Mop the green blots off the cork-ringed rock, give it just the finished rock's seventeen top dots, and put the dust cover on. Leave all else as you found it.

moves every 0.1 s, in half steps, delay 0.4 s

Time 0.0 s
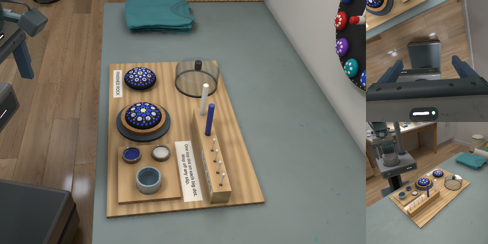C546 R434598348500600500483500401110e353520377

hold
B505500502
B518500507
B534500515
B547501521
B552501523
B550501521
B541501516
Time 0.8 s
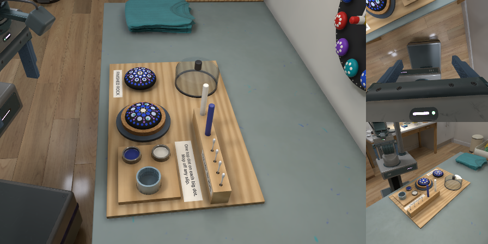C546 R441598349501600500485500401110e360520376

B526500511
hold
hold
hold
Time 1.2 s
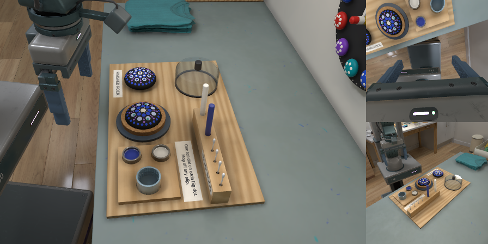C546 R464598352500600500491500400110e381520374

hold
hold
hold
R523504491500494500500
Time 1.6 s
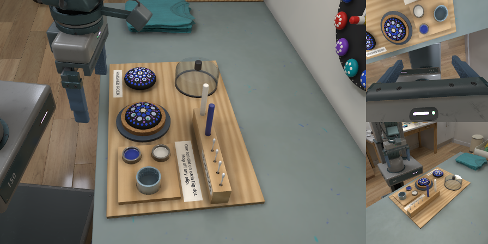C546 R466598353500600500492500400110e383520374

R547508482500488500500
R568512475500486500500
R574512472500486500500
R577512471500486500500
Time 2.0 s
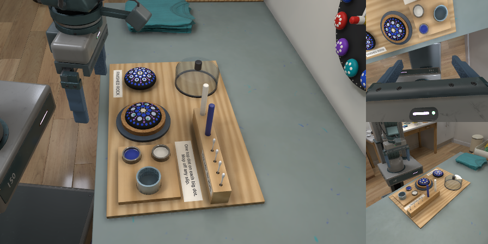C546 R468598352501600500493500400110e385520374

R576514473500486500500
R565512476500486500500
R550508481500488500500
R527504490500492498500
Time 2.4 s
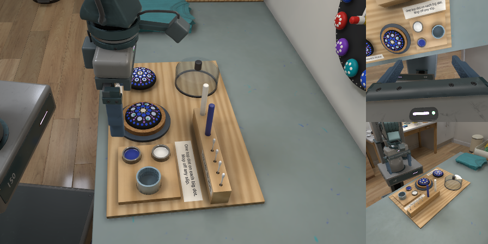C546 R483601346500600500504500400110e401521370

hold
hold
hold
R529512490500500500491
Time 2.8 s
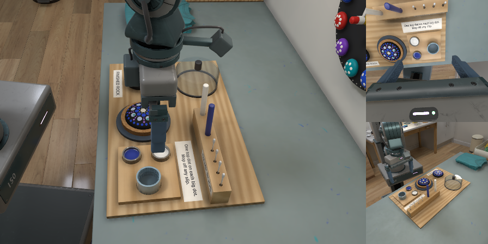C546 R494603342500600500512500401110e413524367

R558524479500500500468
R576534473
R579534471498500500477
R581534472
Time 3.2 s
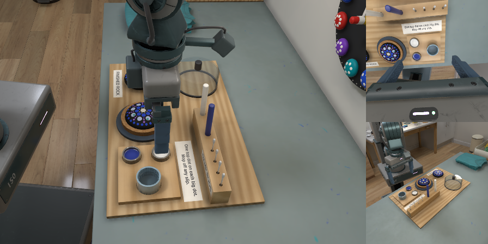C546 R495603342500600500513500401110e412524367

R581540472500500500478
R565554476
R547568482500500498482
R525568491
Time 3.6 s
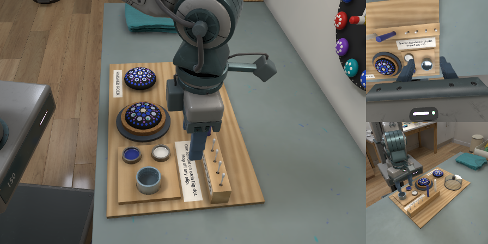C546 R513611336500600500513500401055e432532362

R507560497
R500544500
R500528500
R500514500
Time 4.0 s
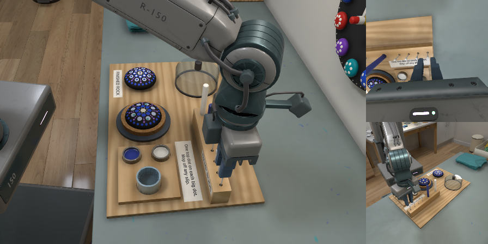C546 R524624332500600500513500401015e443541358

hold
hold
R500498500500500500485
hold
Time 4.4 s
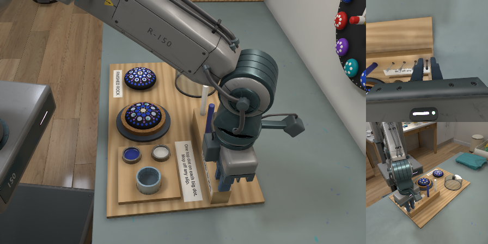C546 R524631332500600500513500401015e445542357

hold
hold
hold
hold
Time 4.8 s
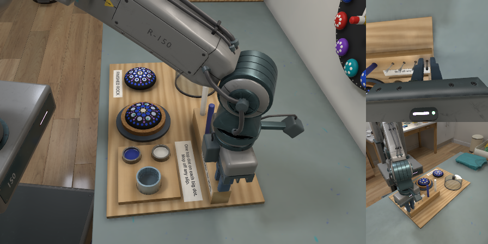C546 R524631332500600500513500401004e445542357

R500476500
R500450500
R498440500
R498446500
R489460502
R475472509
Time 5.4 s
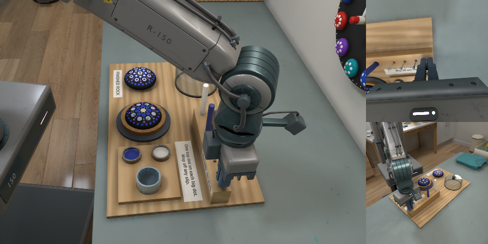C546 R524626332500600500513500401004e444541358

R456488529503500497500
R443496548506500493500
R431500566507500489500
R423502576507500489500
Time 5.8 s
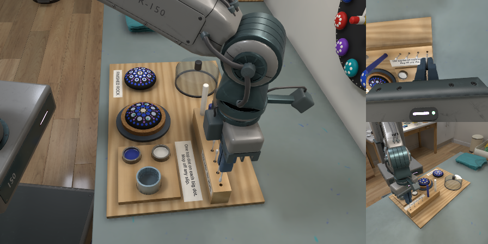C546 R521617333500600500513500401004e440538359

R417502581509500490500
R417500581508500492500
R418500579508500492500
R418502579506500491500
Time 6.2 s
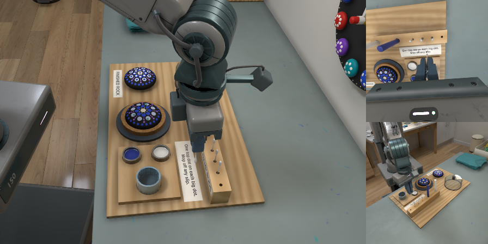C546 R507616346508600504513503401004e423528364

R423506572507500489500
R434508565509500490500
R447512549508500492500
R462512532508500492500
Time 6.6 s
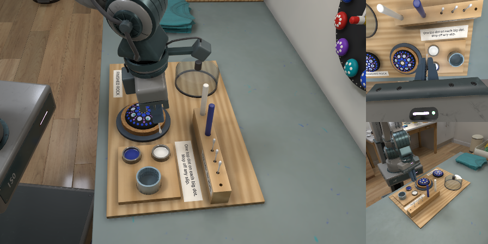C546 R490617363515598510513508401004e403521371

R480508516
R493502504
hold
hold
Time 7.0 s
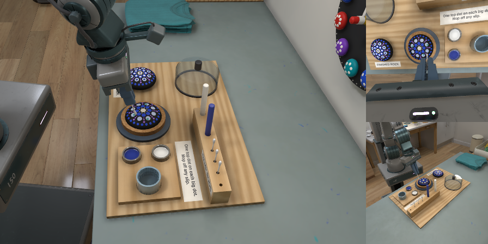C546 R478619374522596515514512402004e389520374

R508512500
R514522501
R511516507
R502502511
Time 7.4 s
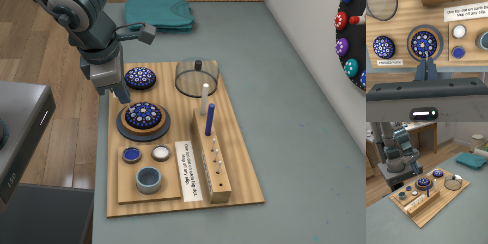C546 R477620375523596516514513402004e388520374

R497500514
R497500512
R500502498
R504504484
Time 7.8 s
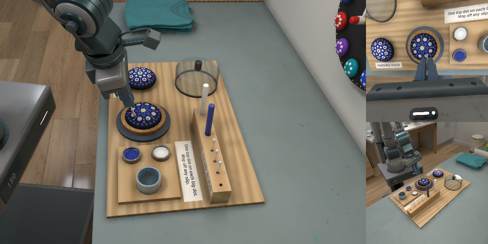C546 R479622376523596516514513402004e391520374

R503504478
R502504484
R500502500
R499500514
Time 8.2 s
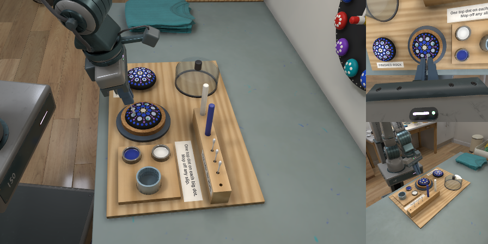C546 R479622376523596516514513402004e391520374

R497500520
R496500516
R500502500
R502504484
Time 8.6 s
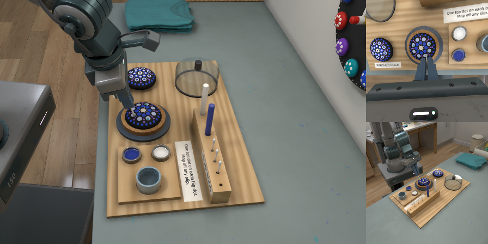C546 R479622375523596516514513402004e391520373

R503504480
R502504484
R500502500
R499500514
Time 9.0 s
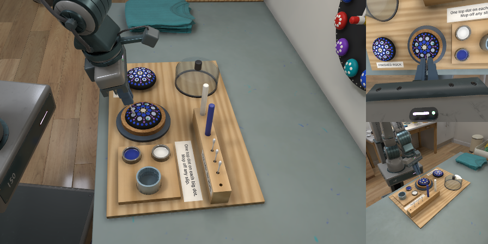C546 R478622376523596516514513402004e391520374

R497500520
R496500516
R500502500
R501504486
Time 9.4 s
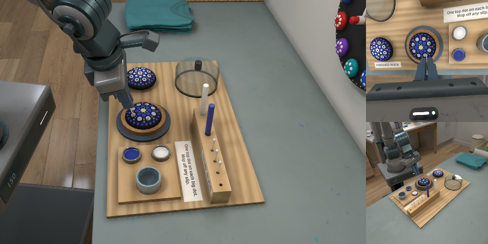C546 R478623375523596516514513402004e391520374

R503504480
R502504484
R500502500
R497500514
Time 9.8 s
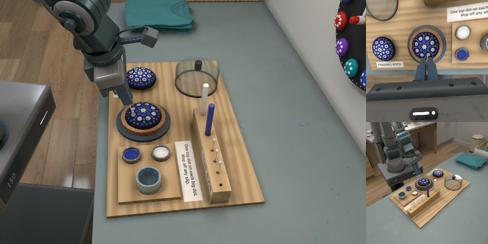C546 R478623376523596516514513402004e390520374

R495500519
R496500516
R500502500
R504504484
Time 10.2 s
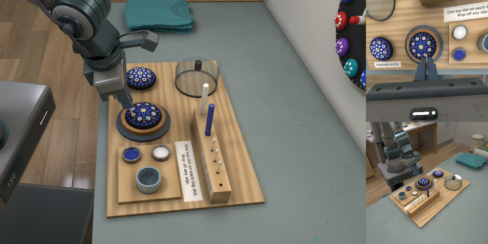C546 R478623375523596516514513402004e390520374

R503504478
R502504484
R500502500
R498500516
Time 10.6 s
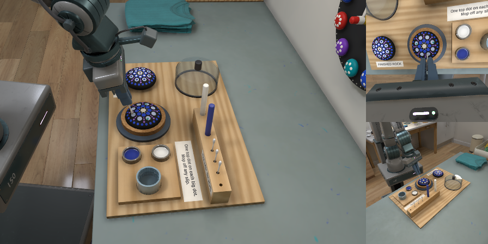C546 R478623376523596516514513402004e390520374

R497500520
R498500516
R500502500
R503504486
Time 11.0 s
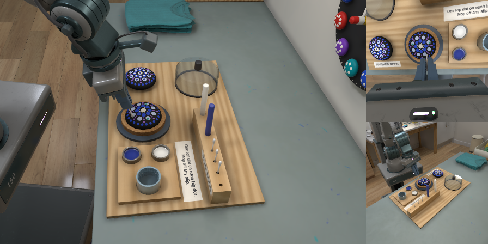C546 R478623375523596515514513402004e390520374

R503504480
R502502482
R498488489
R496474499498500501500
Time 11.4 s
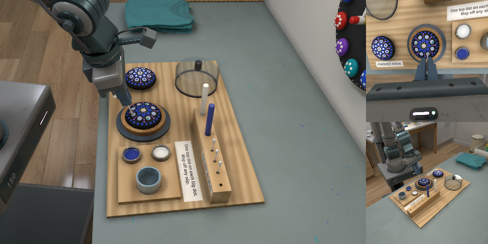C546 R477623376523596516514513402004e390520374

R503476515488500509500
R516488528478500515500
R528496539471502518500
R531496544471502520500
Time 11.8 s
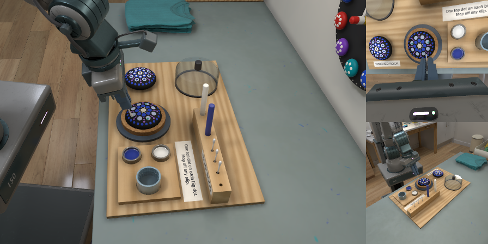C546 R477622373523596516514513402004e390520374

R531498544471502520500
R529502542471502518500
R524504538471502518500
R519504531473500518500
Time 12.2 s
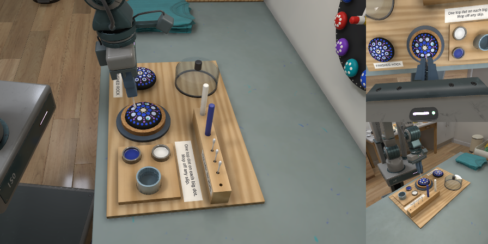C546 R482619381510599496512495401004e398520375

R512504517483500512500
hold
hold
hold
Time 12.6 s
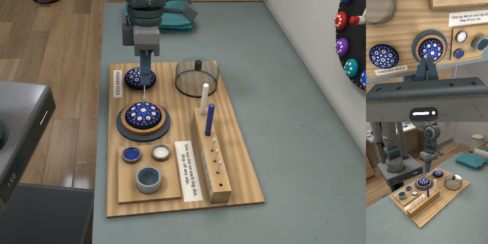C546 R487619389496597475513476404004e415524378

R504514493
R505524487
R503522495
R500510510
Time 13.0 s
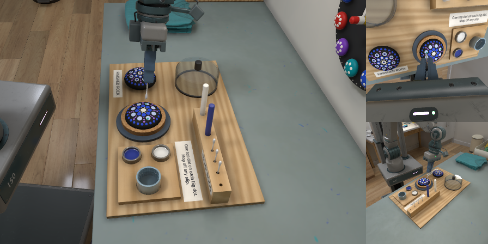C546 R488619390494596473514474404004e417525379

R496506516
R497506514
R499502498
R502498484
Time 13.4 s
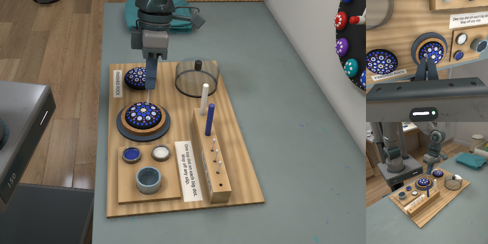C546 R488623389494596473514474405004e419526379

R503496478
R502498482
R500502500
R497506514
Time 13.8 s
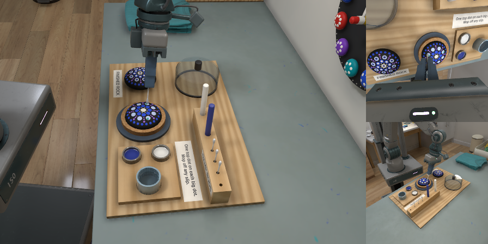C546 R488623390494596473514474404004e419526379

R495508519
R496506516
R500502500
R502498484
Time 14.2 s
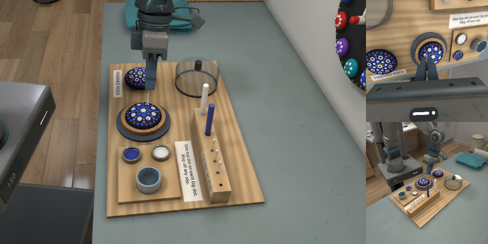C546 R488623388494596473514474404004e419525378

R501496478
R500498484
R500502502
R497506514
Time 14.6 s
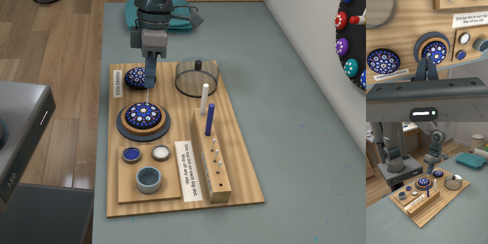C546 R488623389494596473514474404004e419526379

R495508519
R496506516
R500502500
R502498484
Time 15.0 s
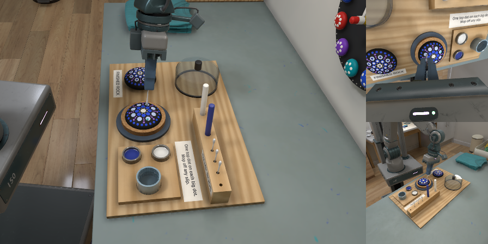C546 R488623389494596473514474405004e418525379

R501496480
R500498484
R498502500
R497506514
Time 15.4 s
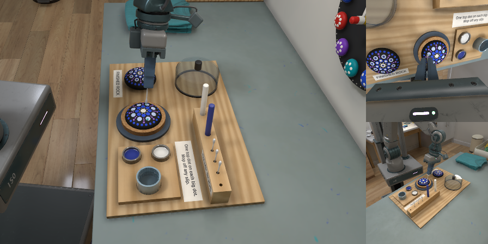C546 R488623389494596473514474404004e418525379

R495508519
R496506516
R500502500
R502498484
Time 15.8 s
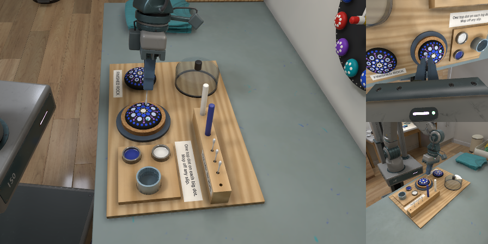C546 R487623389494596473514474404004e418525379

R503496478
R502498482
R498502500
R497506514
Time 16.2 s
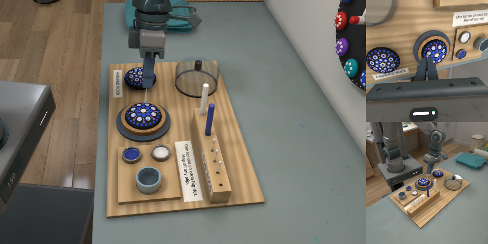C546 R487623389494596473514474404004e418525379

R495508519
R496506516
R498502500
R502498484
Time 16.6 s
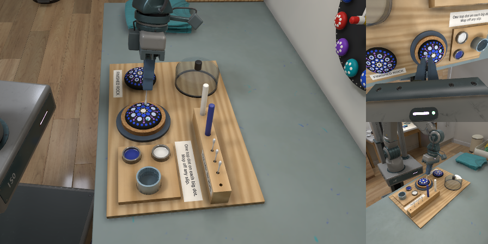C546 R487623389494596473514474404004e418525378

R503496480
R502496482
R503486497
R501476506502500499500
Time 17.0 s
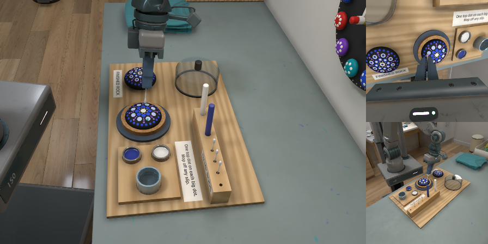C546 R487623390494596473514474404004e418525379

R494478501512500493500
R485490484522500487500
R478496470529498482500
R477498466529498482500
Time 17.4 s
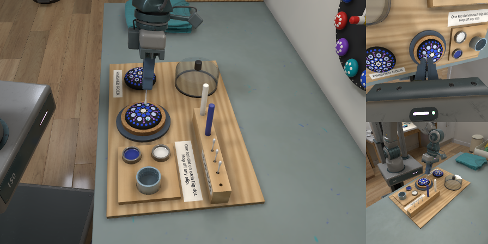C546 R487620388494596474514475404004e416525378

R476500463527498482500
R477502466527500482500
R480504471529500482500
R485504476526498484500
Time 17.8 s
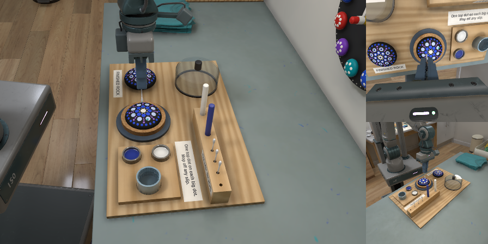C546 R483619383506600492513491401004e402521375

R491502486517498490500
hold
hold
hold
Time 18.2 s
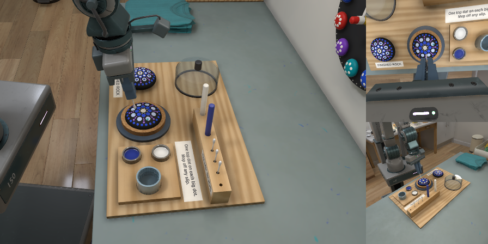C546 R479620377518598510513508401004e393520374

R505514497498500501500
R508526494497500503500
R506520501
R500504510
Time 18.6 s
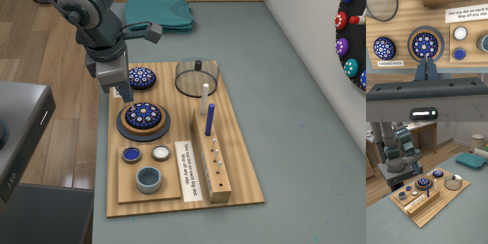C546 R478620376521597515514512402004e390520374

R496502516
R499502514
R500502500
R501504486
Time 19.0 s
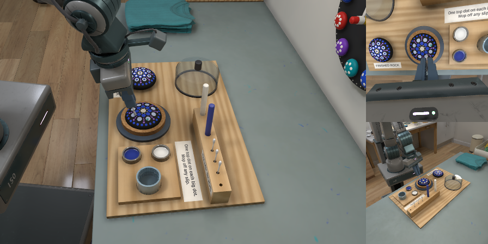C546 R479623376519597513514511402004e394520374

R503504480
R502504484
R500502500
R499502514
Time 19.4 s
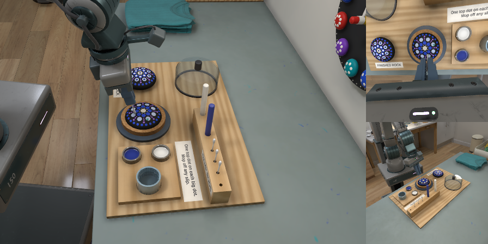C546 R479623376519597514514511402004e393520374

R497500520
R496502516
R500502500
R501504486
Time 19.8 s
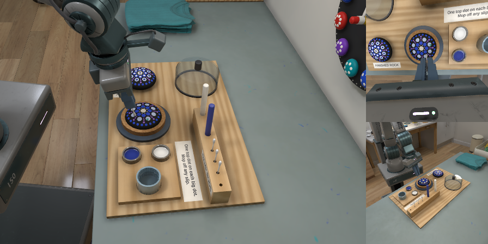C546 R479623376519597513514511402004e393520373

R503506480
R502504484
R500504500
R497502514
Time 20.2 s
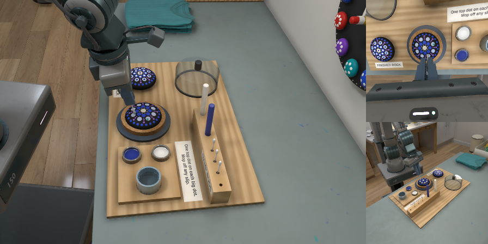C546 R479623377519597514514511402004e393520374

R495502519
R496502516
R500502500
R503504486
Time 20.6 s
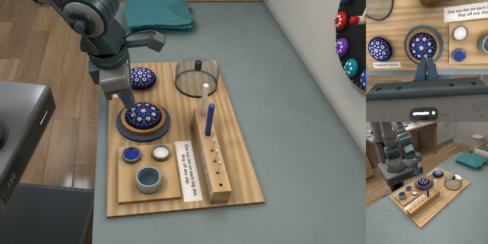C546 R479623375519597514514511402004e394520373

R503506480
R502502482
R498490489
R499476496
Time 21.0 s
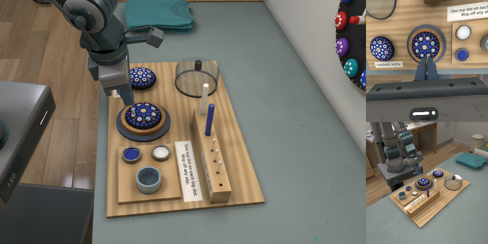C546 R479623376519597514514511402004e393520374

R515478481497500503500
R539490458496500507500
R558498438496500507500
R564496429494500507500
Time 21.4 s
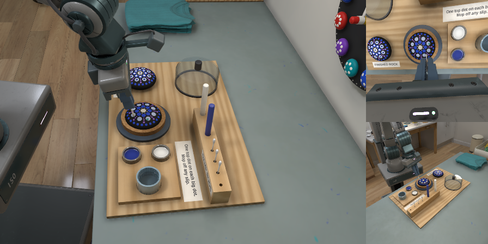C546 R479621374519597514514511402004e392520374

R566496427494500507500
R569496426494500507500
R568496428494500507500
R568496428494500507500
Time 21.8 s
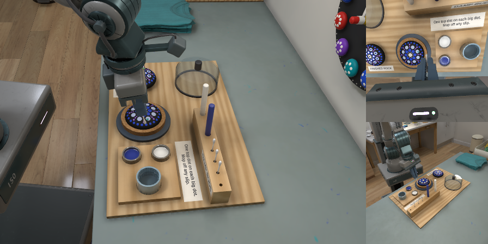C546 R487620364515598511514509401004e400521371

R569498426494500507500
R568498430494500507500
R567502442495500505500
R565504458495500505500
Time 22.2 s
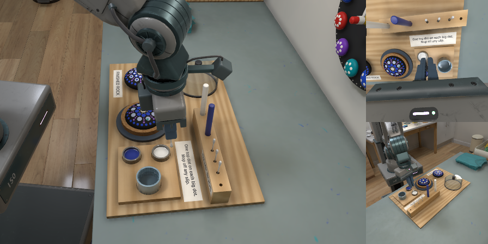C546 R504618346508599507513506401004e421527364

R555506474494500507500
R542506487492500506500
R522504495
hold
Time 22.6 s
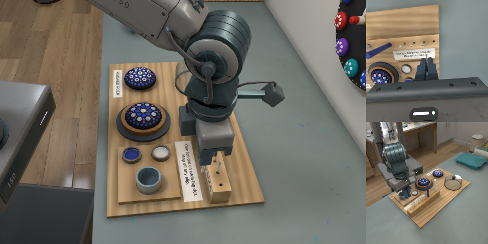C546 R518619334503600503513503401004e436535358

hold
hold
R500506500
R500510498
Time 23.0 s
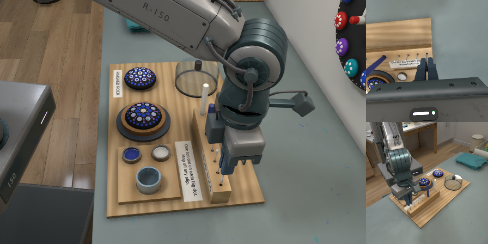C546 R524619332500600500513500401004e442540358

R500514498
R500514500
R500510502
hold
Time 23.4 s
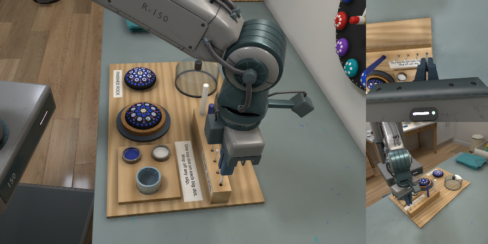C546 R524621332500600500513500401004e443540358

hold
hold
R500512500
R500524500
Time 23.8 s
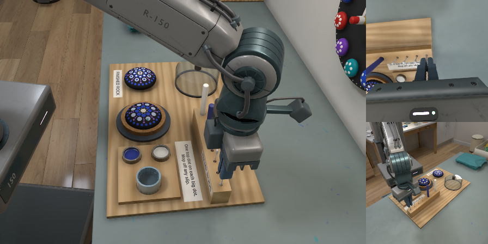C546 R524623332500600500513500401004e443540357

R500532502
R500530502
R500524502
R500516500500500500511
hold
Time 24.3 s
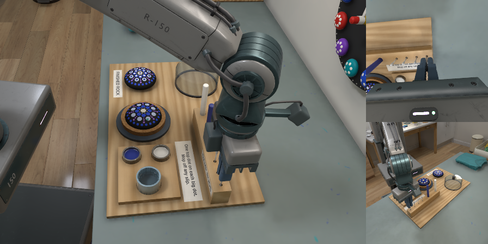C546 R524625332500600500513500401004e444541357

hold
R500500500
R500496500
R500474500
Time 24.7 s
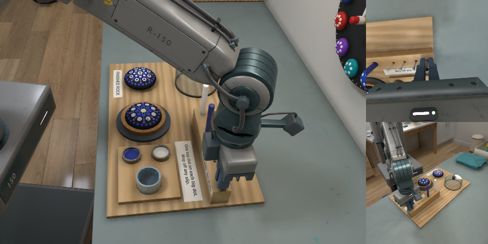C546 R524631332500600500513500401015e445542357

R500452500
R500450502
R498462508
R498480526
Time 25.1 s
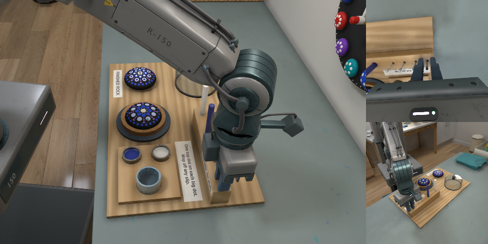C546 R524630332500600500513500401015e444541357

R494496542
R494518534
R497532514
R500540500
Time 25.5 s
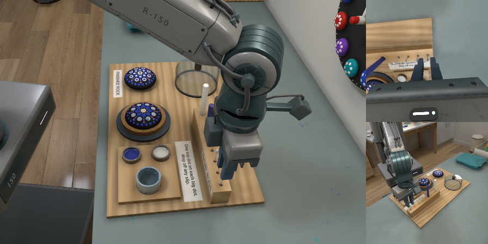C546 R524620333500600500513500401015e442539359

R500538498
R500530500
R500520500
R500510500
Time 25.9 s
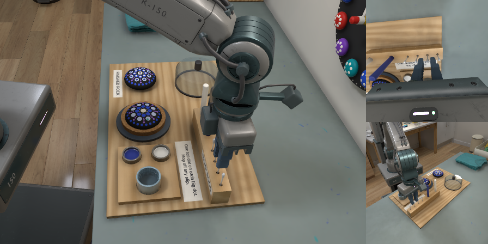C546 R523625339500600500513500401015e442539360

hold
hold
R498500500500500500485
hold
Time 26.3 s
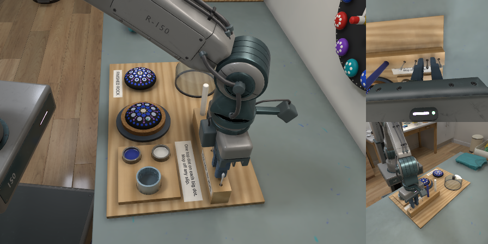C546 R523631339500600500513500401015e444540360

R500500500
hold
hold
hold
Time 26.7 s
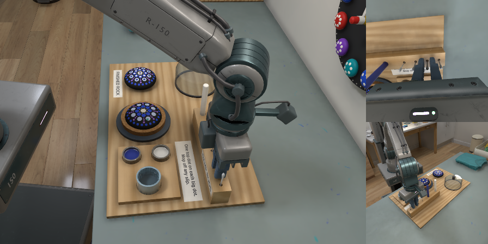C546 R523631339500600500513500401004e444540360

R500476500
R500452500
R500440500
R498444500
R487458501
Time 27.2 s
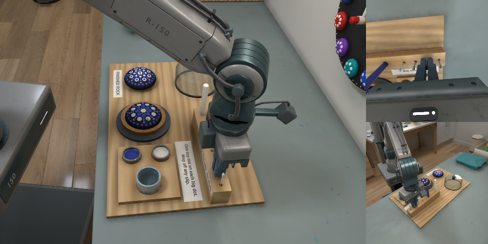C546 R523631339500600500513500401004e444540360

R476472507501500502500
R463488526507500504500
R453498544513500505500
R438502562517500508500
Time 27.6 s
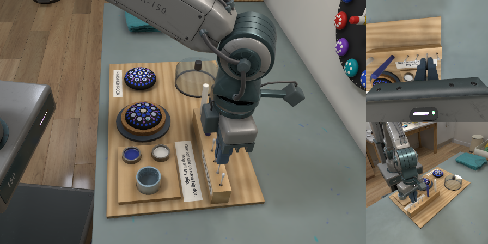C546 R523619339500600500513500401004e439537361

R432502570519500508500
R429502576519500508500
R429502574517500508500
R435506567517500508500
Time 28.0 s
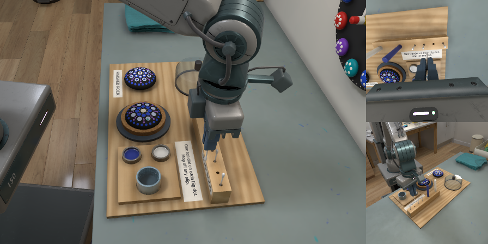C546 R514616345498600506513506401004e432532363

R441510558517500508500
R455514543517500508500
R468514530517500508500
R484510515511500507500
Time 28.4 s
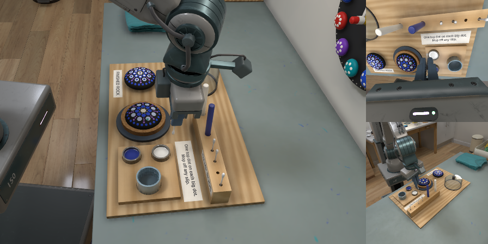C546 R499617361492598519512519403004e422527366

hold
hold
hold
R502512500
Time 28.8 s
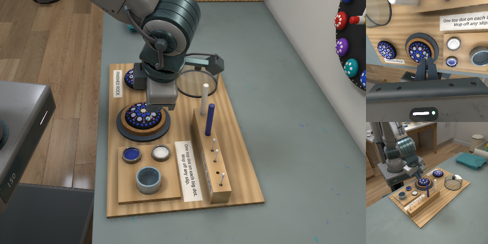C546 R490620370487594530511532406004e420526366

R501524502500500502500
R501518506
R500504510
R499498514
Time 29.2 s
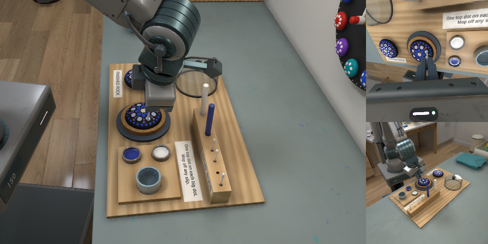C546 R490621370486594530510532406004e421527366

R499498514
R500502500
R501506486
R503510480
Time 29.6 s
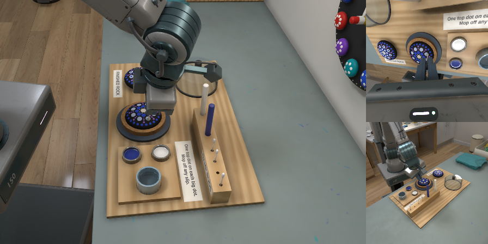C546 R490623372485594530510532406004e422527366

R502508484
R498502500
R497496514
R495494519
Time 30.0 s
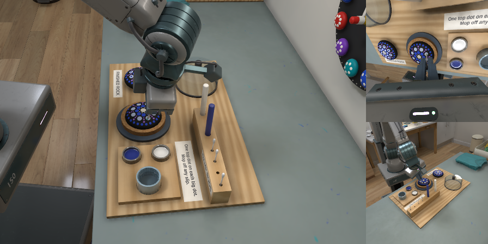C546 R490623371485594531510532406004e422527366

R498496516
R500502498
R502508484
R501508480
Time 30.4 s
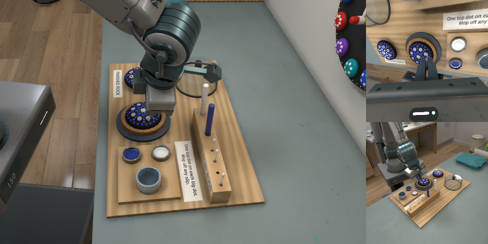C546 R490623372485594530510532406004e422527366

R500506484
R498502500
R499496514
R497494520
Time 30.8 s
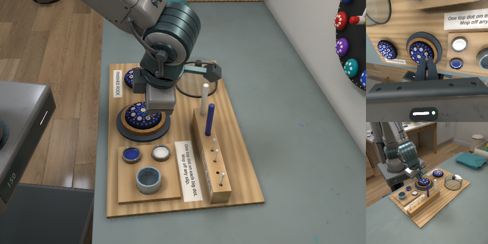C546 R490623370485594531510532406004e422527365

R496496516
R498502500
R499506485
R501508480
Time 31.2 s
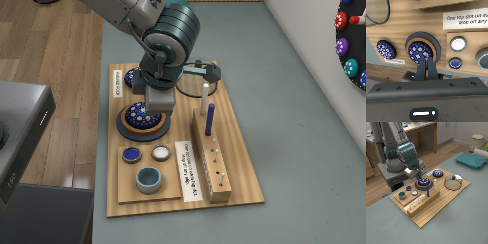C546 R490623372485594530510532406004e421527366

R500508484
R500502502
R499496514
R497494520
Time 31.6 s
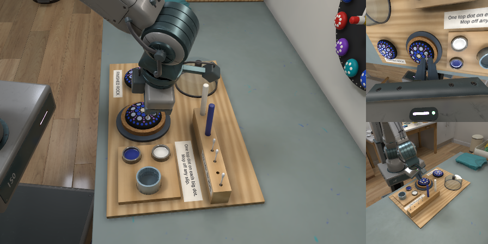C546 R489623370485594531510532406004e421527366

R496496516
R498502500
R499508485
R501508480
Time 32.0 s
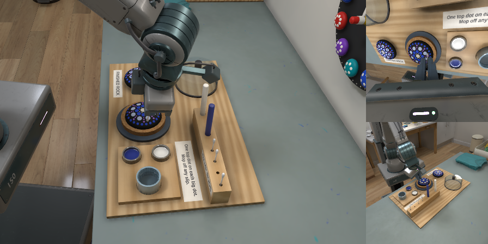C546 R489623371485594530510532406004e422527366

R500508484
R498502500
R496496516
R497494522
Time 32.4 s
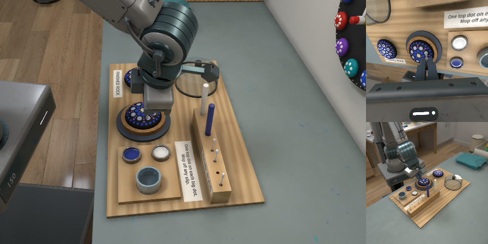C546 R489624370485594531510532406004e422527365

R498496516
R500502500
R501508486502500500500
R501510480
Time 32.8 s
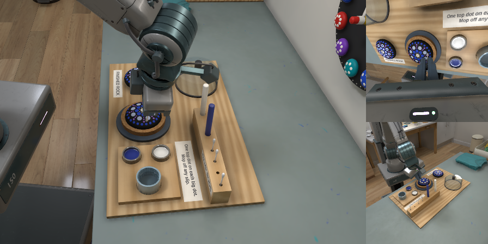C546 R489623371485594530510532406004e421527366

R500506482
R503490488
R505474497496500499500
R501476513484498496500
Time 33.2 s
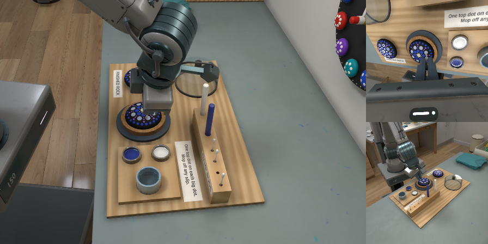C546 R489623371485594531510533406004e421527366

R497486532470498495500
R495492548464498494500
R495494554463498493500
R495498554463498493500
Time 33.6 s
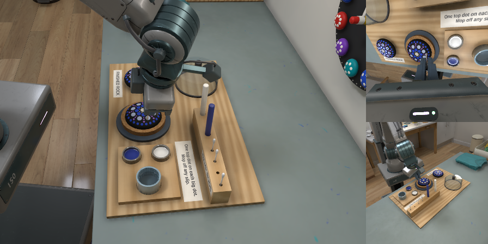C546 R489620370486595526511528405004e419526367

R495498554463498493500
R495500548463498493500
R495502538464498494500
R497502520479500495500
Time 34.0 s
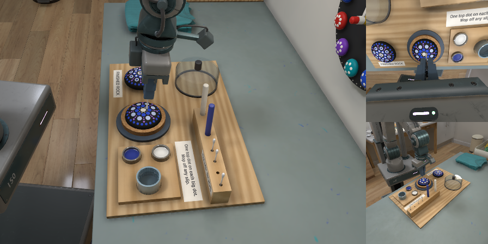C546 R488619381490600499513500401004e414524374

R501502506
R500500498500500500500
hold
R500502500
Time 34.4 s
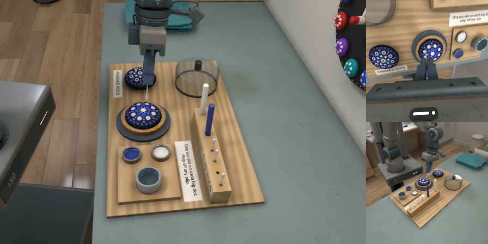C546 R487619389495597476513477404004e415524380

R499514494501500504500
R500524490501502506500
R500520498
R498510510500500502500
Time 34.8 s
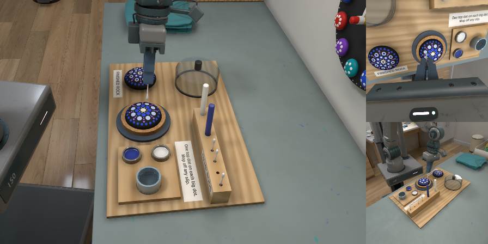C546 R487619389495597476513476404004e415524380

R496506516
R497506514
R498504500
R501500486
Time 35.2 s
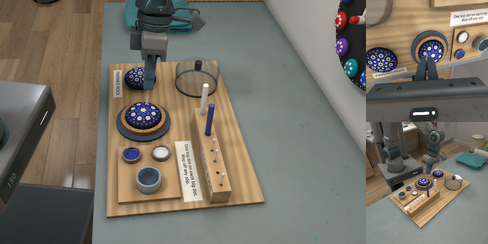C546 R487623388492597476513477404004e418525380

R501498478
R500500482
R499502498
R497506514
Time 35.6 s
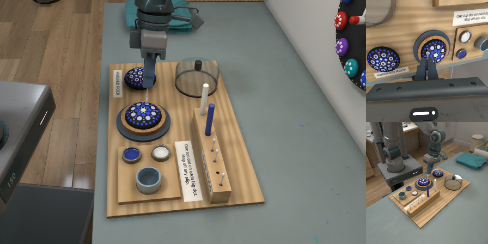C546 R487623389492597476513477404004e418525380

R495508519
R496506516
R498502500
R501500486
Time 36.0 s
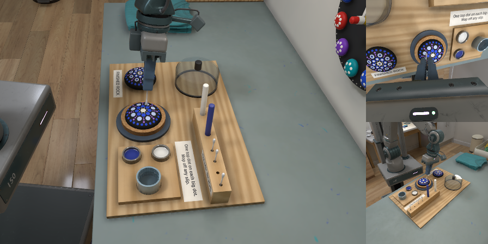C546 R487623388492597476513477404004e417525380

R501498480
R500498484
R498502500
R499506514
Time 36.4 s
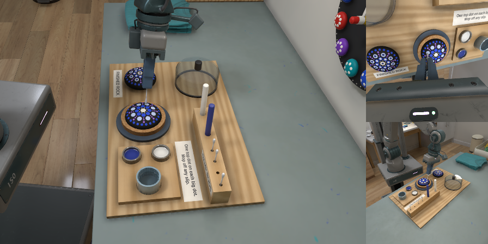C546 R487623389492597476513477404004e418525380

R497508520
R496506516
R498502501
R501500486
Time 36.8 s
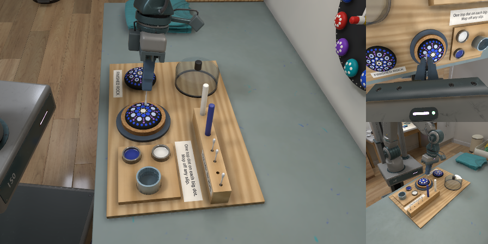C546 R487623388492597475513477404004e417525380

R503498480
R502496484
R503486495
R506478508
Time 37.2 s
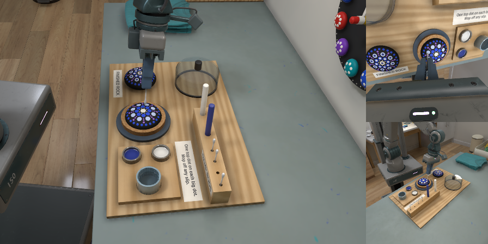C546 R486623389492597476513477404004e417525380

R504482511
hold
hold
hold
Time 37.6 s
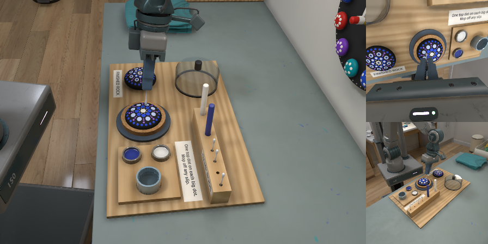C546 R487620387491597476513477404004e417525380

R514498475504500499500
R531498446509500498500
R542498426511500496500
R548498419509500496500
R549496415507500496500
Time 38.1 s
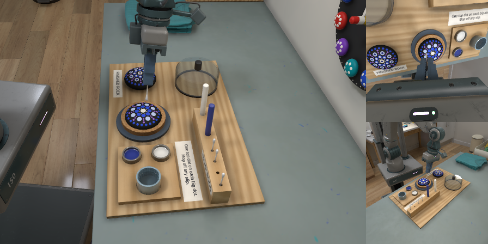C546 R487619388491597476513477404004e416525380

R549496413509500496500
R549496415509500496500
R551496415509500496500
R551498415509500496500
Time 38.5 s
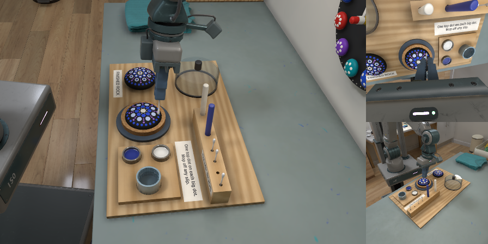C546 R495619374493598482513483402004e419526375

R552500418509500496500
R555502433509500496500
R555506449509500496500
R547506468507500496500
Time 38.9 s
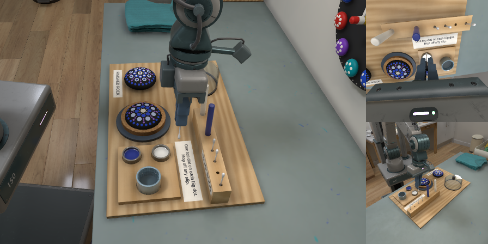C546 R507618353496599490513491401004e429530367

R535506482507500496500
R520502492
hold
R500500502
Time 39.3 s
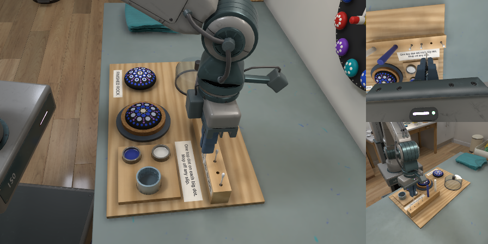C546 R519619340499600497513497401004e438536360

hold
hold
hold
R500504500
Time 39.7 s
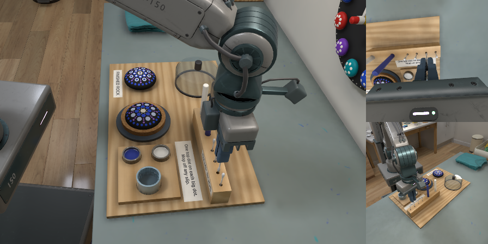C546 R523619338500600500513499401004e440538359

R500510500502500500500
R500514500
R500514500
R500510500
hold
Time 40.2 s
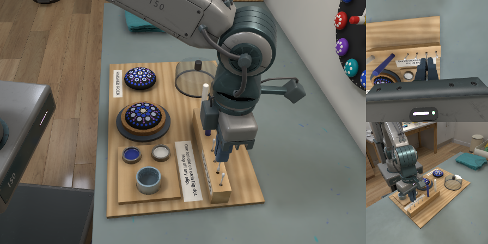C546 R522619338500600499513499401004e440538359

R500500500
hold
R500500500
R502512500
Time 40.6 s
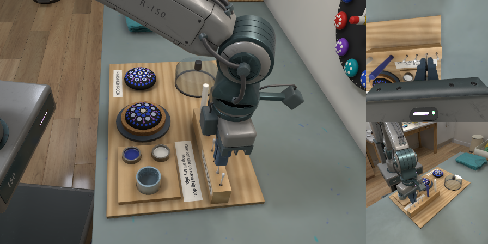C546 R523622338500600500513500401004e441538358

R502524500
R501532502
R501534502
R502526500
R500516500500500500511
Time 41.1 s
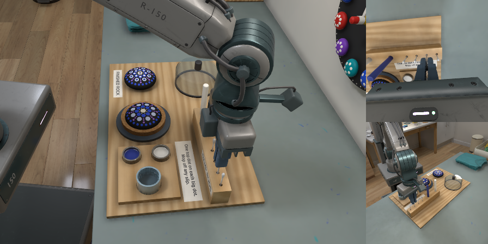C546 R523625338500600500513500401004e442539358

R498508500
hold
R500500500
R500496500
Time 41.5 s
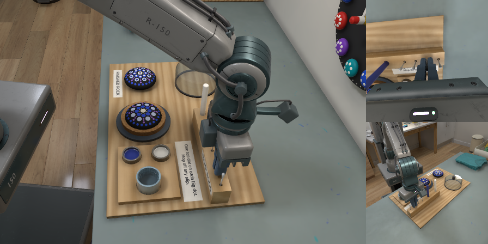C546 R523630338500600500513500401004e443540358

R500476500
R500452502
R501426506
R498414516500500500506
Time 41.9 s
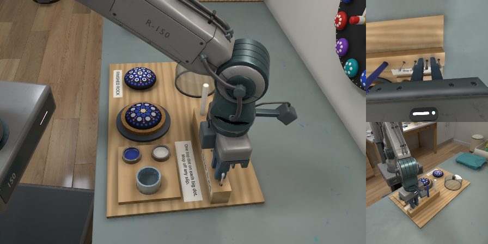C546 R523630338500600500513500401015e443540358

R494422542
R490440570500500500510
R488462586
R488480586500500500503
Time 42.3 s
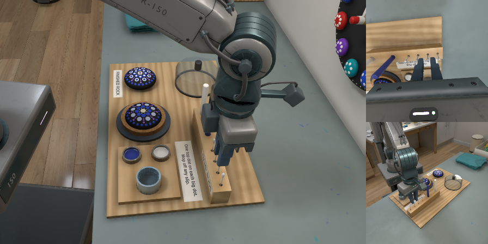C546 R523617340500600500513500401019e440537359

R490500570
R492518550
R498534524
R500546508
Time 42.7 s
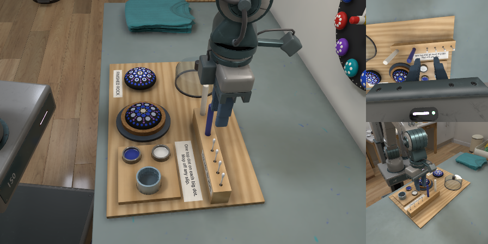C546 R520607357500600500513500401032e434533366

R500556500
R498556500
R499544498
R500530498
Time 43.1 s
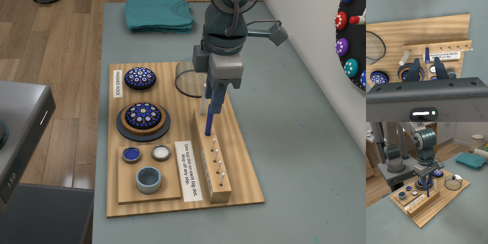C546 R520612363500600500513500401032e434533368

R500514500
hold
hold
R500500500500500500468
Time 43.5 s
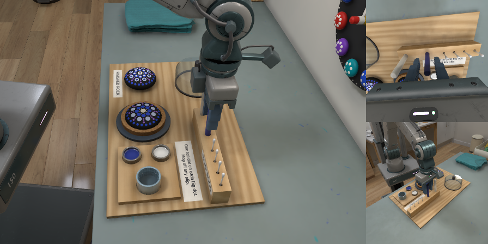C546 R520623363500600500513500401032e437534368

hold
hold
hold
hold
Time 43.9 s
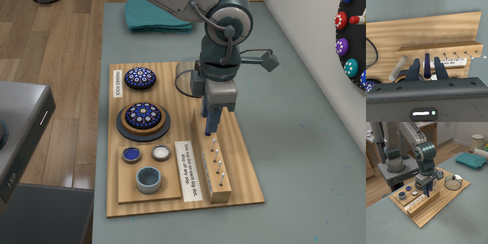C546 R520624363500600500513500401020e437535368

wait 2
R500480500
R500460500
R500444500
R498444500
R486456497
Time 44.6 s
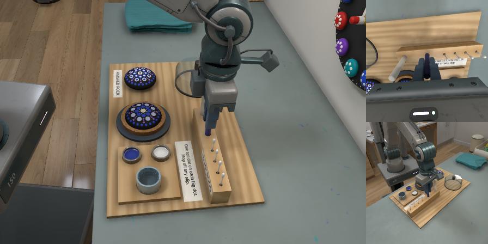C546 R520624363500600500513500401011e437535368

R472472496
R453486491
R438494485
R419502479
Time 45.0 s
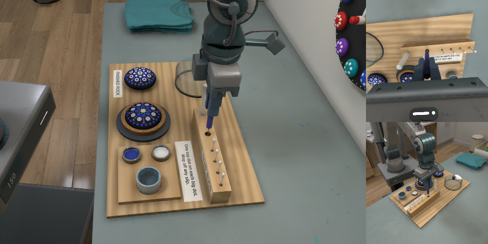C546 R519612363500600500513500401011e433532368

R407508478500500502500
R403514477
R407518478
R416522480
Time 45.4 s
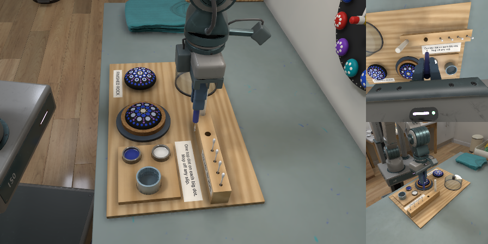C546 R510610361500600500513500401011e425528368

R430528484
R461538491
R486544497
R500532500
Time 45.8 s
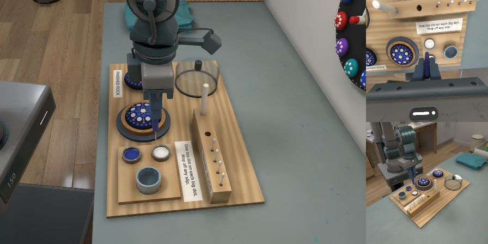C546 R488613356500600500513500401011e406522370

R500508500
R500476500
R501454504
R500452537
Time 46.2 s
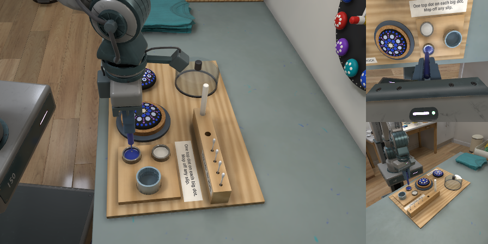C546 R481622354499600500513500401011e405522370

R495464573
R493478591
R493490591
R495502583
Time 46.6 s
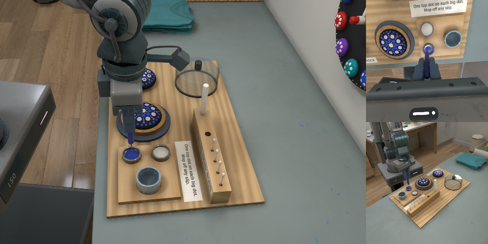C546 R481616355500600500512500401011e401521371

R493510572
R496510544
hold
hold
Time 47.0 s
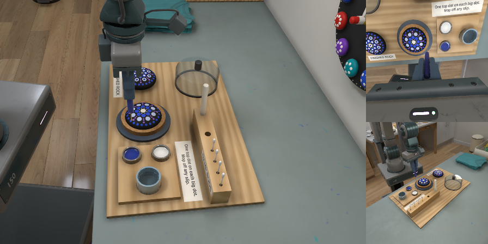C546 R479612372500600500513500401011e398520373

hold
R500506498
R500512498
R500514498
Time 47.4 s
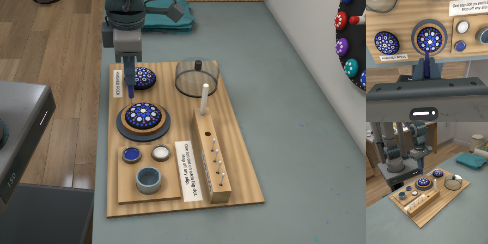C546 R479613382500600500513500401011e398520374

hold
R500490500
R501480494
R502478464
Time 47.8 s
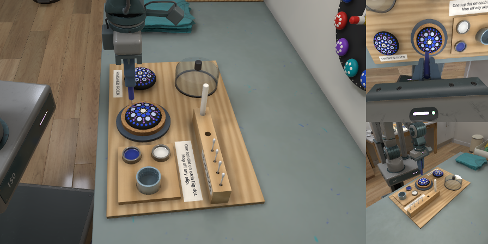C546 R479615382499600500513500401011e399520374

R505486427
R507500409
R507510409
R507520415
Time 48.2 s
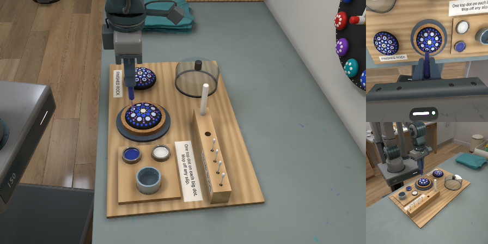C546 R479613381500600500513500401011e398520374

R505526427
R502538457
R501544486
R500532498
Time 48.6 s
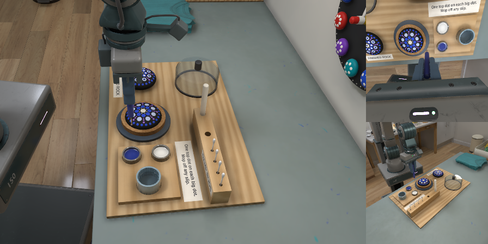C546 R480613362500600500513500401011e401521371

R500508500
R500476500
R500454508
R496450544
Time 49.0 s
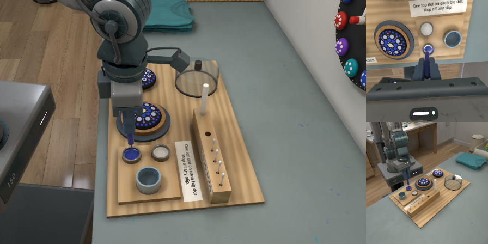C546 R481621354499600500513500401011e405522370

R495462583
R494482605
R493502601
R496514563
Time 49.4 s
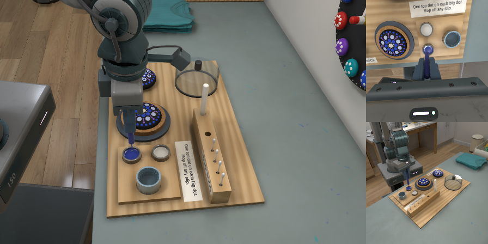C546 R481616356500600500512500401011e401521371

R499520522
R500518502
hold
R500492500
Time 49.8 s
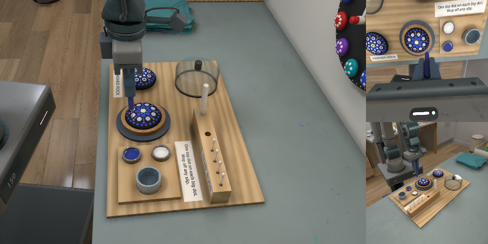C546 R479613376500600500513500401011e399520374

R500480492
R503482451
R506494411
R509512393
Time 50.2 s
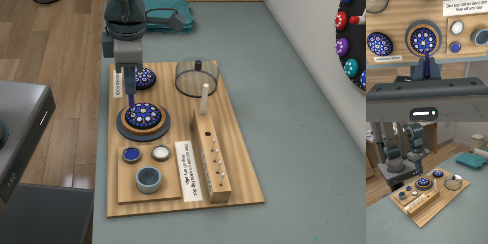C546 R479615377500600500512500401011e399520374

R506526403
R504542439
R501546478
R500532500
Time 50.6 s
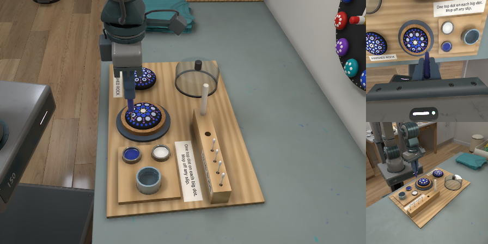C546 R480613368500600500513500401011e399520373

R500506502
R500476500
R501454506
R500454543
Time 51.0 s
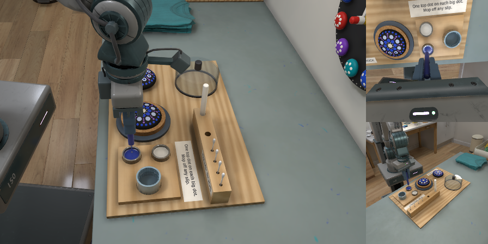C546 R481620354499600500513500401011e405522370

R501464582
R503478603
R503490603
R502502595
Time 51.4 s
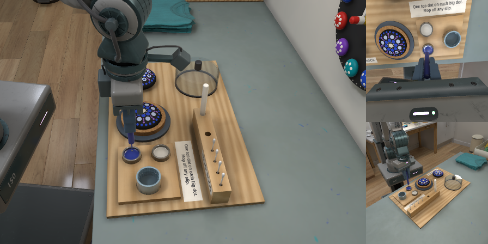C546 R481615355500600500512500401011e402521371

R503510583
R501516549
R500520516
R500516500
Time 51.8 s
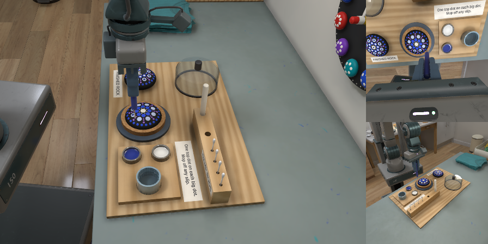C546 R481612377500600500513500401011e400521374

hold
R500490498
R500478492
R500478457
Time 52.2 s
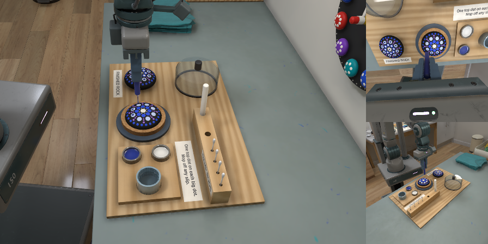C546 R482615386500600500513500401011e402521375

R499488418
R497500397
R496510396
R498520405
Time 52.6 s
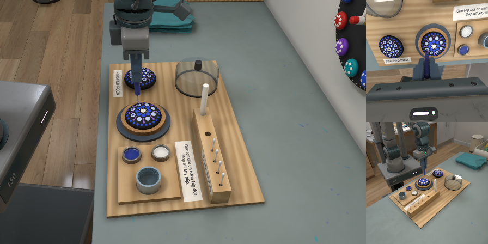C546 R482613384500600500513500401011e401521374

R499526418
R497538450
R498544483
R500530500
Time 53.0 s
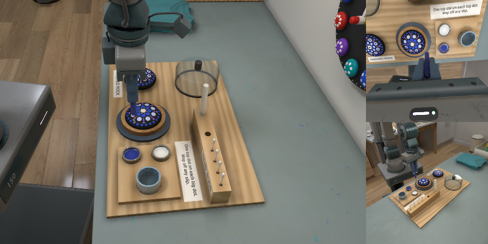C546 R481613363500600500513501401011e401521371

R500508502
R500476500
R503454507
R505450538
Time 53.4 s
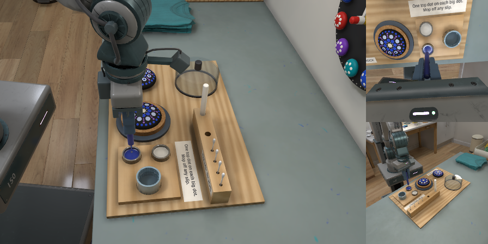C546 R481621354499600500513500401011e405522370

R507464574
R509486593
R508502588
R506506555
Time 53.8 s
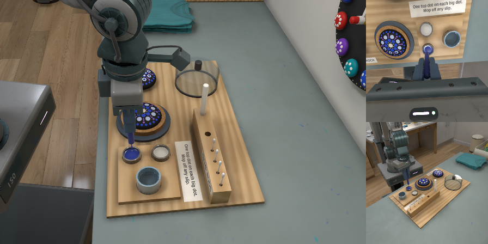C546 R481617354500600500513500401011e403521370

R502504519
hold
hold
R500508500
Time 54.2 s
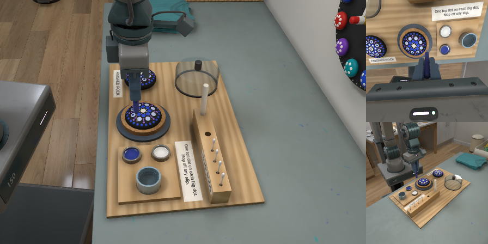C546 R483613373499600500513500401011e402521373

R500514498
R500514498
hold
R500492500
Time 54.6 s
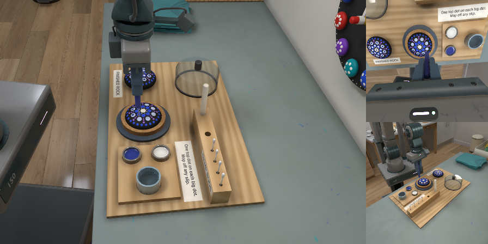C546 R483613374500600500513500401011e402521373

R499480494
R497482460
R491494424
R491512407
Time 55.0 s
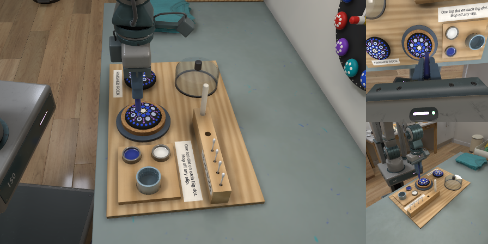C546 R483615374500600500513500401011e403521373

R491526416
R494542447
R496546481
R500530500
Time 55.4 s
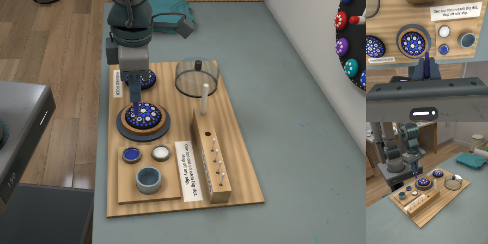C546 R482613363500600500513500401011e402521371

R500506502
R500476500
R501454506
R506454534
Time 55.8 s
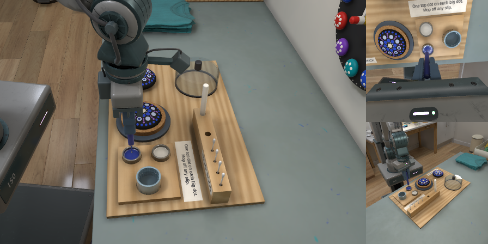C546 R481620354499600500512500401011e405521370

R511466568
R513480585
R513488585
R512496579
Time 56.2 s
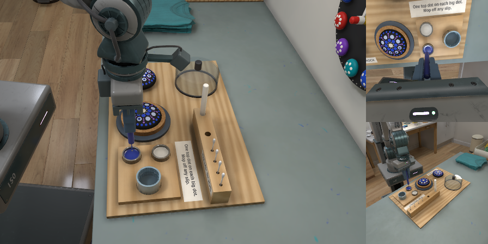C546 R481617354500600500513500401011e403521370

R511504568
R505512540
R501518513
R500516500
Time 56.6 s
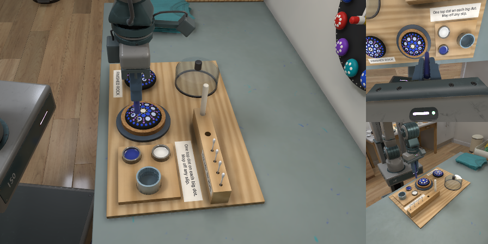C546 R483612371500600500512500401011e402521373

hold
R500492500
R499480494
R494480464
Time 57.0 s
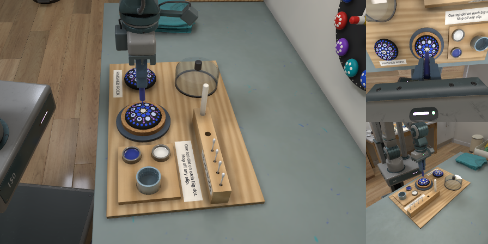C546 R485614380499600500513500401011e404521374

R489492432
R487506415
R487512415
R488518421
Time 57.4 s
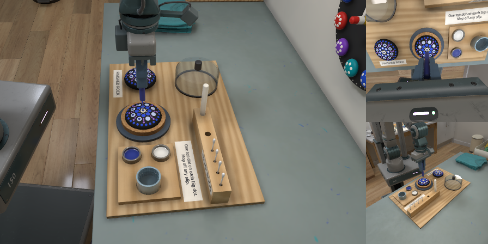C546 R485613380500600500513500401011e404521374

R489526432
R493540459
R497546485
R500530498
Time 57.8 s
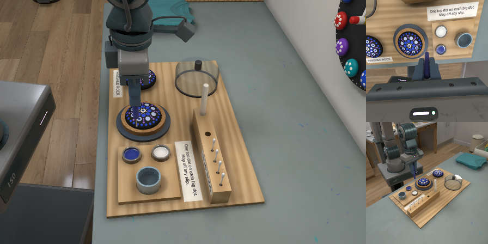C546 R482613361500600500513500401011e402521371

R500506500
R500476502
R502454509
R508452543
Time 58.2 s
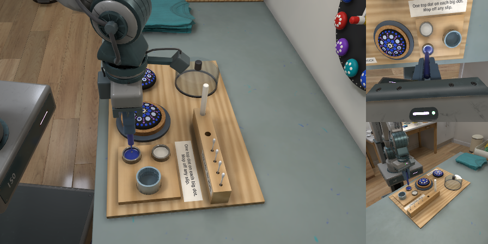C546 R481621354499600500513500401011e405522370

R516464582
R519480605
R518490607
R516500596
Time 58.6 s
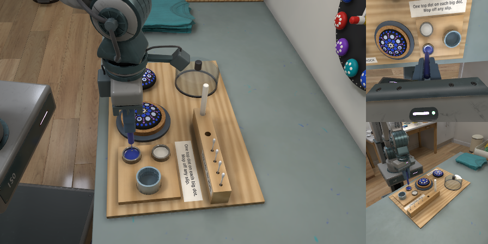C546 R481615355500600500512500401011e402521371

R515510584
R509516549
R502520517
R500516500
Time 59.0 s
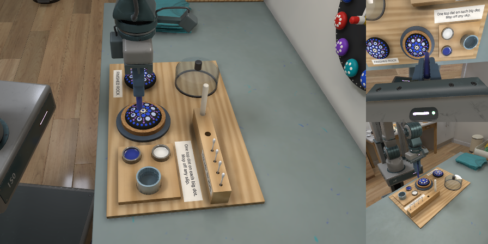C546 R484612375500600500513500401011e403521373

R500508498
R500492498
R498480491
R492478455
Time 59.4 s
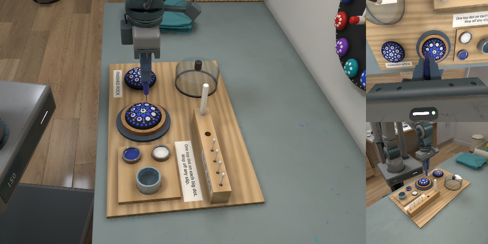C546 R486615386499600500513500401011e407522375

R487486417
R483500395
R481508395
R482518403
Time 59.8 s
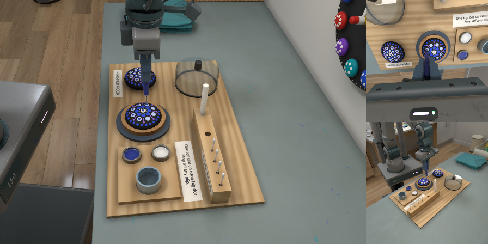C546 R486613386500600500513500401011e406522375

R485526416
R491540451
R496546483
R500530498
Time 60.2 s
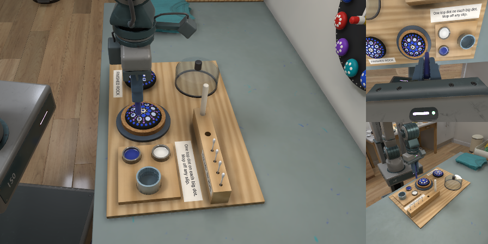C546 R482613363500600500513501401011e402521371

R500506500
R500476500
R503454507
R513452540
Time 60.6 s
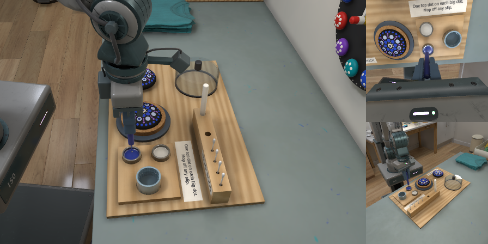C546 R481621354499600500513500401011e405522370

R525464576
R531486594
R530502589
R520506556
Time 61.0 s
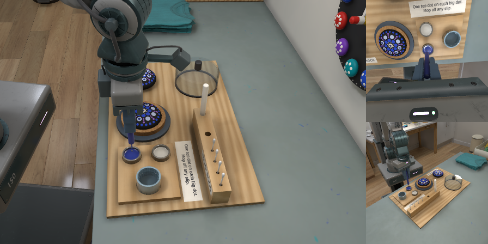C546 R481615355500600500512500401011e403521371

R507504522
hold
R499500498
hold
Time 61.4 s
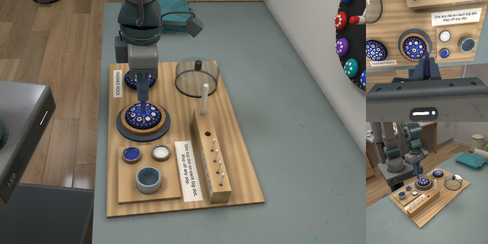C546 R488613374499600500513500401011e406522373

hold
hold
hold
hold
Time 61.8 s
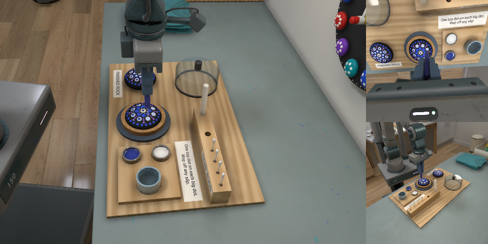C546 R488613375500600500513500401011e407522373

R500506498
R500514498
R500514498
R498506500
R498490500
R497480493
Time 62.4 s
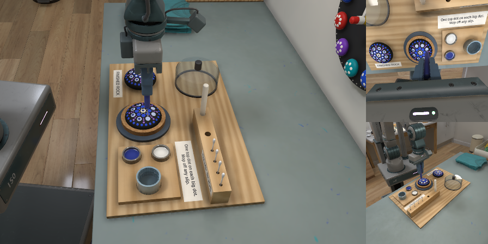C546 R488614374500600500513500401011e407522373

R487482460
R475496422
R467512404
R471526413
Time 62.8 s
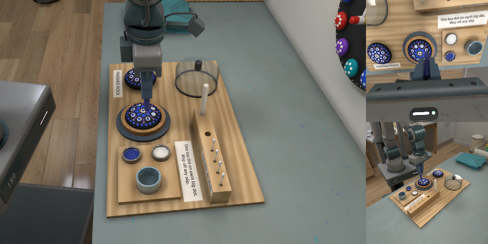C546 R488614374500600500513500401011e406522373

R481540448
R494546482
R500532498
R500508502
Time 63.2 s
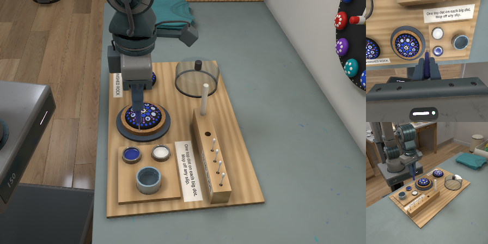C546 R482614358500600500513500401011e403521371

R500476500
R503454507
R514452538
R523464575
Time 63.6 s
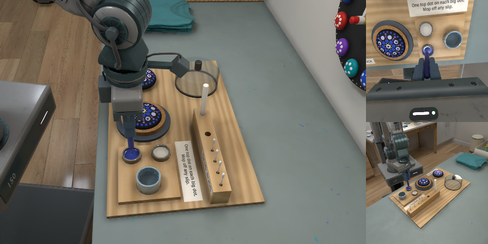C546 R481622354499600500513500401011e405522370

R531480596
R531490596
R528500589
R523510575
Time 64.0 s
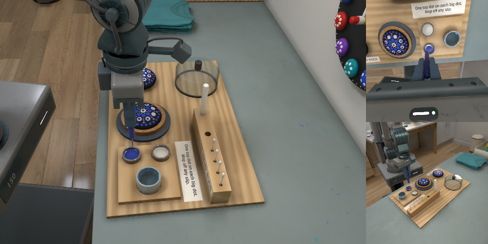C546 R482614357500600500512500401011e403521371

R514518544
R505520515
R500516500
hold
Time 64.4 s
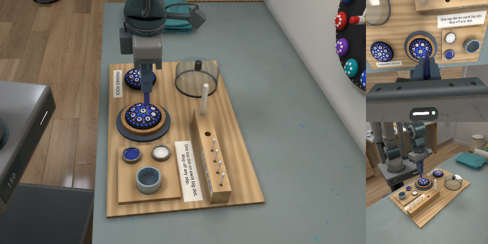C546 R489612379499600500512500401011e408522374

R500492498
R497480493
R487478460
R475486424
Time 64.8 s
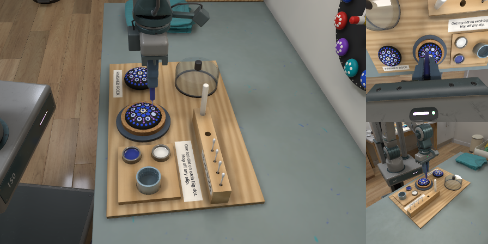C546 R490615383500600500513500401011e410523374

R469500404
R469510404
R472518411
R477526425
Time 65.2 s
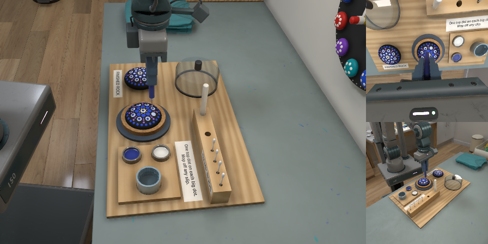C546 R489612380500600500513500401011e407522374

R486538456
R495546485
R500530498
R500506500
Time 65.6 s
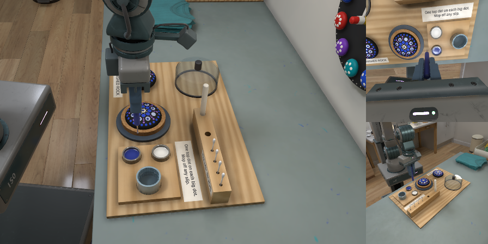C546 R482614358500600500513500401011e403521371

R500476500
R503454507
R513454534
R524466563
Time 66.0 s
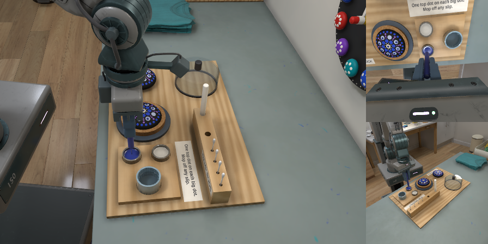C546 R481622354499600500513500401011e405522370

R533480580
R535490580
R530500575
R524508563
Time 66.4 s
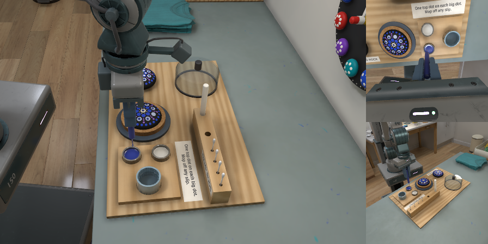C546 R483614358500600500512500401011e403521371

R516516537
R506520512
R500516500
hold
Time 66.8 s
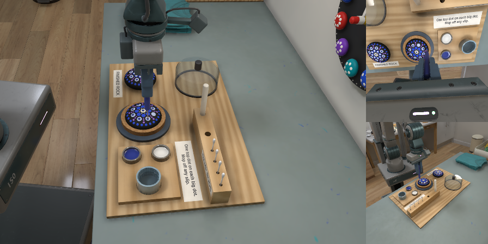C546 R489612373499600500512500401011e407522373

R500492500
R505480497
R523478479
R547486456e537510482
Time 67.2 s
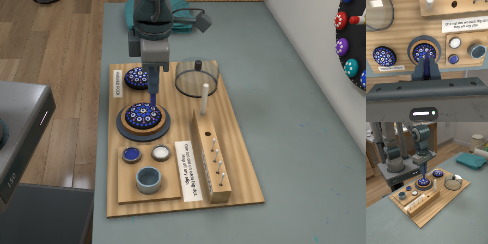C546 R491615378500600500513500401011e410523374

R565494441
R572494439
R579494453
R580498465
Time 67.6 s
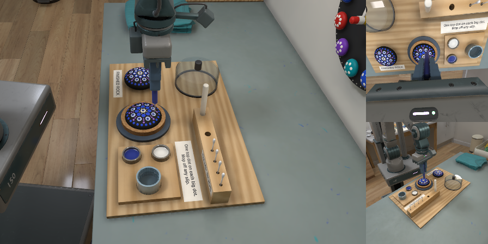C546 R493612376500600500513500401011e411523373

R570502483
R554506496
R530516503
R510528500
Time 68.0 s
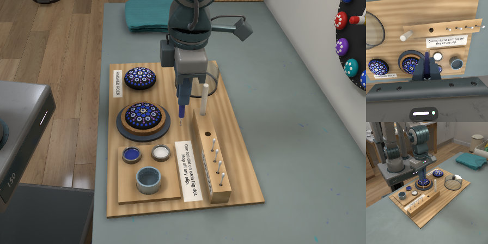C546 R510610364499600500513500401011e428529368

R500534500
R498534501
R498522501
R500508500
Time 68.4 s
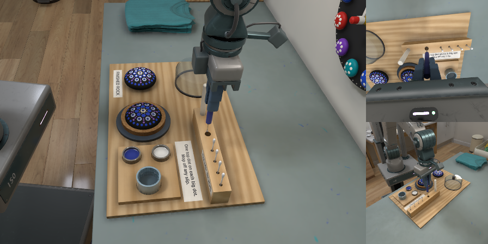C546 R520613363499600500513500401011e435533367

hold
hold
hold
hold
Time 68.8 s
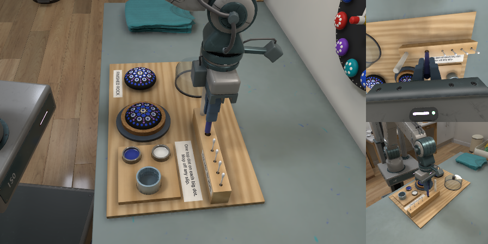C546 R519619363500600500513500401011e436534367

hold
R500500502
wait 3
R500502500
R502506500
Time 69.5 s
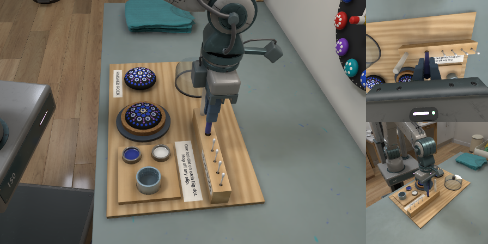C546 R519619363500600500512500401011e436534367

R502510500
R500510498
R500510500
R500510500
R500512500
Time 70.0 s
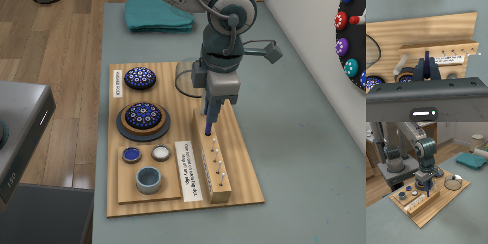C546 R520620363499600500513500401011e437534367

R500512500
R500510500500500500521
hold
hold
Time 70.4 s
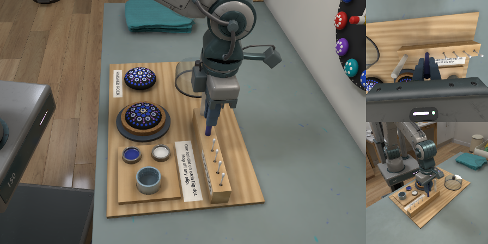C546 R520622363500600500513500401011e437535367

hold
hold
hold
R500474500
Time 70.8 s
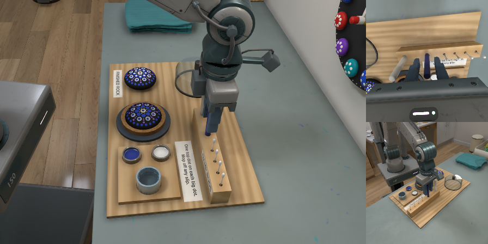C546 R520624363500600500513500401032e438535367

R500444500
R499420504
R499416514
R495444546
R491478572
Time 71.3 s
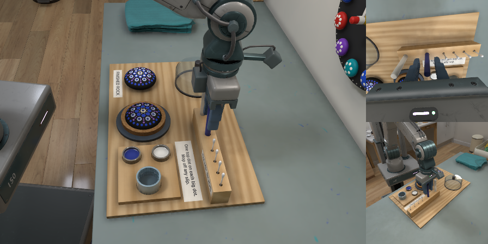C546 R520618363500600500513500401032e436534367

R490508568
R494524544
R497538522
R498550508
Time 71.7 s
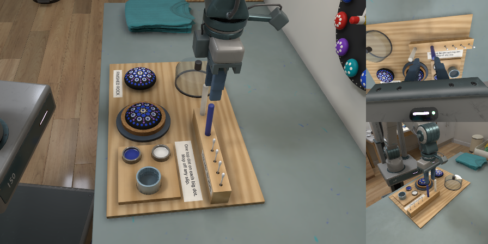C546 R519606372500600500513500401032e433532370

R500556500
R500556498
R500544500
R500528500
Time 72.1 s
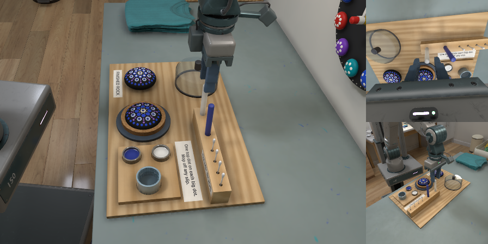C546 R518614378500600500513500401032e434532372

R498514500
hold
hold
R500500500500500500468
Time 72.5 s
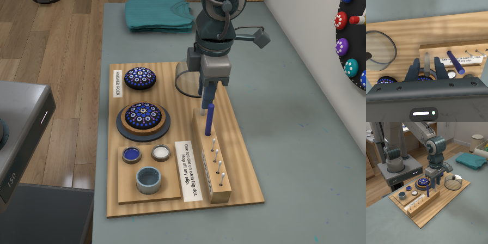C546 R518623378499600500513500401032e436534372

hold
hold
hold
hold
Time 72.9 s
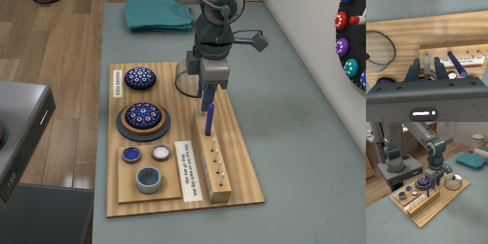C546 R518624378500600500513500401032e436534372

hold
R500480500
R500460500
R500444500
R498442500
R486454499
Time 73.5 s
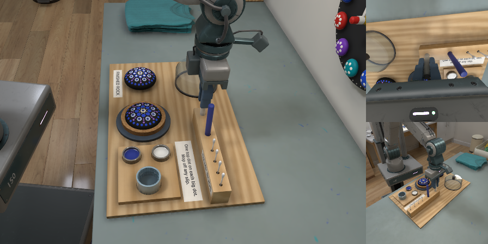C546 R518624378499600500513500401011e436534372

R475472494
R466486480
R461496464500500500500
R454502450
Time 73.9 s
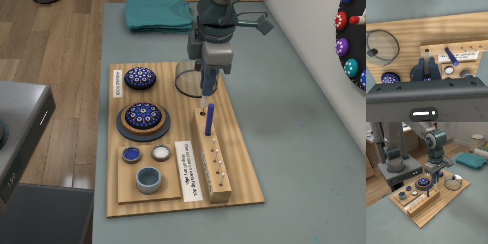C546 R517612378500600500513500401011e432531372

R448506443
R444514440
R448520443
R454524450
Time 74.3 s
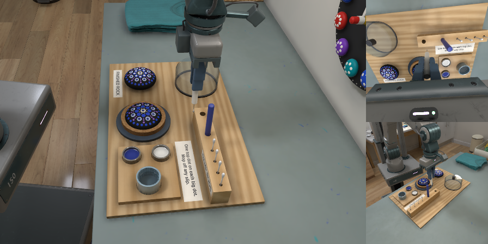C546 R510610373500600500513500401011e424527370

R462526460
R479538477
R494544492
R500532500
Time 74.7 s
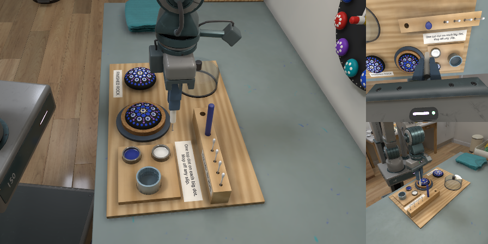C546 R500613362500600500513500401011e417525369

R500506500
R500476500
R499454506
R480454532
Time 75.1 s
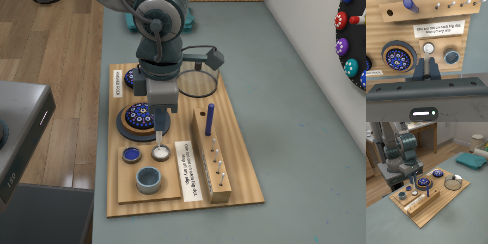C546 R495621356500600500513500401011e416525368

R463464561
R456478576
R453490577
R456500572
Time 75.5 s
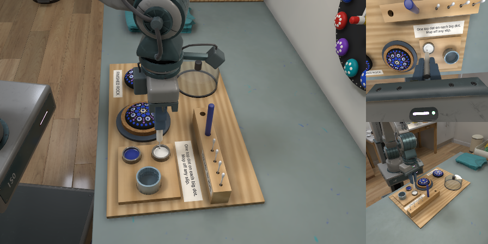C546 R494615357500600500512500401011e412523369

R463506561500500500500
R479506536
hold
R500500500
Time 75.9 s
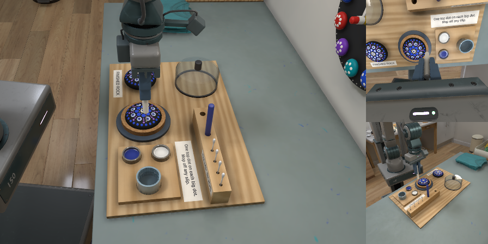C546 R485612373500600500513500401011e402521373

hold
R500502500
R500508500
R500514500
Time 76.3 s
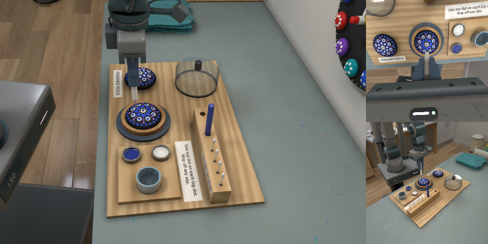C546 R481612380500600500513500401011e400520374

R502512500
R502506500
R500492500
R503480495
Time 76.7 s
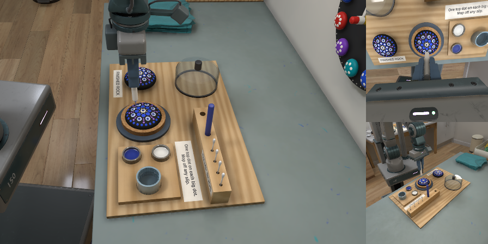C546 R481614380500600500513500401011e400521374

R518480467
R537490439
R547504423
R547512423
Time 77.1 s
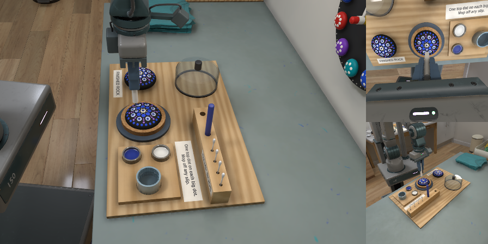C546 R481613380500600500513500401011e400521374

R542518428
R535526436
R521538462
R509546488
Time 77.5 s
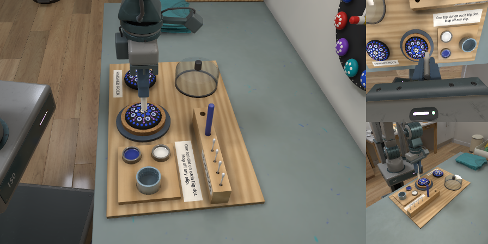C546 R489612367500600500513500401011e408522371

R500530502
R498506501
R500476500
R499454506
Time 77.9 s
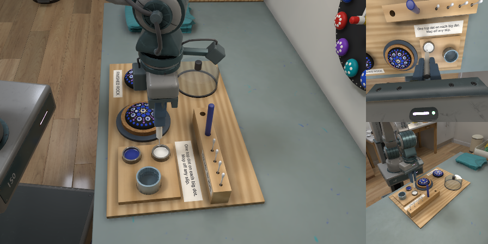C546 R495619356500600500513500401011e416525368

R481454537
R466464568
R458478585
R455490586
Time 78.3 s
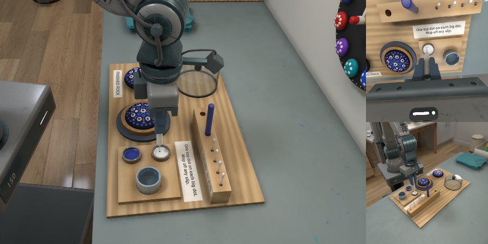C546 R495618356500600500513500401011e415524368

R459498581
R464504567
R478514540
R492518515
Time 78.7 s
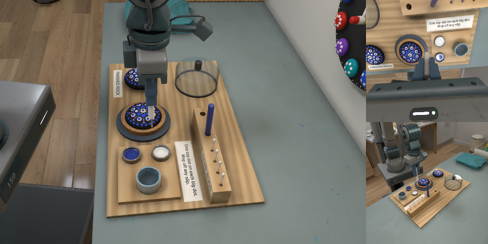C546 R488612371500600499513499401011e404521373

R500516500
R502508499
R502492499
R504480493
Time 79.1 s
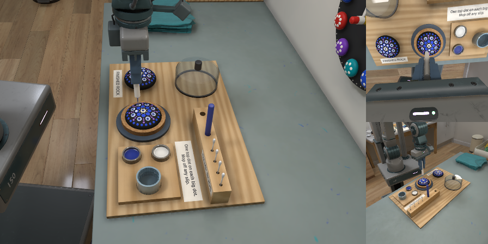C546 R482613382500600499513499401011e401521374

R518480465
R534490432
R545504414
R543510413
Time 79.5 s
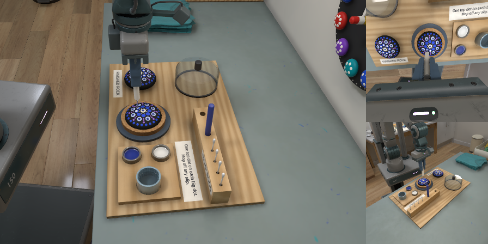C546 R482614382500600500513500401011e401521374

R539518421
R534528432
R520540457
R508544485
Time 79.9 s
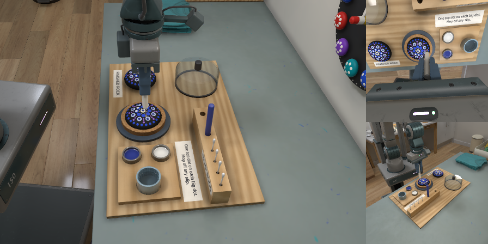C546 R489612368500600500513500401011e408522371

R500530500
R500506502
R500476500
R497454505
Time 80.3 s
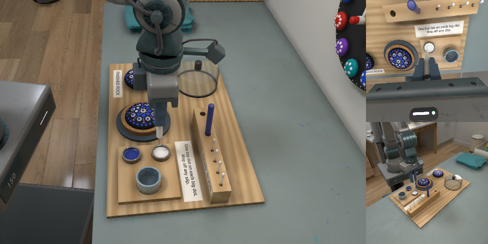C546 R495619356500600500513500401011e416525368

R481454528
R467464554
R459478569
R459490570
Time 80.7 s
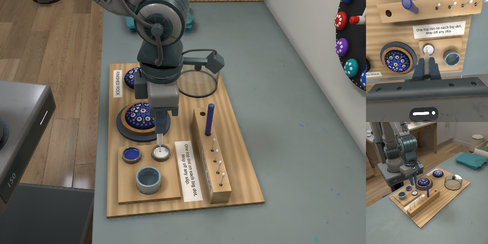C546 R495618356500600500513500401011e414524368

R460498565
R466504556
R480512532
R493520511
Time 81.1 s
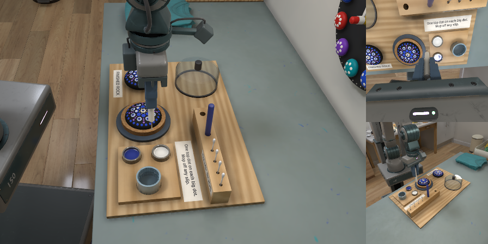C546 R488612368500600499513499401011e405521372

R500516500
hold
R502492500
R503480495
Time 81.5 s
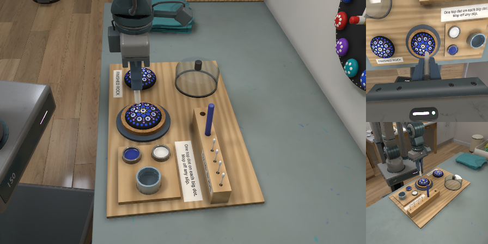C546 R482613377500600499513499401011e401521374

R517480471
R531490446
R543504430
R541512430
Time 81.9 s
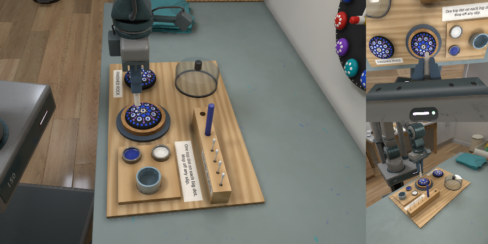C546 R483613377500600500513500401011e401521374

R538520435
R534526444
R520538468
R507544489
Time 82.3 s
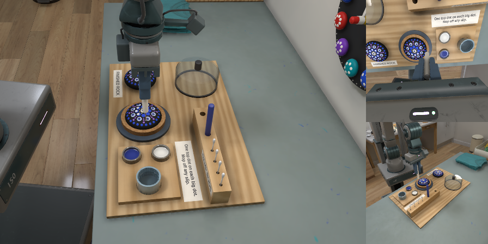C546 R488612368500600500513500401011e406522372

R500530500
R500506500
R500476500
R497454505
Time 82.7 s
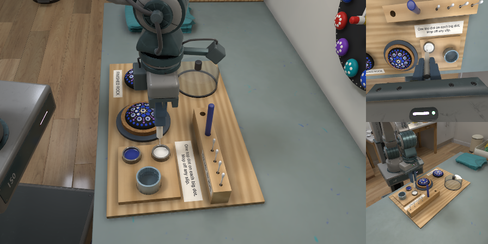C546 R495619356500600500513500401011e416525368

R485454538
R473464572
R464478590
R462490592
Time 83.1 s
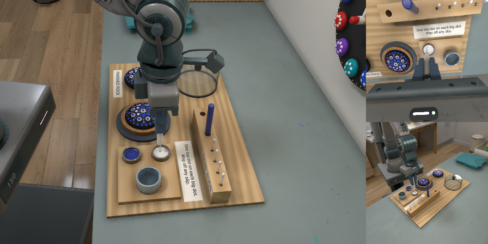C546 R495618356500600500513500401011e414524369

R466502582
R471506571
R484506543
R494502515
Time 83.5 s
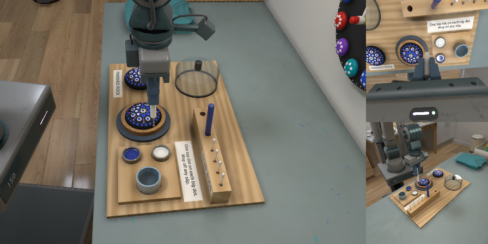C546 R489611371500600499512499401011e406522373

hold
hold
hold
hold
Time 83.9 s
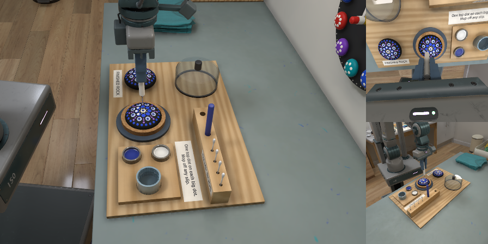C546 R484612384500600499513499401011e403521375

hold
R502500499
hold
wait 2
R500508500
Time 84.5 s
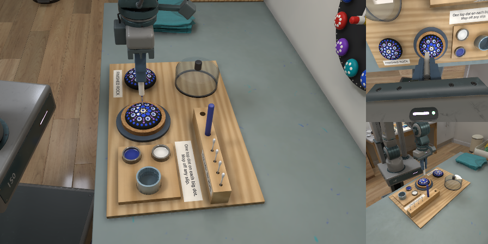C546 R484612384500600500513500401011e403521375

R500514500
R500514500
hold
R500492500
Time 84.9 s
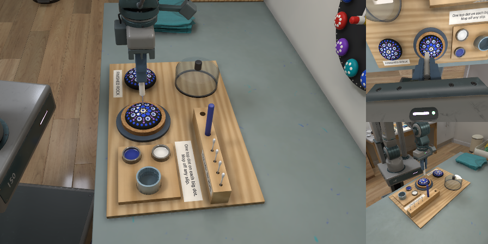C546 R484613384500600500513500401011e403521375

R501480494
R515480462
R527490428
R536504410
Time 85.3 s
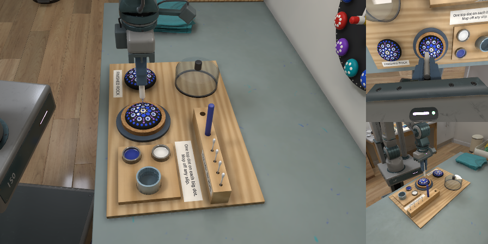C546 R484614384500600500513500401011e404521374

R536512410
R534520416
R528526426
R516538457
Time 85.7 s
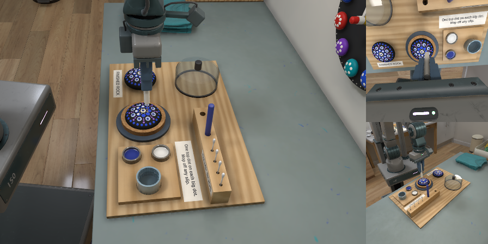C546 R489612371500600500513500401011e407522372

R506544485
R500532500
R498506501
R500476502
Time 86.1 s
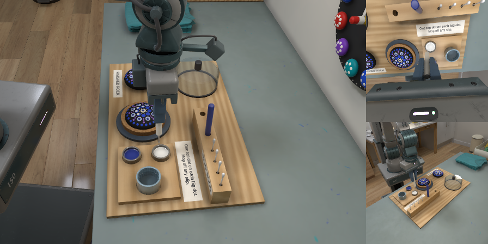C546 R495618356500600500513500401011e415524368

R498454508
R481452539
R464462574
R454480592
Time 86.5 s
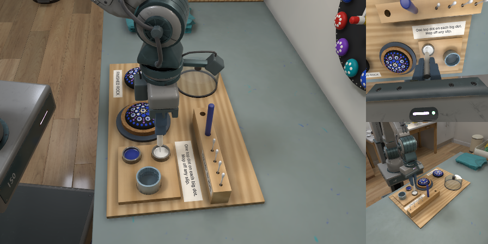C546 R495620356500600500513500401011e416524368

R457496588
R473512555
R489518520
R500516500
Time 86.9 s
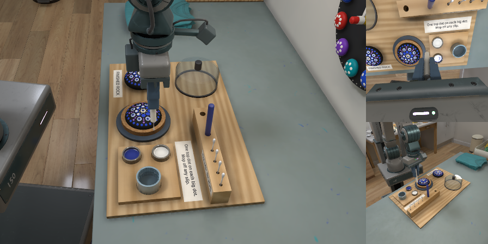C546 R490612367501600499512499401011e409522371

R500508498
R500492500
R504482493
R520484459
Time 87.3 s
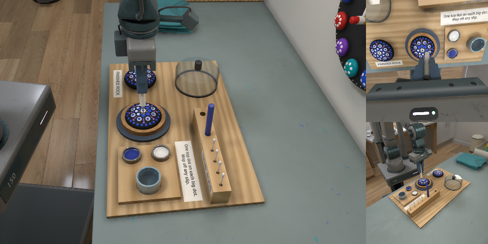C546 R485615376500600500513500401011e404521373

R539498423
R549516407
R543528412
R525540446
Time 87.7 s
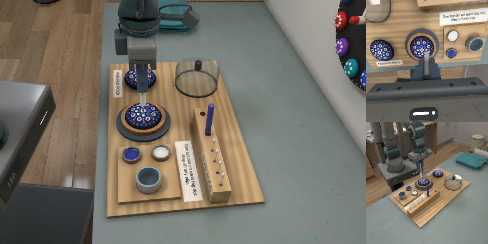C546 R487612373500600500513500401011e405521373

R508546481
R500532500
R500508502
R500476500
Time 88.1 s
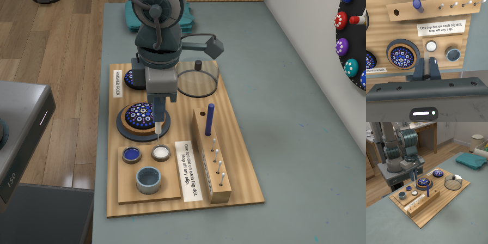C546 R495618356500600500512500401011e415524368

R499454506
R487452536
R478464569
R473478588
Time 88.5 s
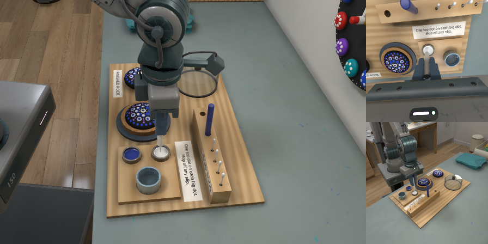C546 R495620356500600500513500401011e416525368

R473490588
R475498582
R477504571
R486514542
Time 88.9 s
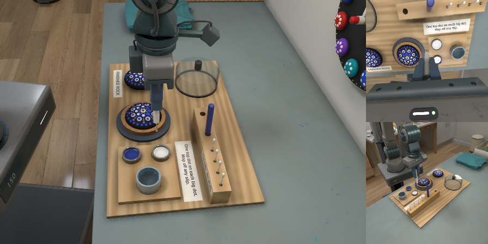C546 R491612368500600499513499401011e409522372

R497520514
R502516500
hold
R500492500
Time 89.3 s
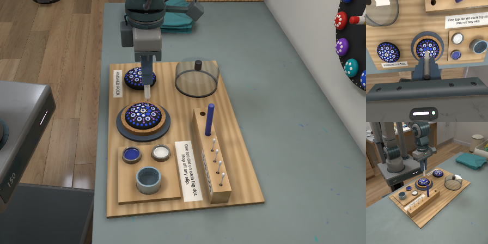C546 R487613383500600499513499401011e406522374

R502480492
R511480463
R520492431
R527504412
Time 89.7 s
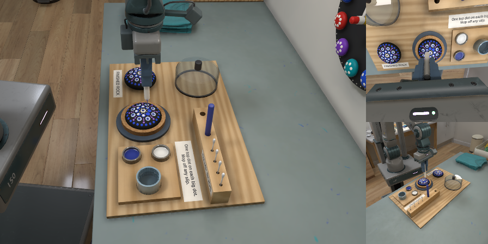C546 R487614383500600500513500401011e406522374

R527510412
R525518418
R521528429
R512540458
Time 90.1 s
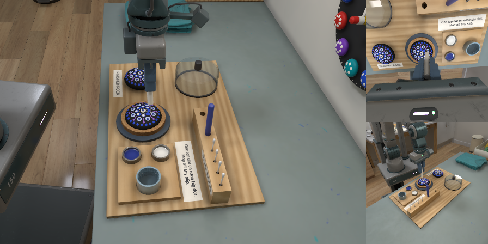C546 R491612371500600500513500401011e408522372

R505544487
R500530500
R500506500
R500476500
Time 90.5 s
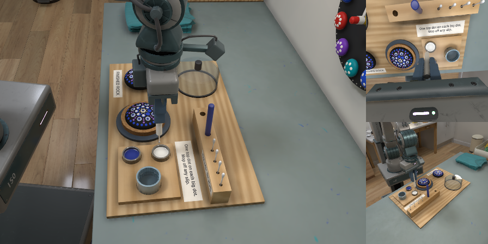C546 R495618356500600500512500401011e415524369

R498454508
R484452541
R474462578
R467482599
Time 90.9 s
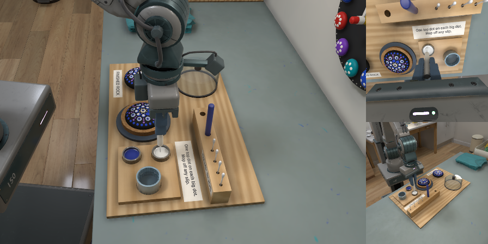C546 R495620356500600500513500401011e416525368

R466498595
R478504559
R493502521
hold
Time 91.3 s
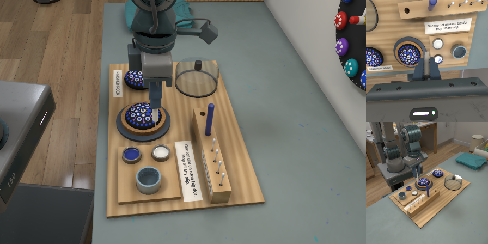C546 R490612370500600499512499401011e408522372

hold
R500508500
R500516500
R500514500
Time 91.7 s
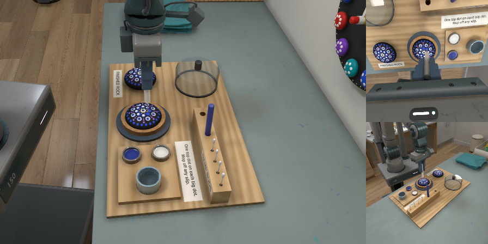C546 R488612378500600500513500401011e406522374

hold
R500492500
R502482492
R514484456
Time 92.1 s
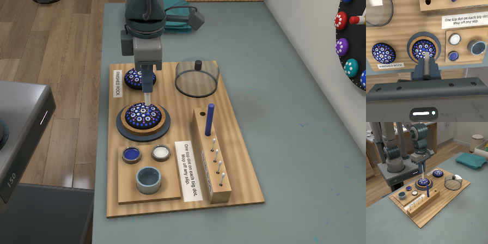C546 R488615378500600500513500401011e407522374

R530498417
R536516400
R532528407
R518540442
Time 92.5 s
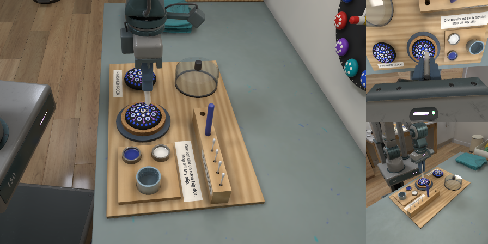C546 R488612376500600500513500401011e406522374

R507546481
R500532500
R500508502
R500476500
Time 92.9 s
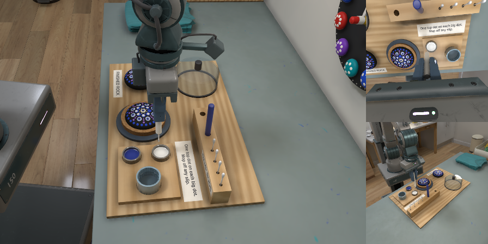C546 R495616357500600500512500401011e414524369

R499454506
R490452533
R483464564
R477478581
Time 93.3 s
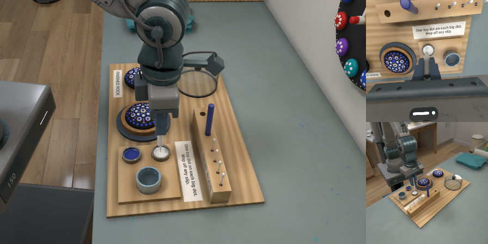C546 R495620356500600500513500401011e416525369

R477490581
R479498573
R483506564
R489514538
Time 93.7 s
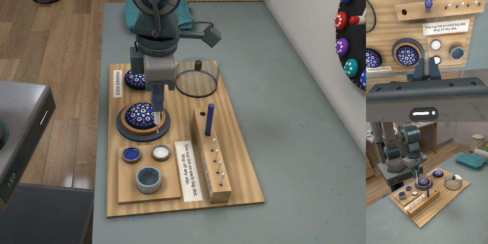C546 R492612367500600499513499401011e410522372

R495518513
R500514500
R500508498
R500492498
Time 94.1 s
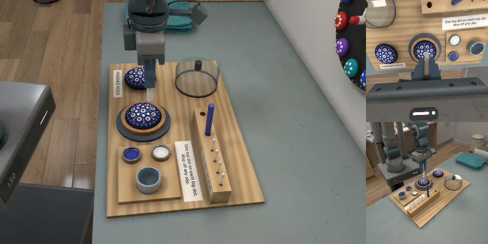C546 R488613380500600499513499401011e407522374

R502480499
R506478499
R510486500
R508494502
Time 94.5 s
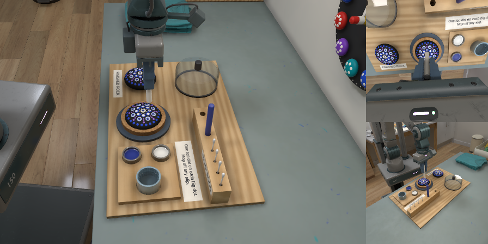C546 R488614380500600500513500401011e407522374

hold
hold
hold
R526500494
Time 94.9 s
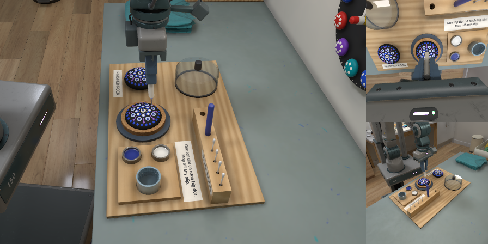C546 R490611381500600500512500401011e408522374

R554498488
R574498484e563520486
R575498485
R576500489
R575504497
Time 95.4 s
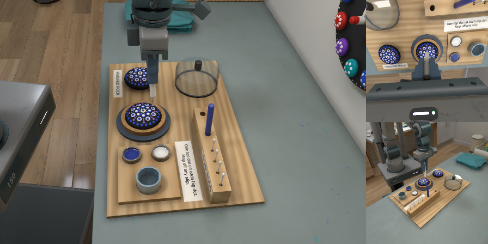C546 R492610380500600500513500401011e409522374

R563504502
R546506505
R524516504
R508528502
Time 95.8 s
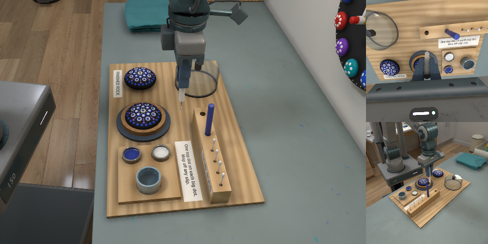C546 R510610377500600500513500401011e427529371

R500534500
R498534500
R498522500
hold
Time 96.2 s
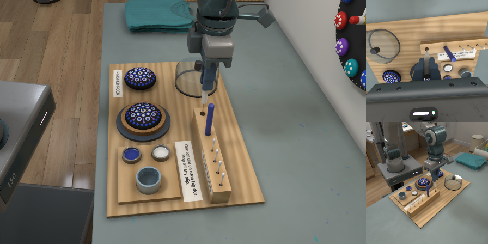C546 R518613378500600500512500401011e433532371

hold
hold
hold
R500502500
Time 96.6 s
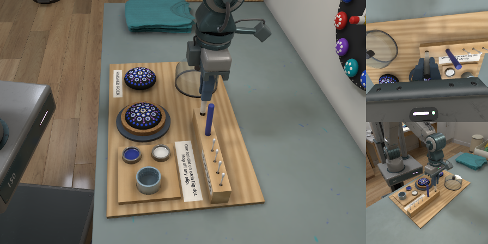C546 R518619378500600500512500401011e435533371

R502508500
R502512500
R500510500
R500510500
R500510500
R500516500
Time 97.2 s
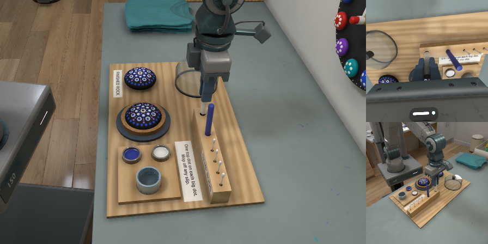C546 R518620378500600500512500401011e435533371

R500514500
R500510500500500500521
hold
hold
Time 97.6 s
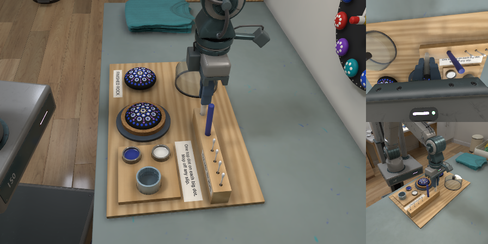C546 R518622378500600500512500401011e436534371

hold
hold
hold
R500474498
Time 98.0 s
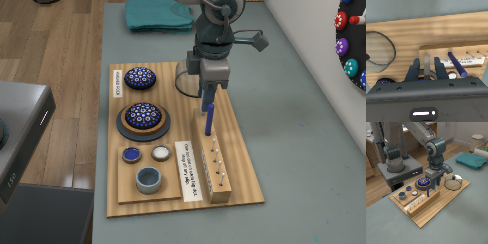C546 R518624378500600500513500401032e436534371

R500446500
R500422502
R500418510
R499444541
R498478571500500500505
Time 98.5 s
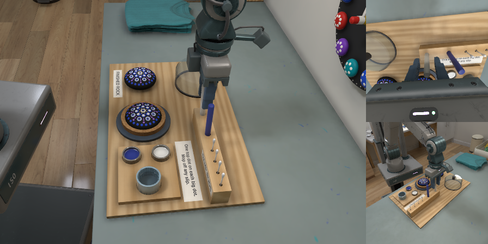C546 R518618378500600500512500401032e435533371

R499504590
R498514594500500500505
R497524592
R498532588500500500504
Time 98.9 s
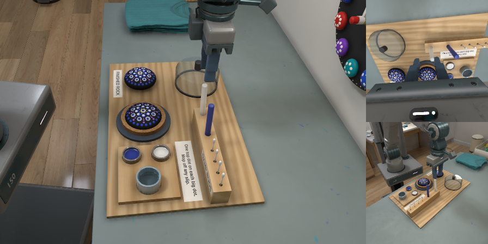C546 R518606384500600500512500401032e432532373

R497544575
R498552561
R498548545
R499536531502498499500
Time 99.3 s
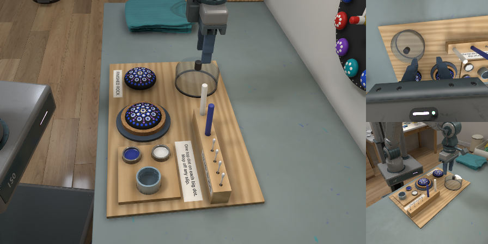C546 R517610403500600500512500401045e434533379

R498518516
hold
R500500500
hold
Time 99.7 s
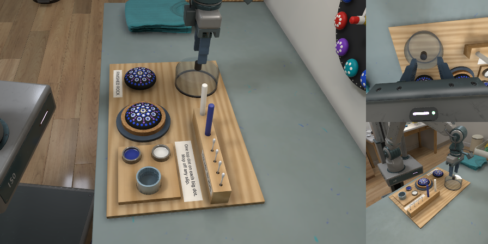C546 R517621416500600500513500401045e439536385

R500502500
R500514500
R500526500
R500530500
R500526500
R500514500
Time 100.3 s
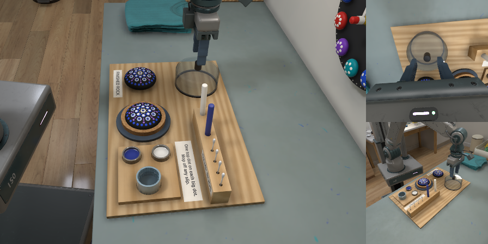C546 R517622417501600500513500401045e439537385

R500504498
hold
R500500500500500500460
R500500500500500500460
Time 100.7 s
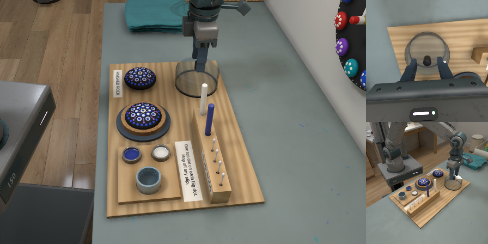C546 R517628417500600500513500401045e441538386

R500500500500500500473
hold
hold
hold
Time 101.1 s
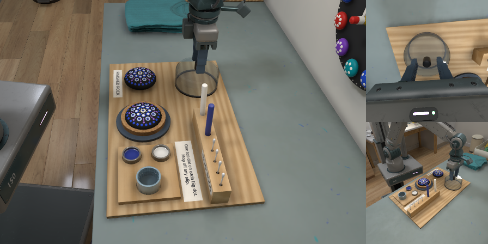C546 R517628417500600500513500401017e441538386

R495480495
R489460487
R477442474
R468438462
R453456448
R443482435
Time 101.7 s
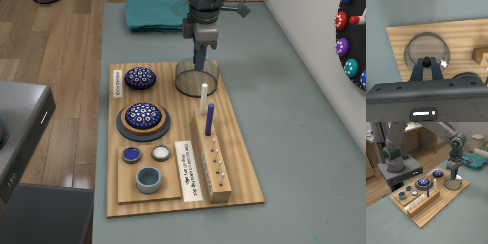C546 R517626416500600500513500401017e439536385

R439498428
R437500426
R437500428
R438502430
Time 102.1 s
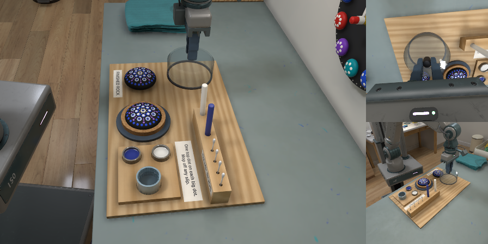C546 R508615407501600501513500401017e427529380

R445512436
R453520446
R468524462
R479520475
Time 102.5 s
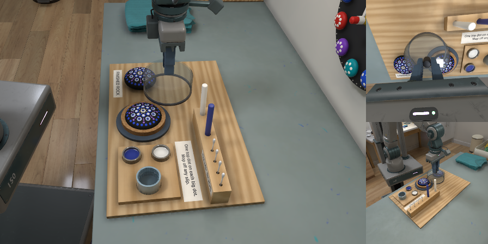C546 R497616393501600501513501401017e416525376

R491512488
hold
R500500500
hold
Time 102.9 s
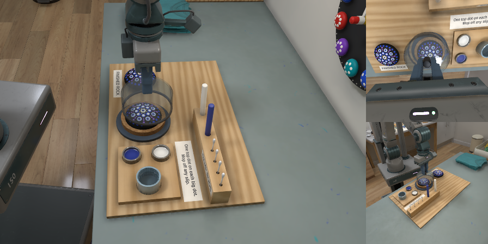C546 R486620381501600501513500401017e407522374

hold
R500504500
R500510500
R500516500
R500520500
R500518500
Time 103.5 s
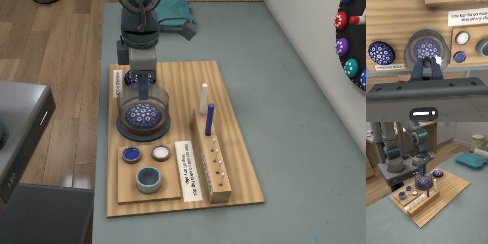C546 R485621380500600500513500401017e407522374

R500514500
R500508500
R500504500
hold
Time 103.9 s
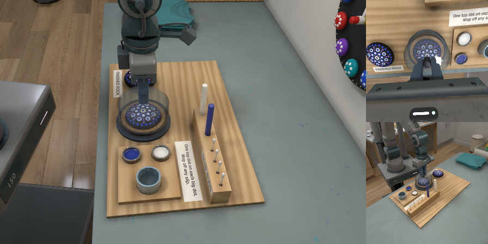C546 R485625380500600500513500401017e409523374

hold
R500500500
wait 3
R500500500500500500529
R500502500
hold
R500502500
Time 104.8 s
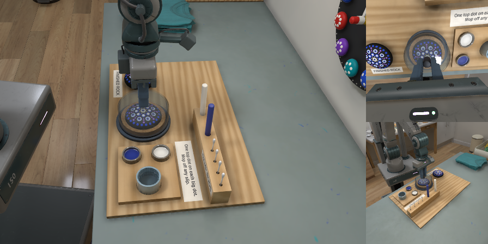C546 R485626380500600500513500401017e410523374

R500496500
R500480500
R500460500
R502442500500502500500
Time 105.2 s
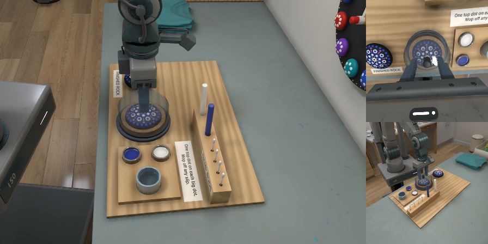C546 R485627380500600500513500401046e410523374

R504430501
R508422500
R510424500
R510436500
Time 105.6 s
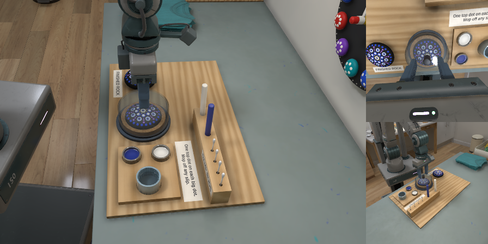C546 R485621380500600500513500401046e407522374

R508456502
R504478501
hold
hold
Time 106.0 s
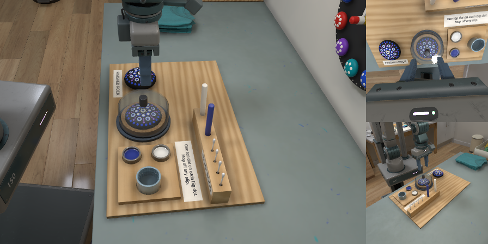C546 R487605380501600500513500401046e403521374

hold
hold
hold
hold
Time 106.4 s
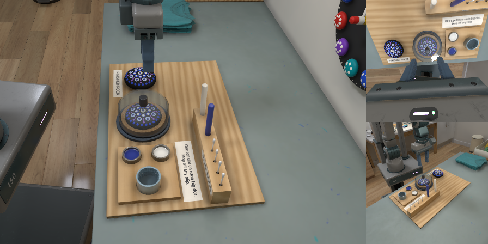C546 R488600381500600500513500401046e402521374

hold
hold
hold
hold
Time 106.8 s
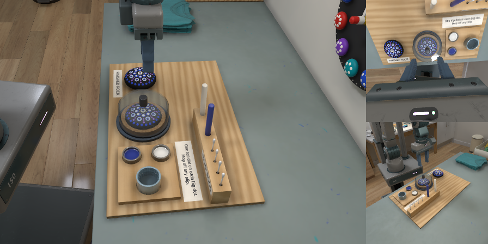C546 R488600381500600500513500401046e402521374

hold
hold
hold
hold
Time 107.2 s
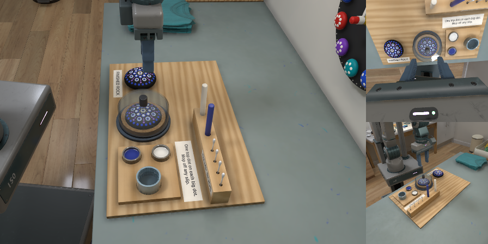C546 R488600381500600500513500401046e402521374

done
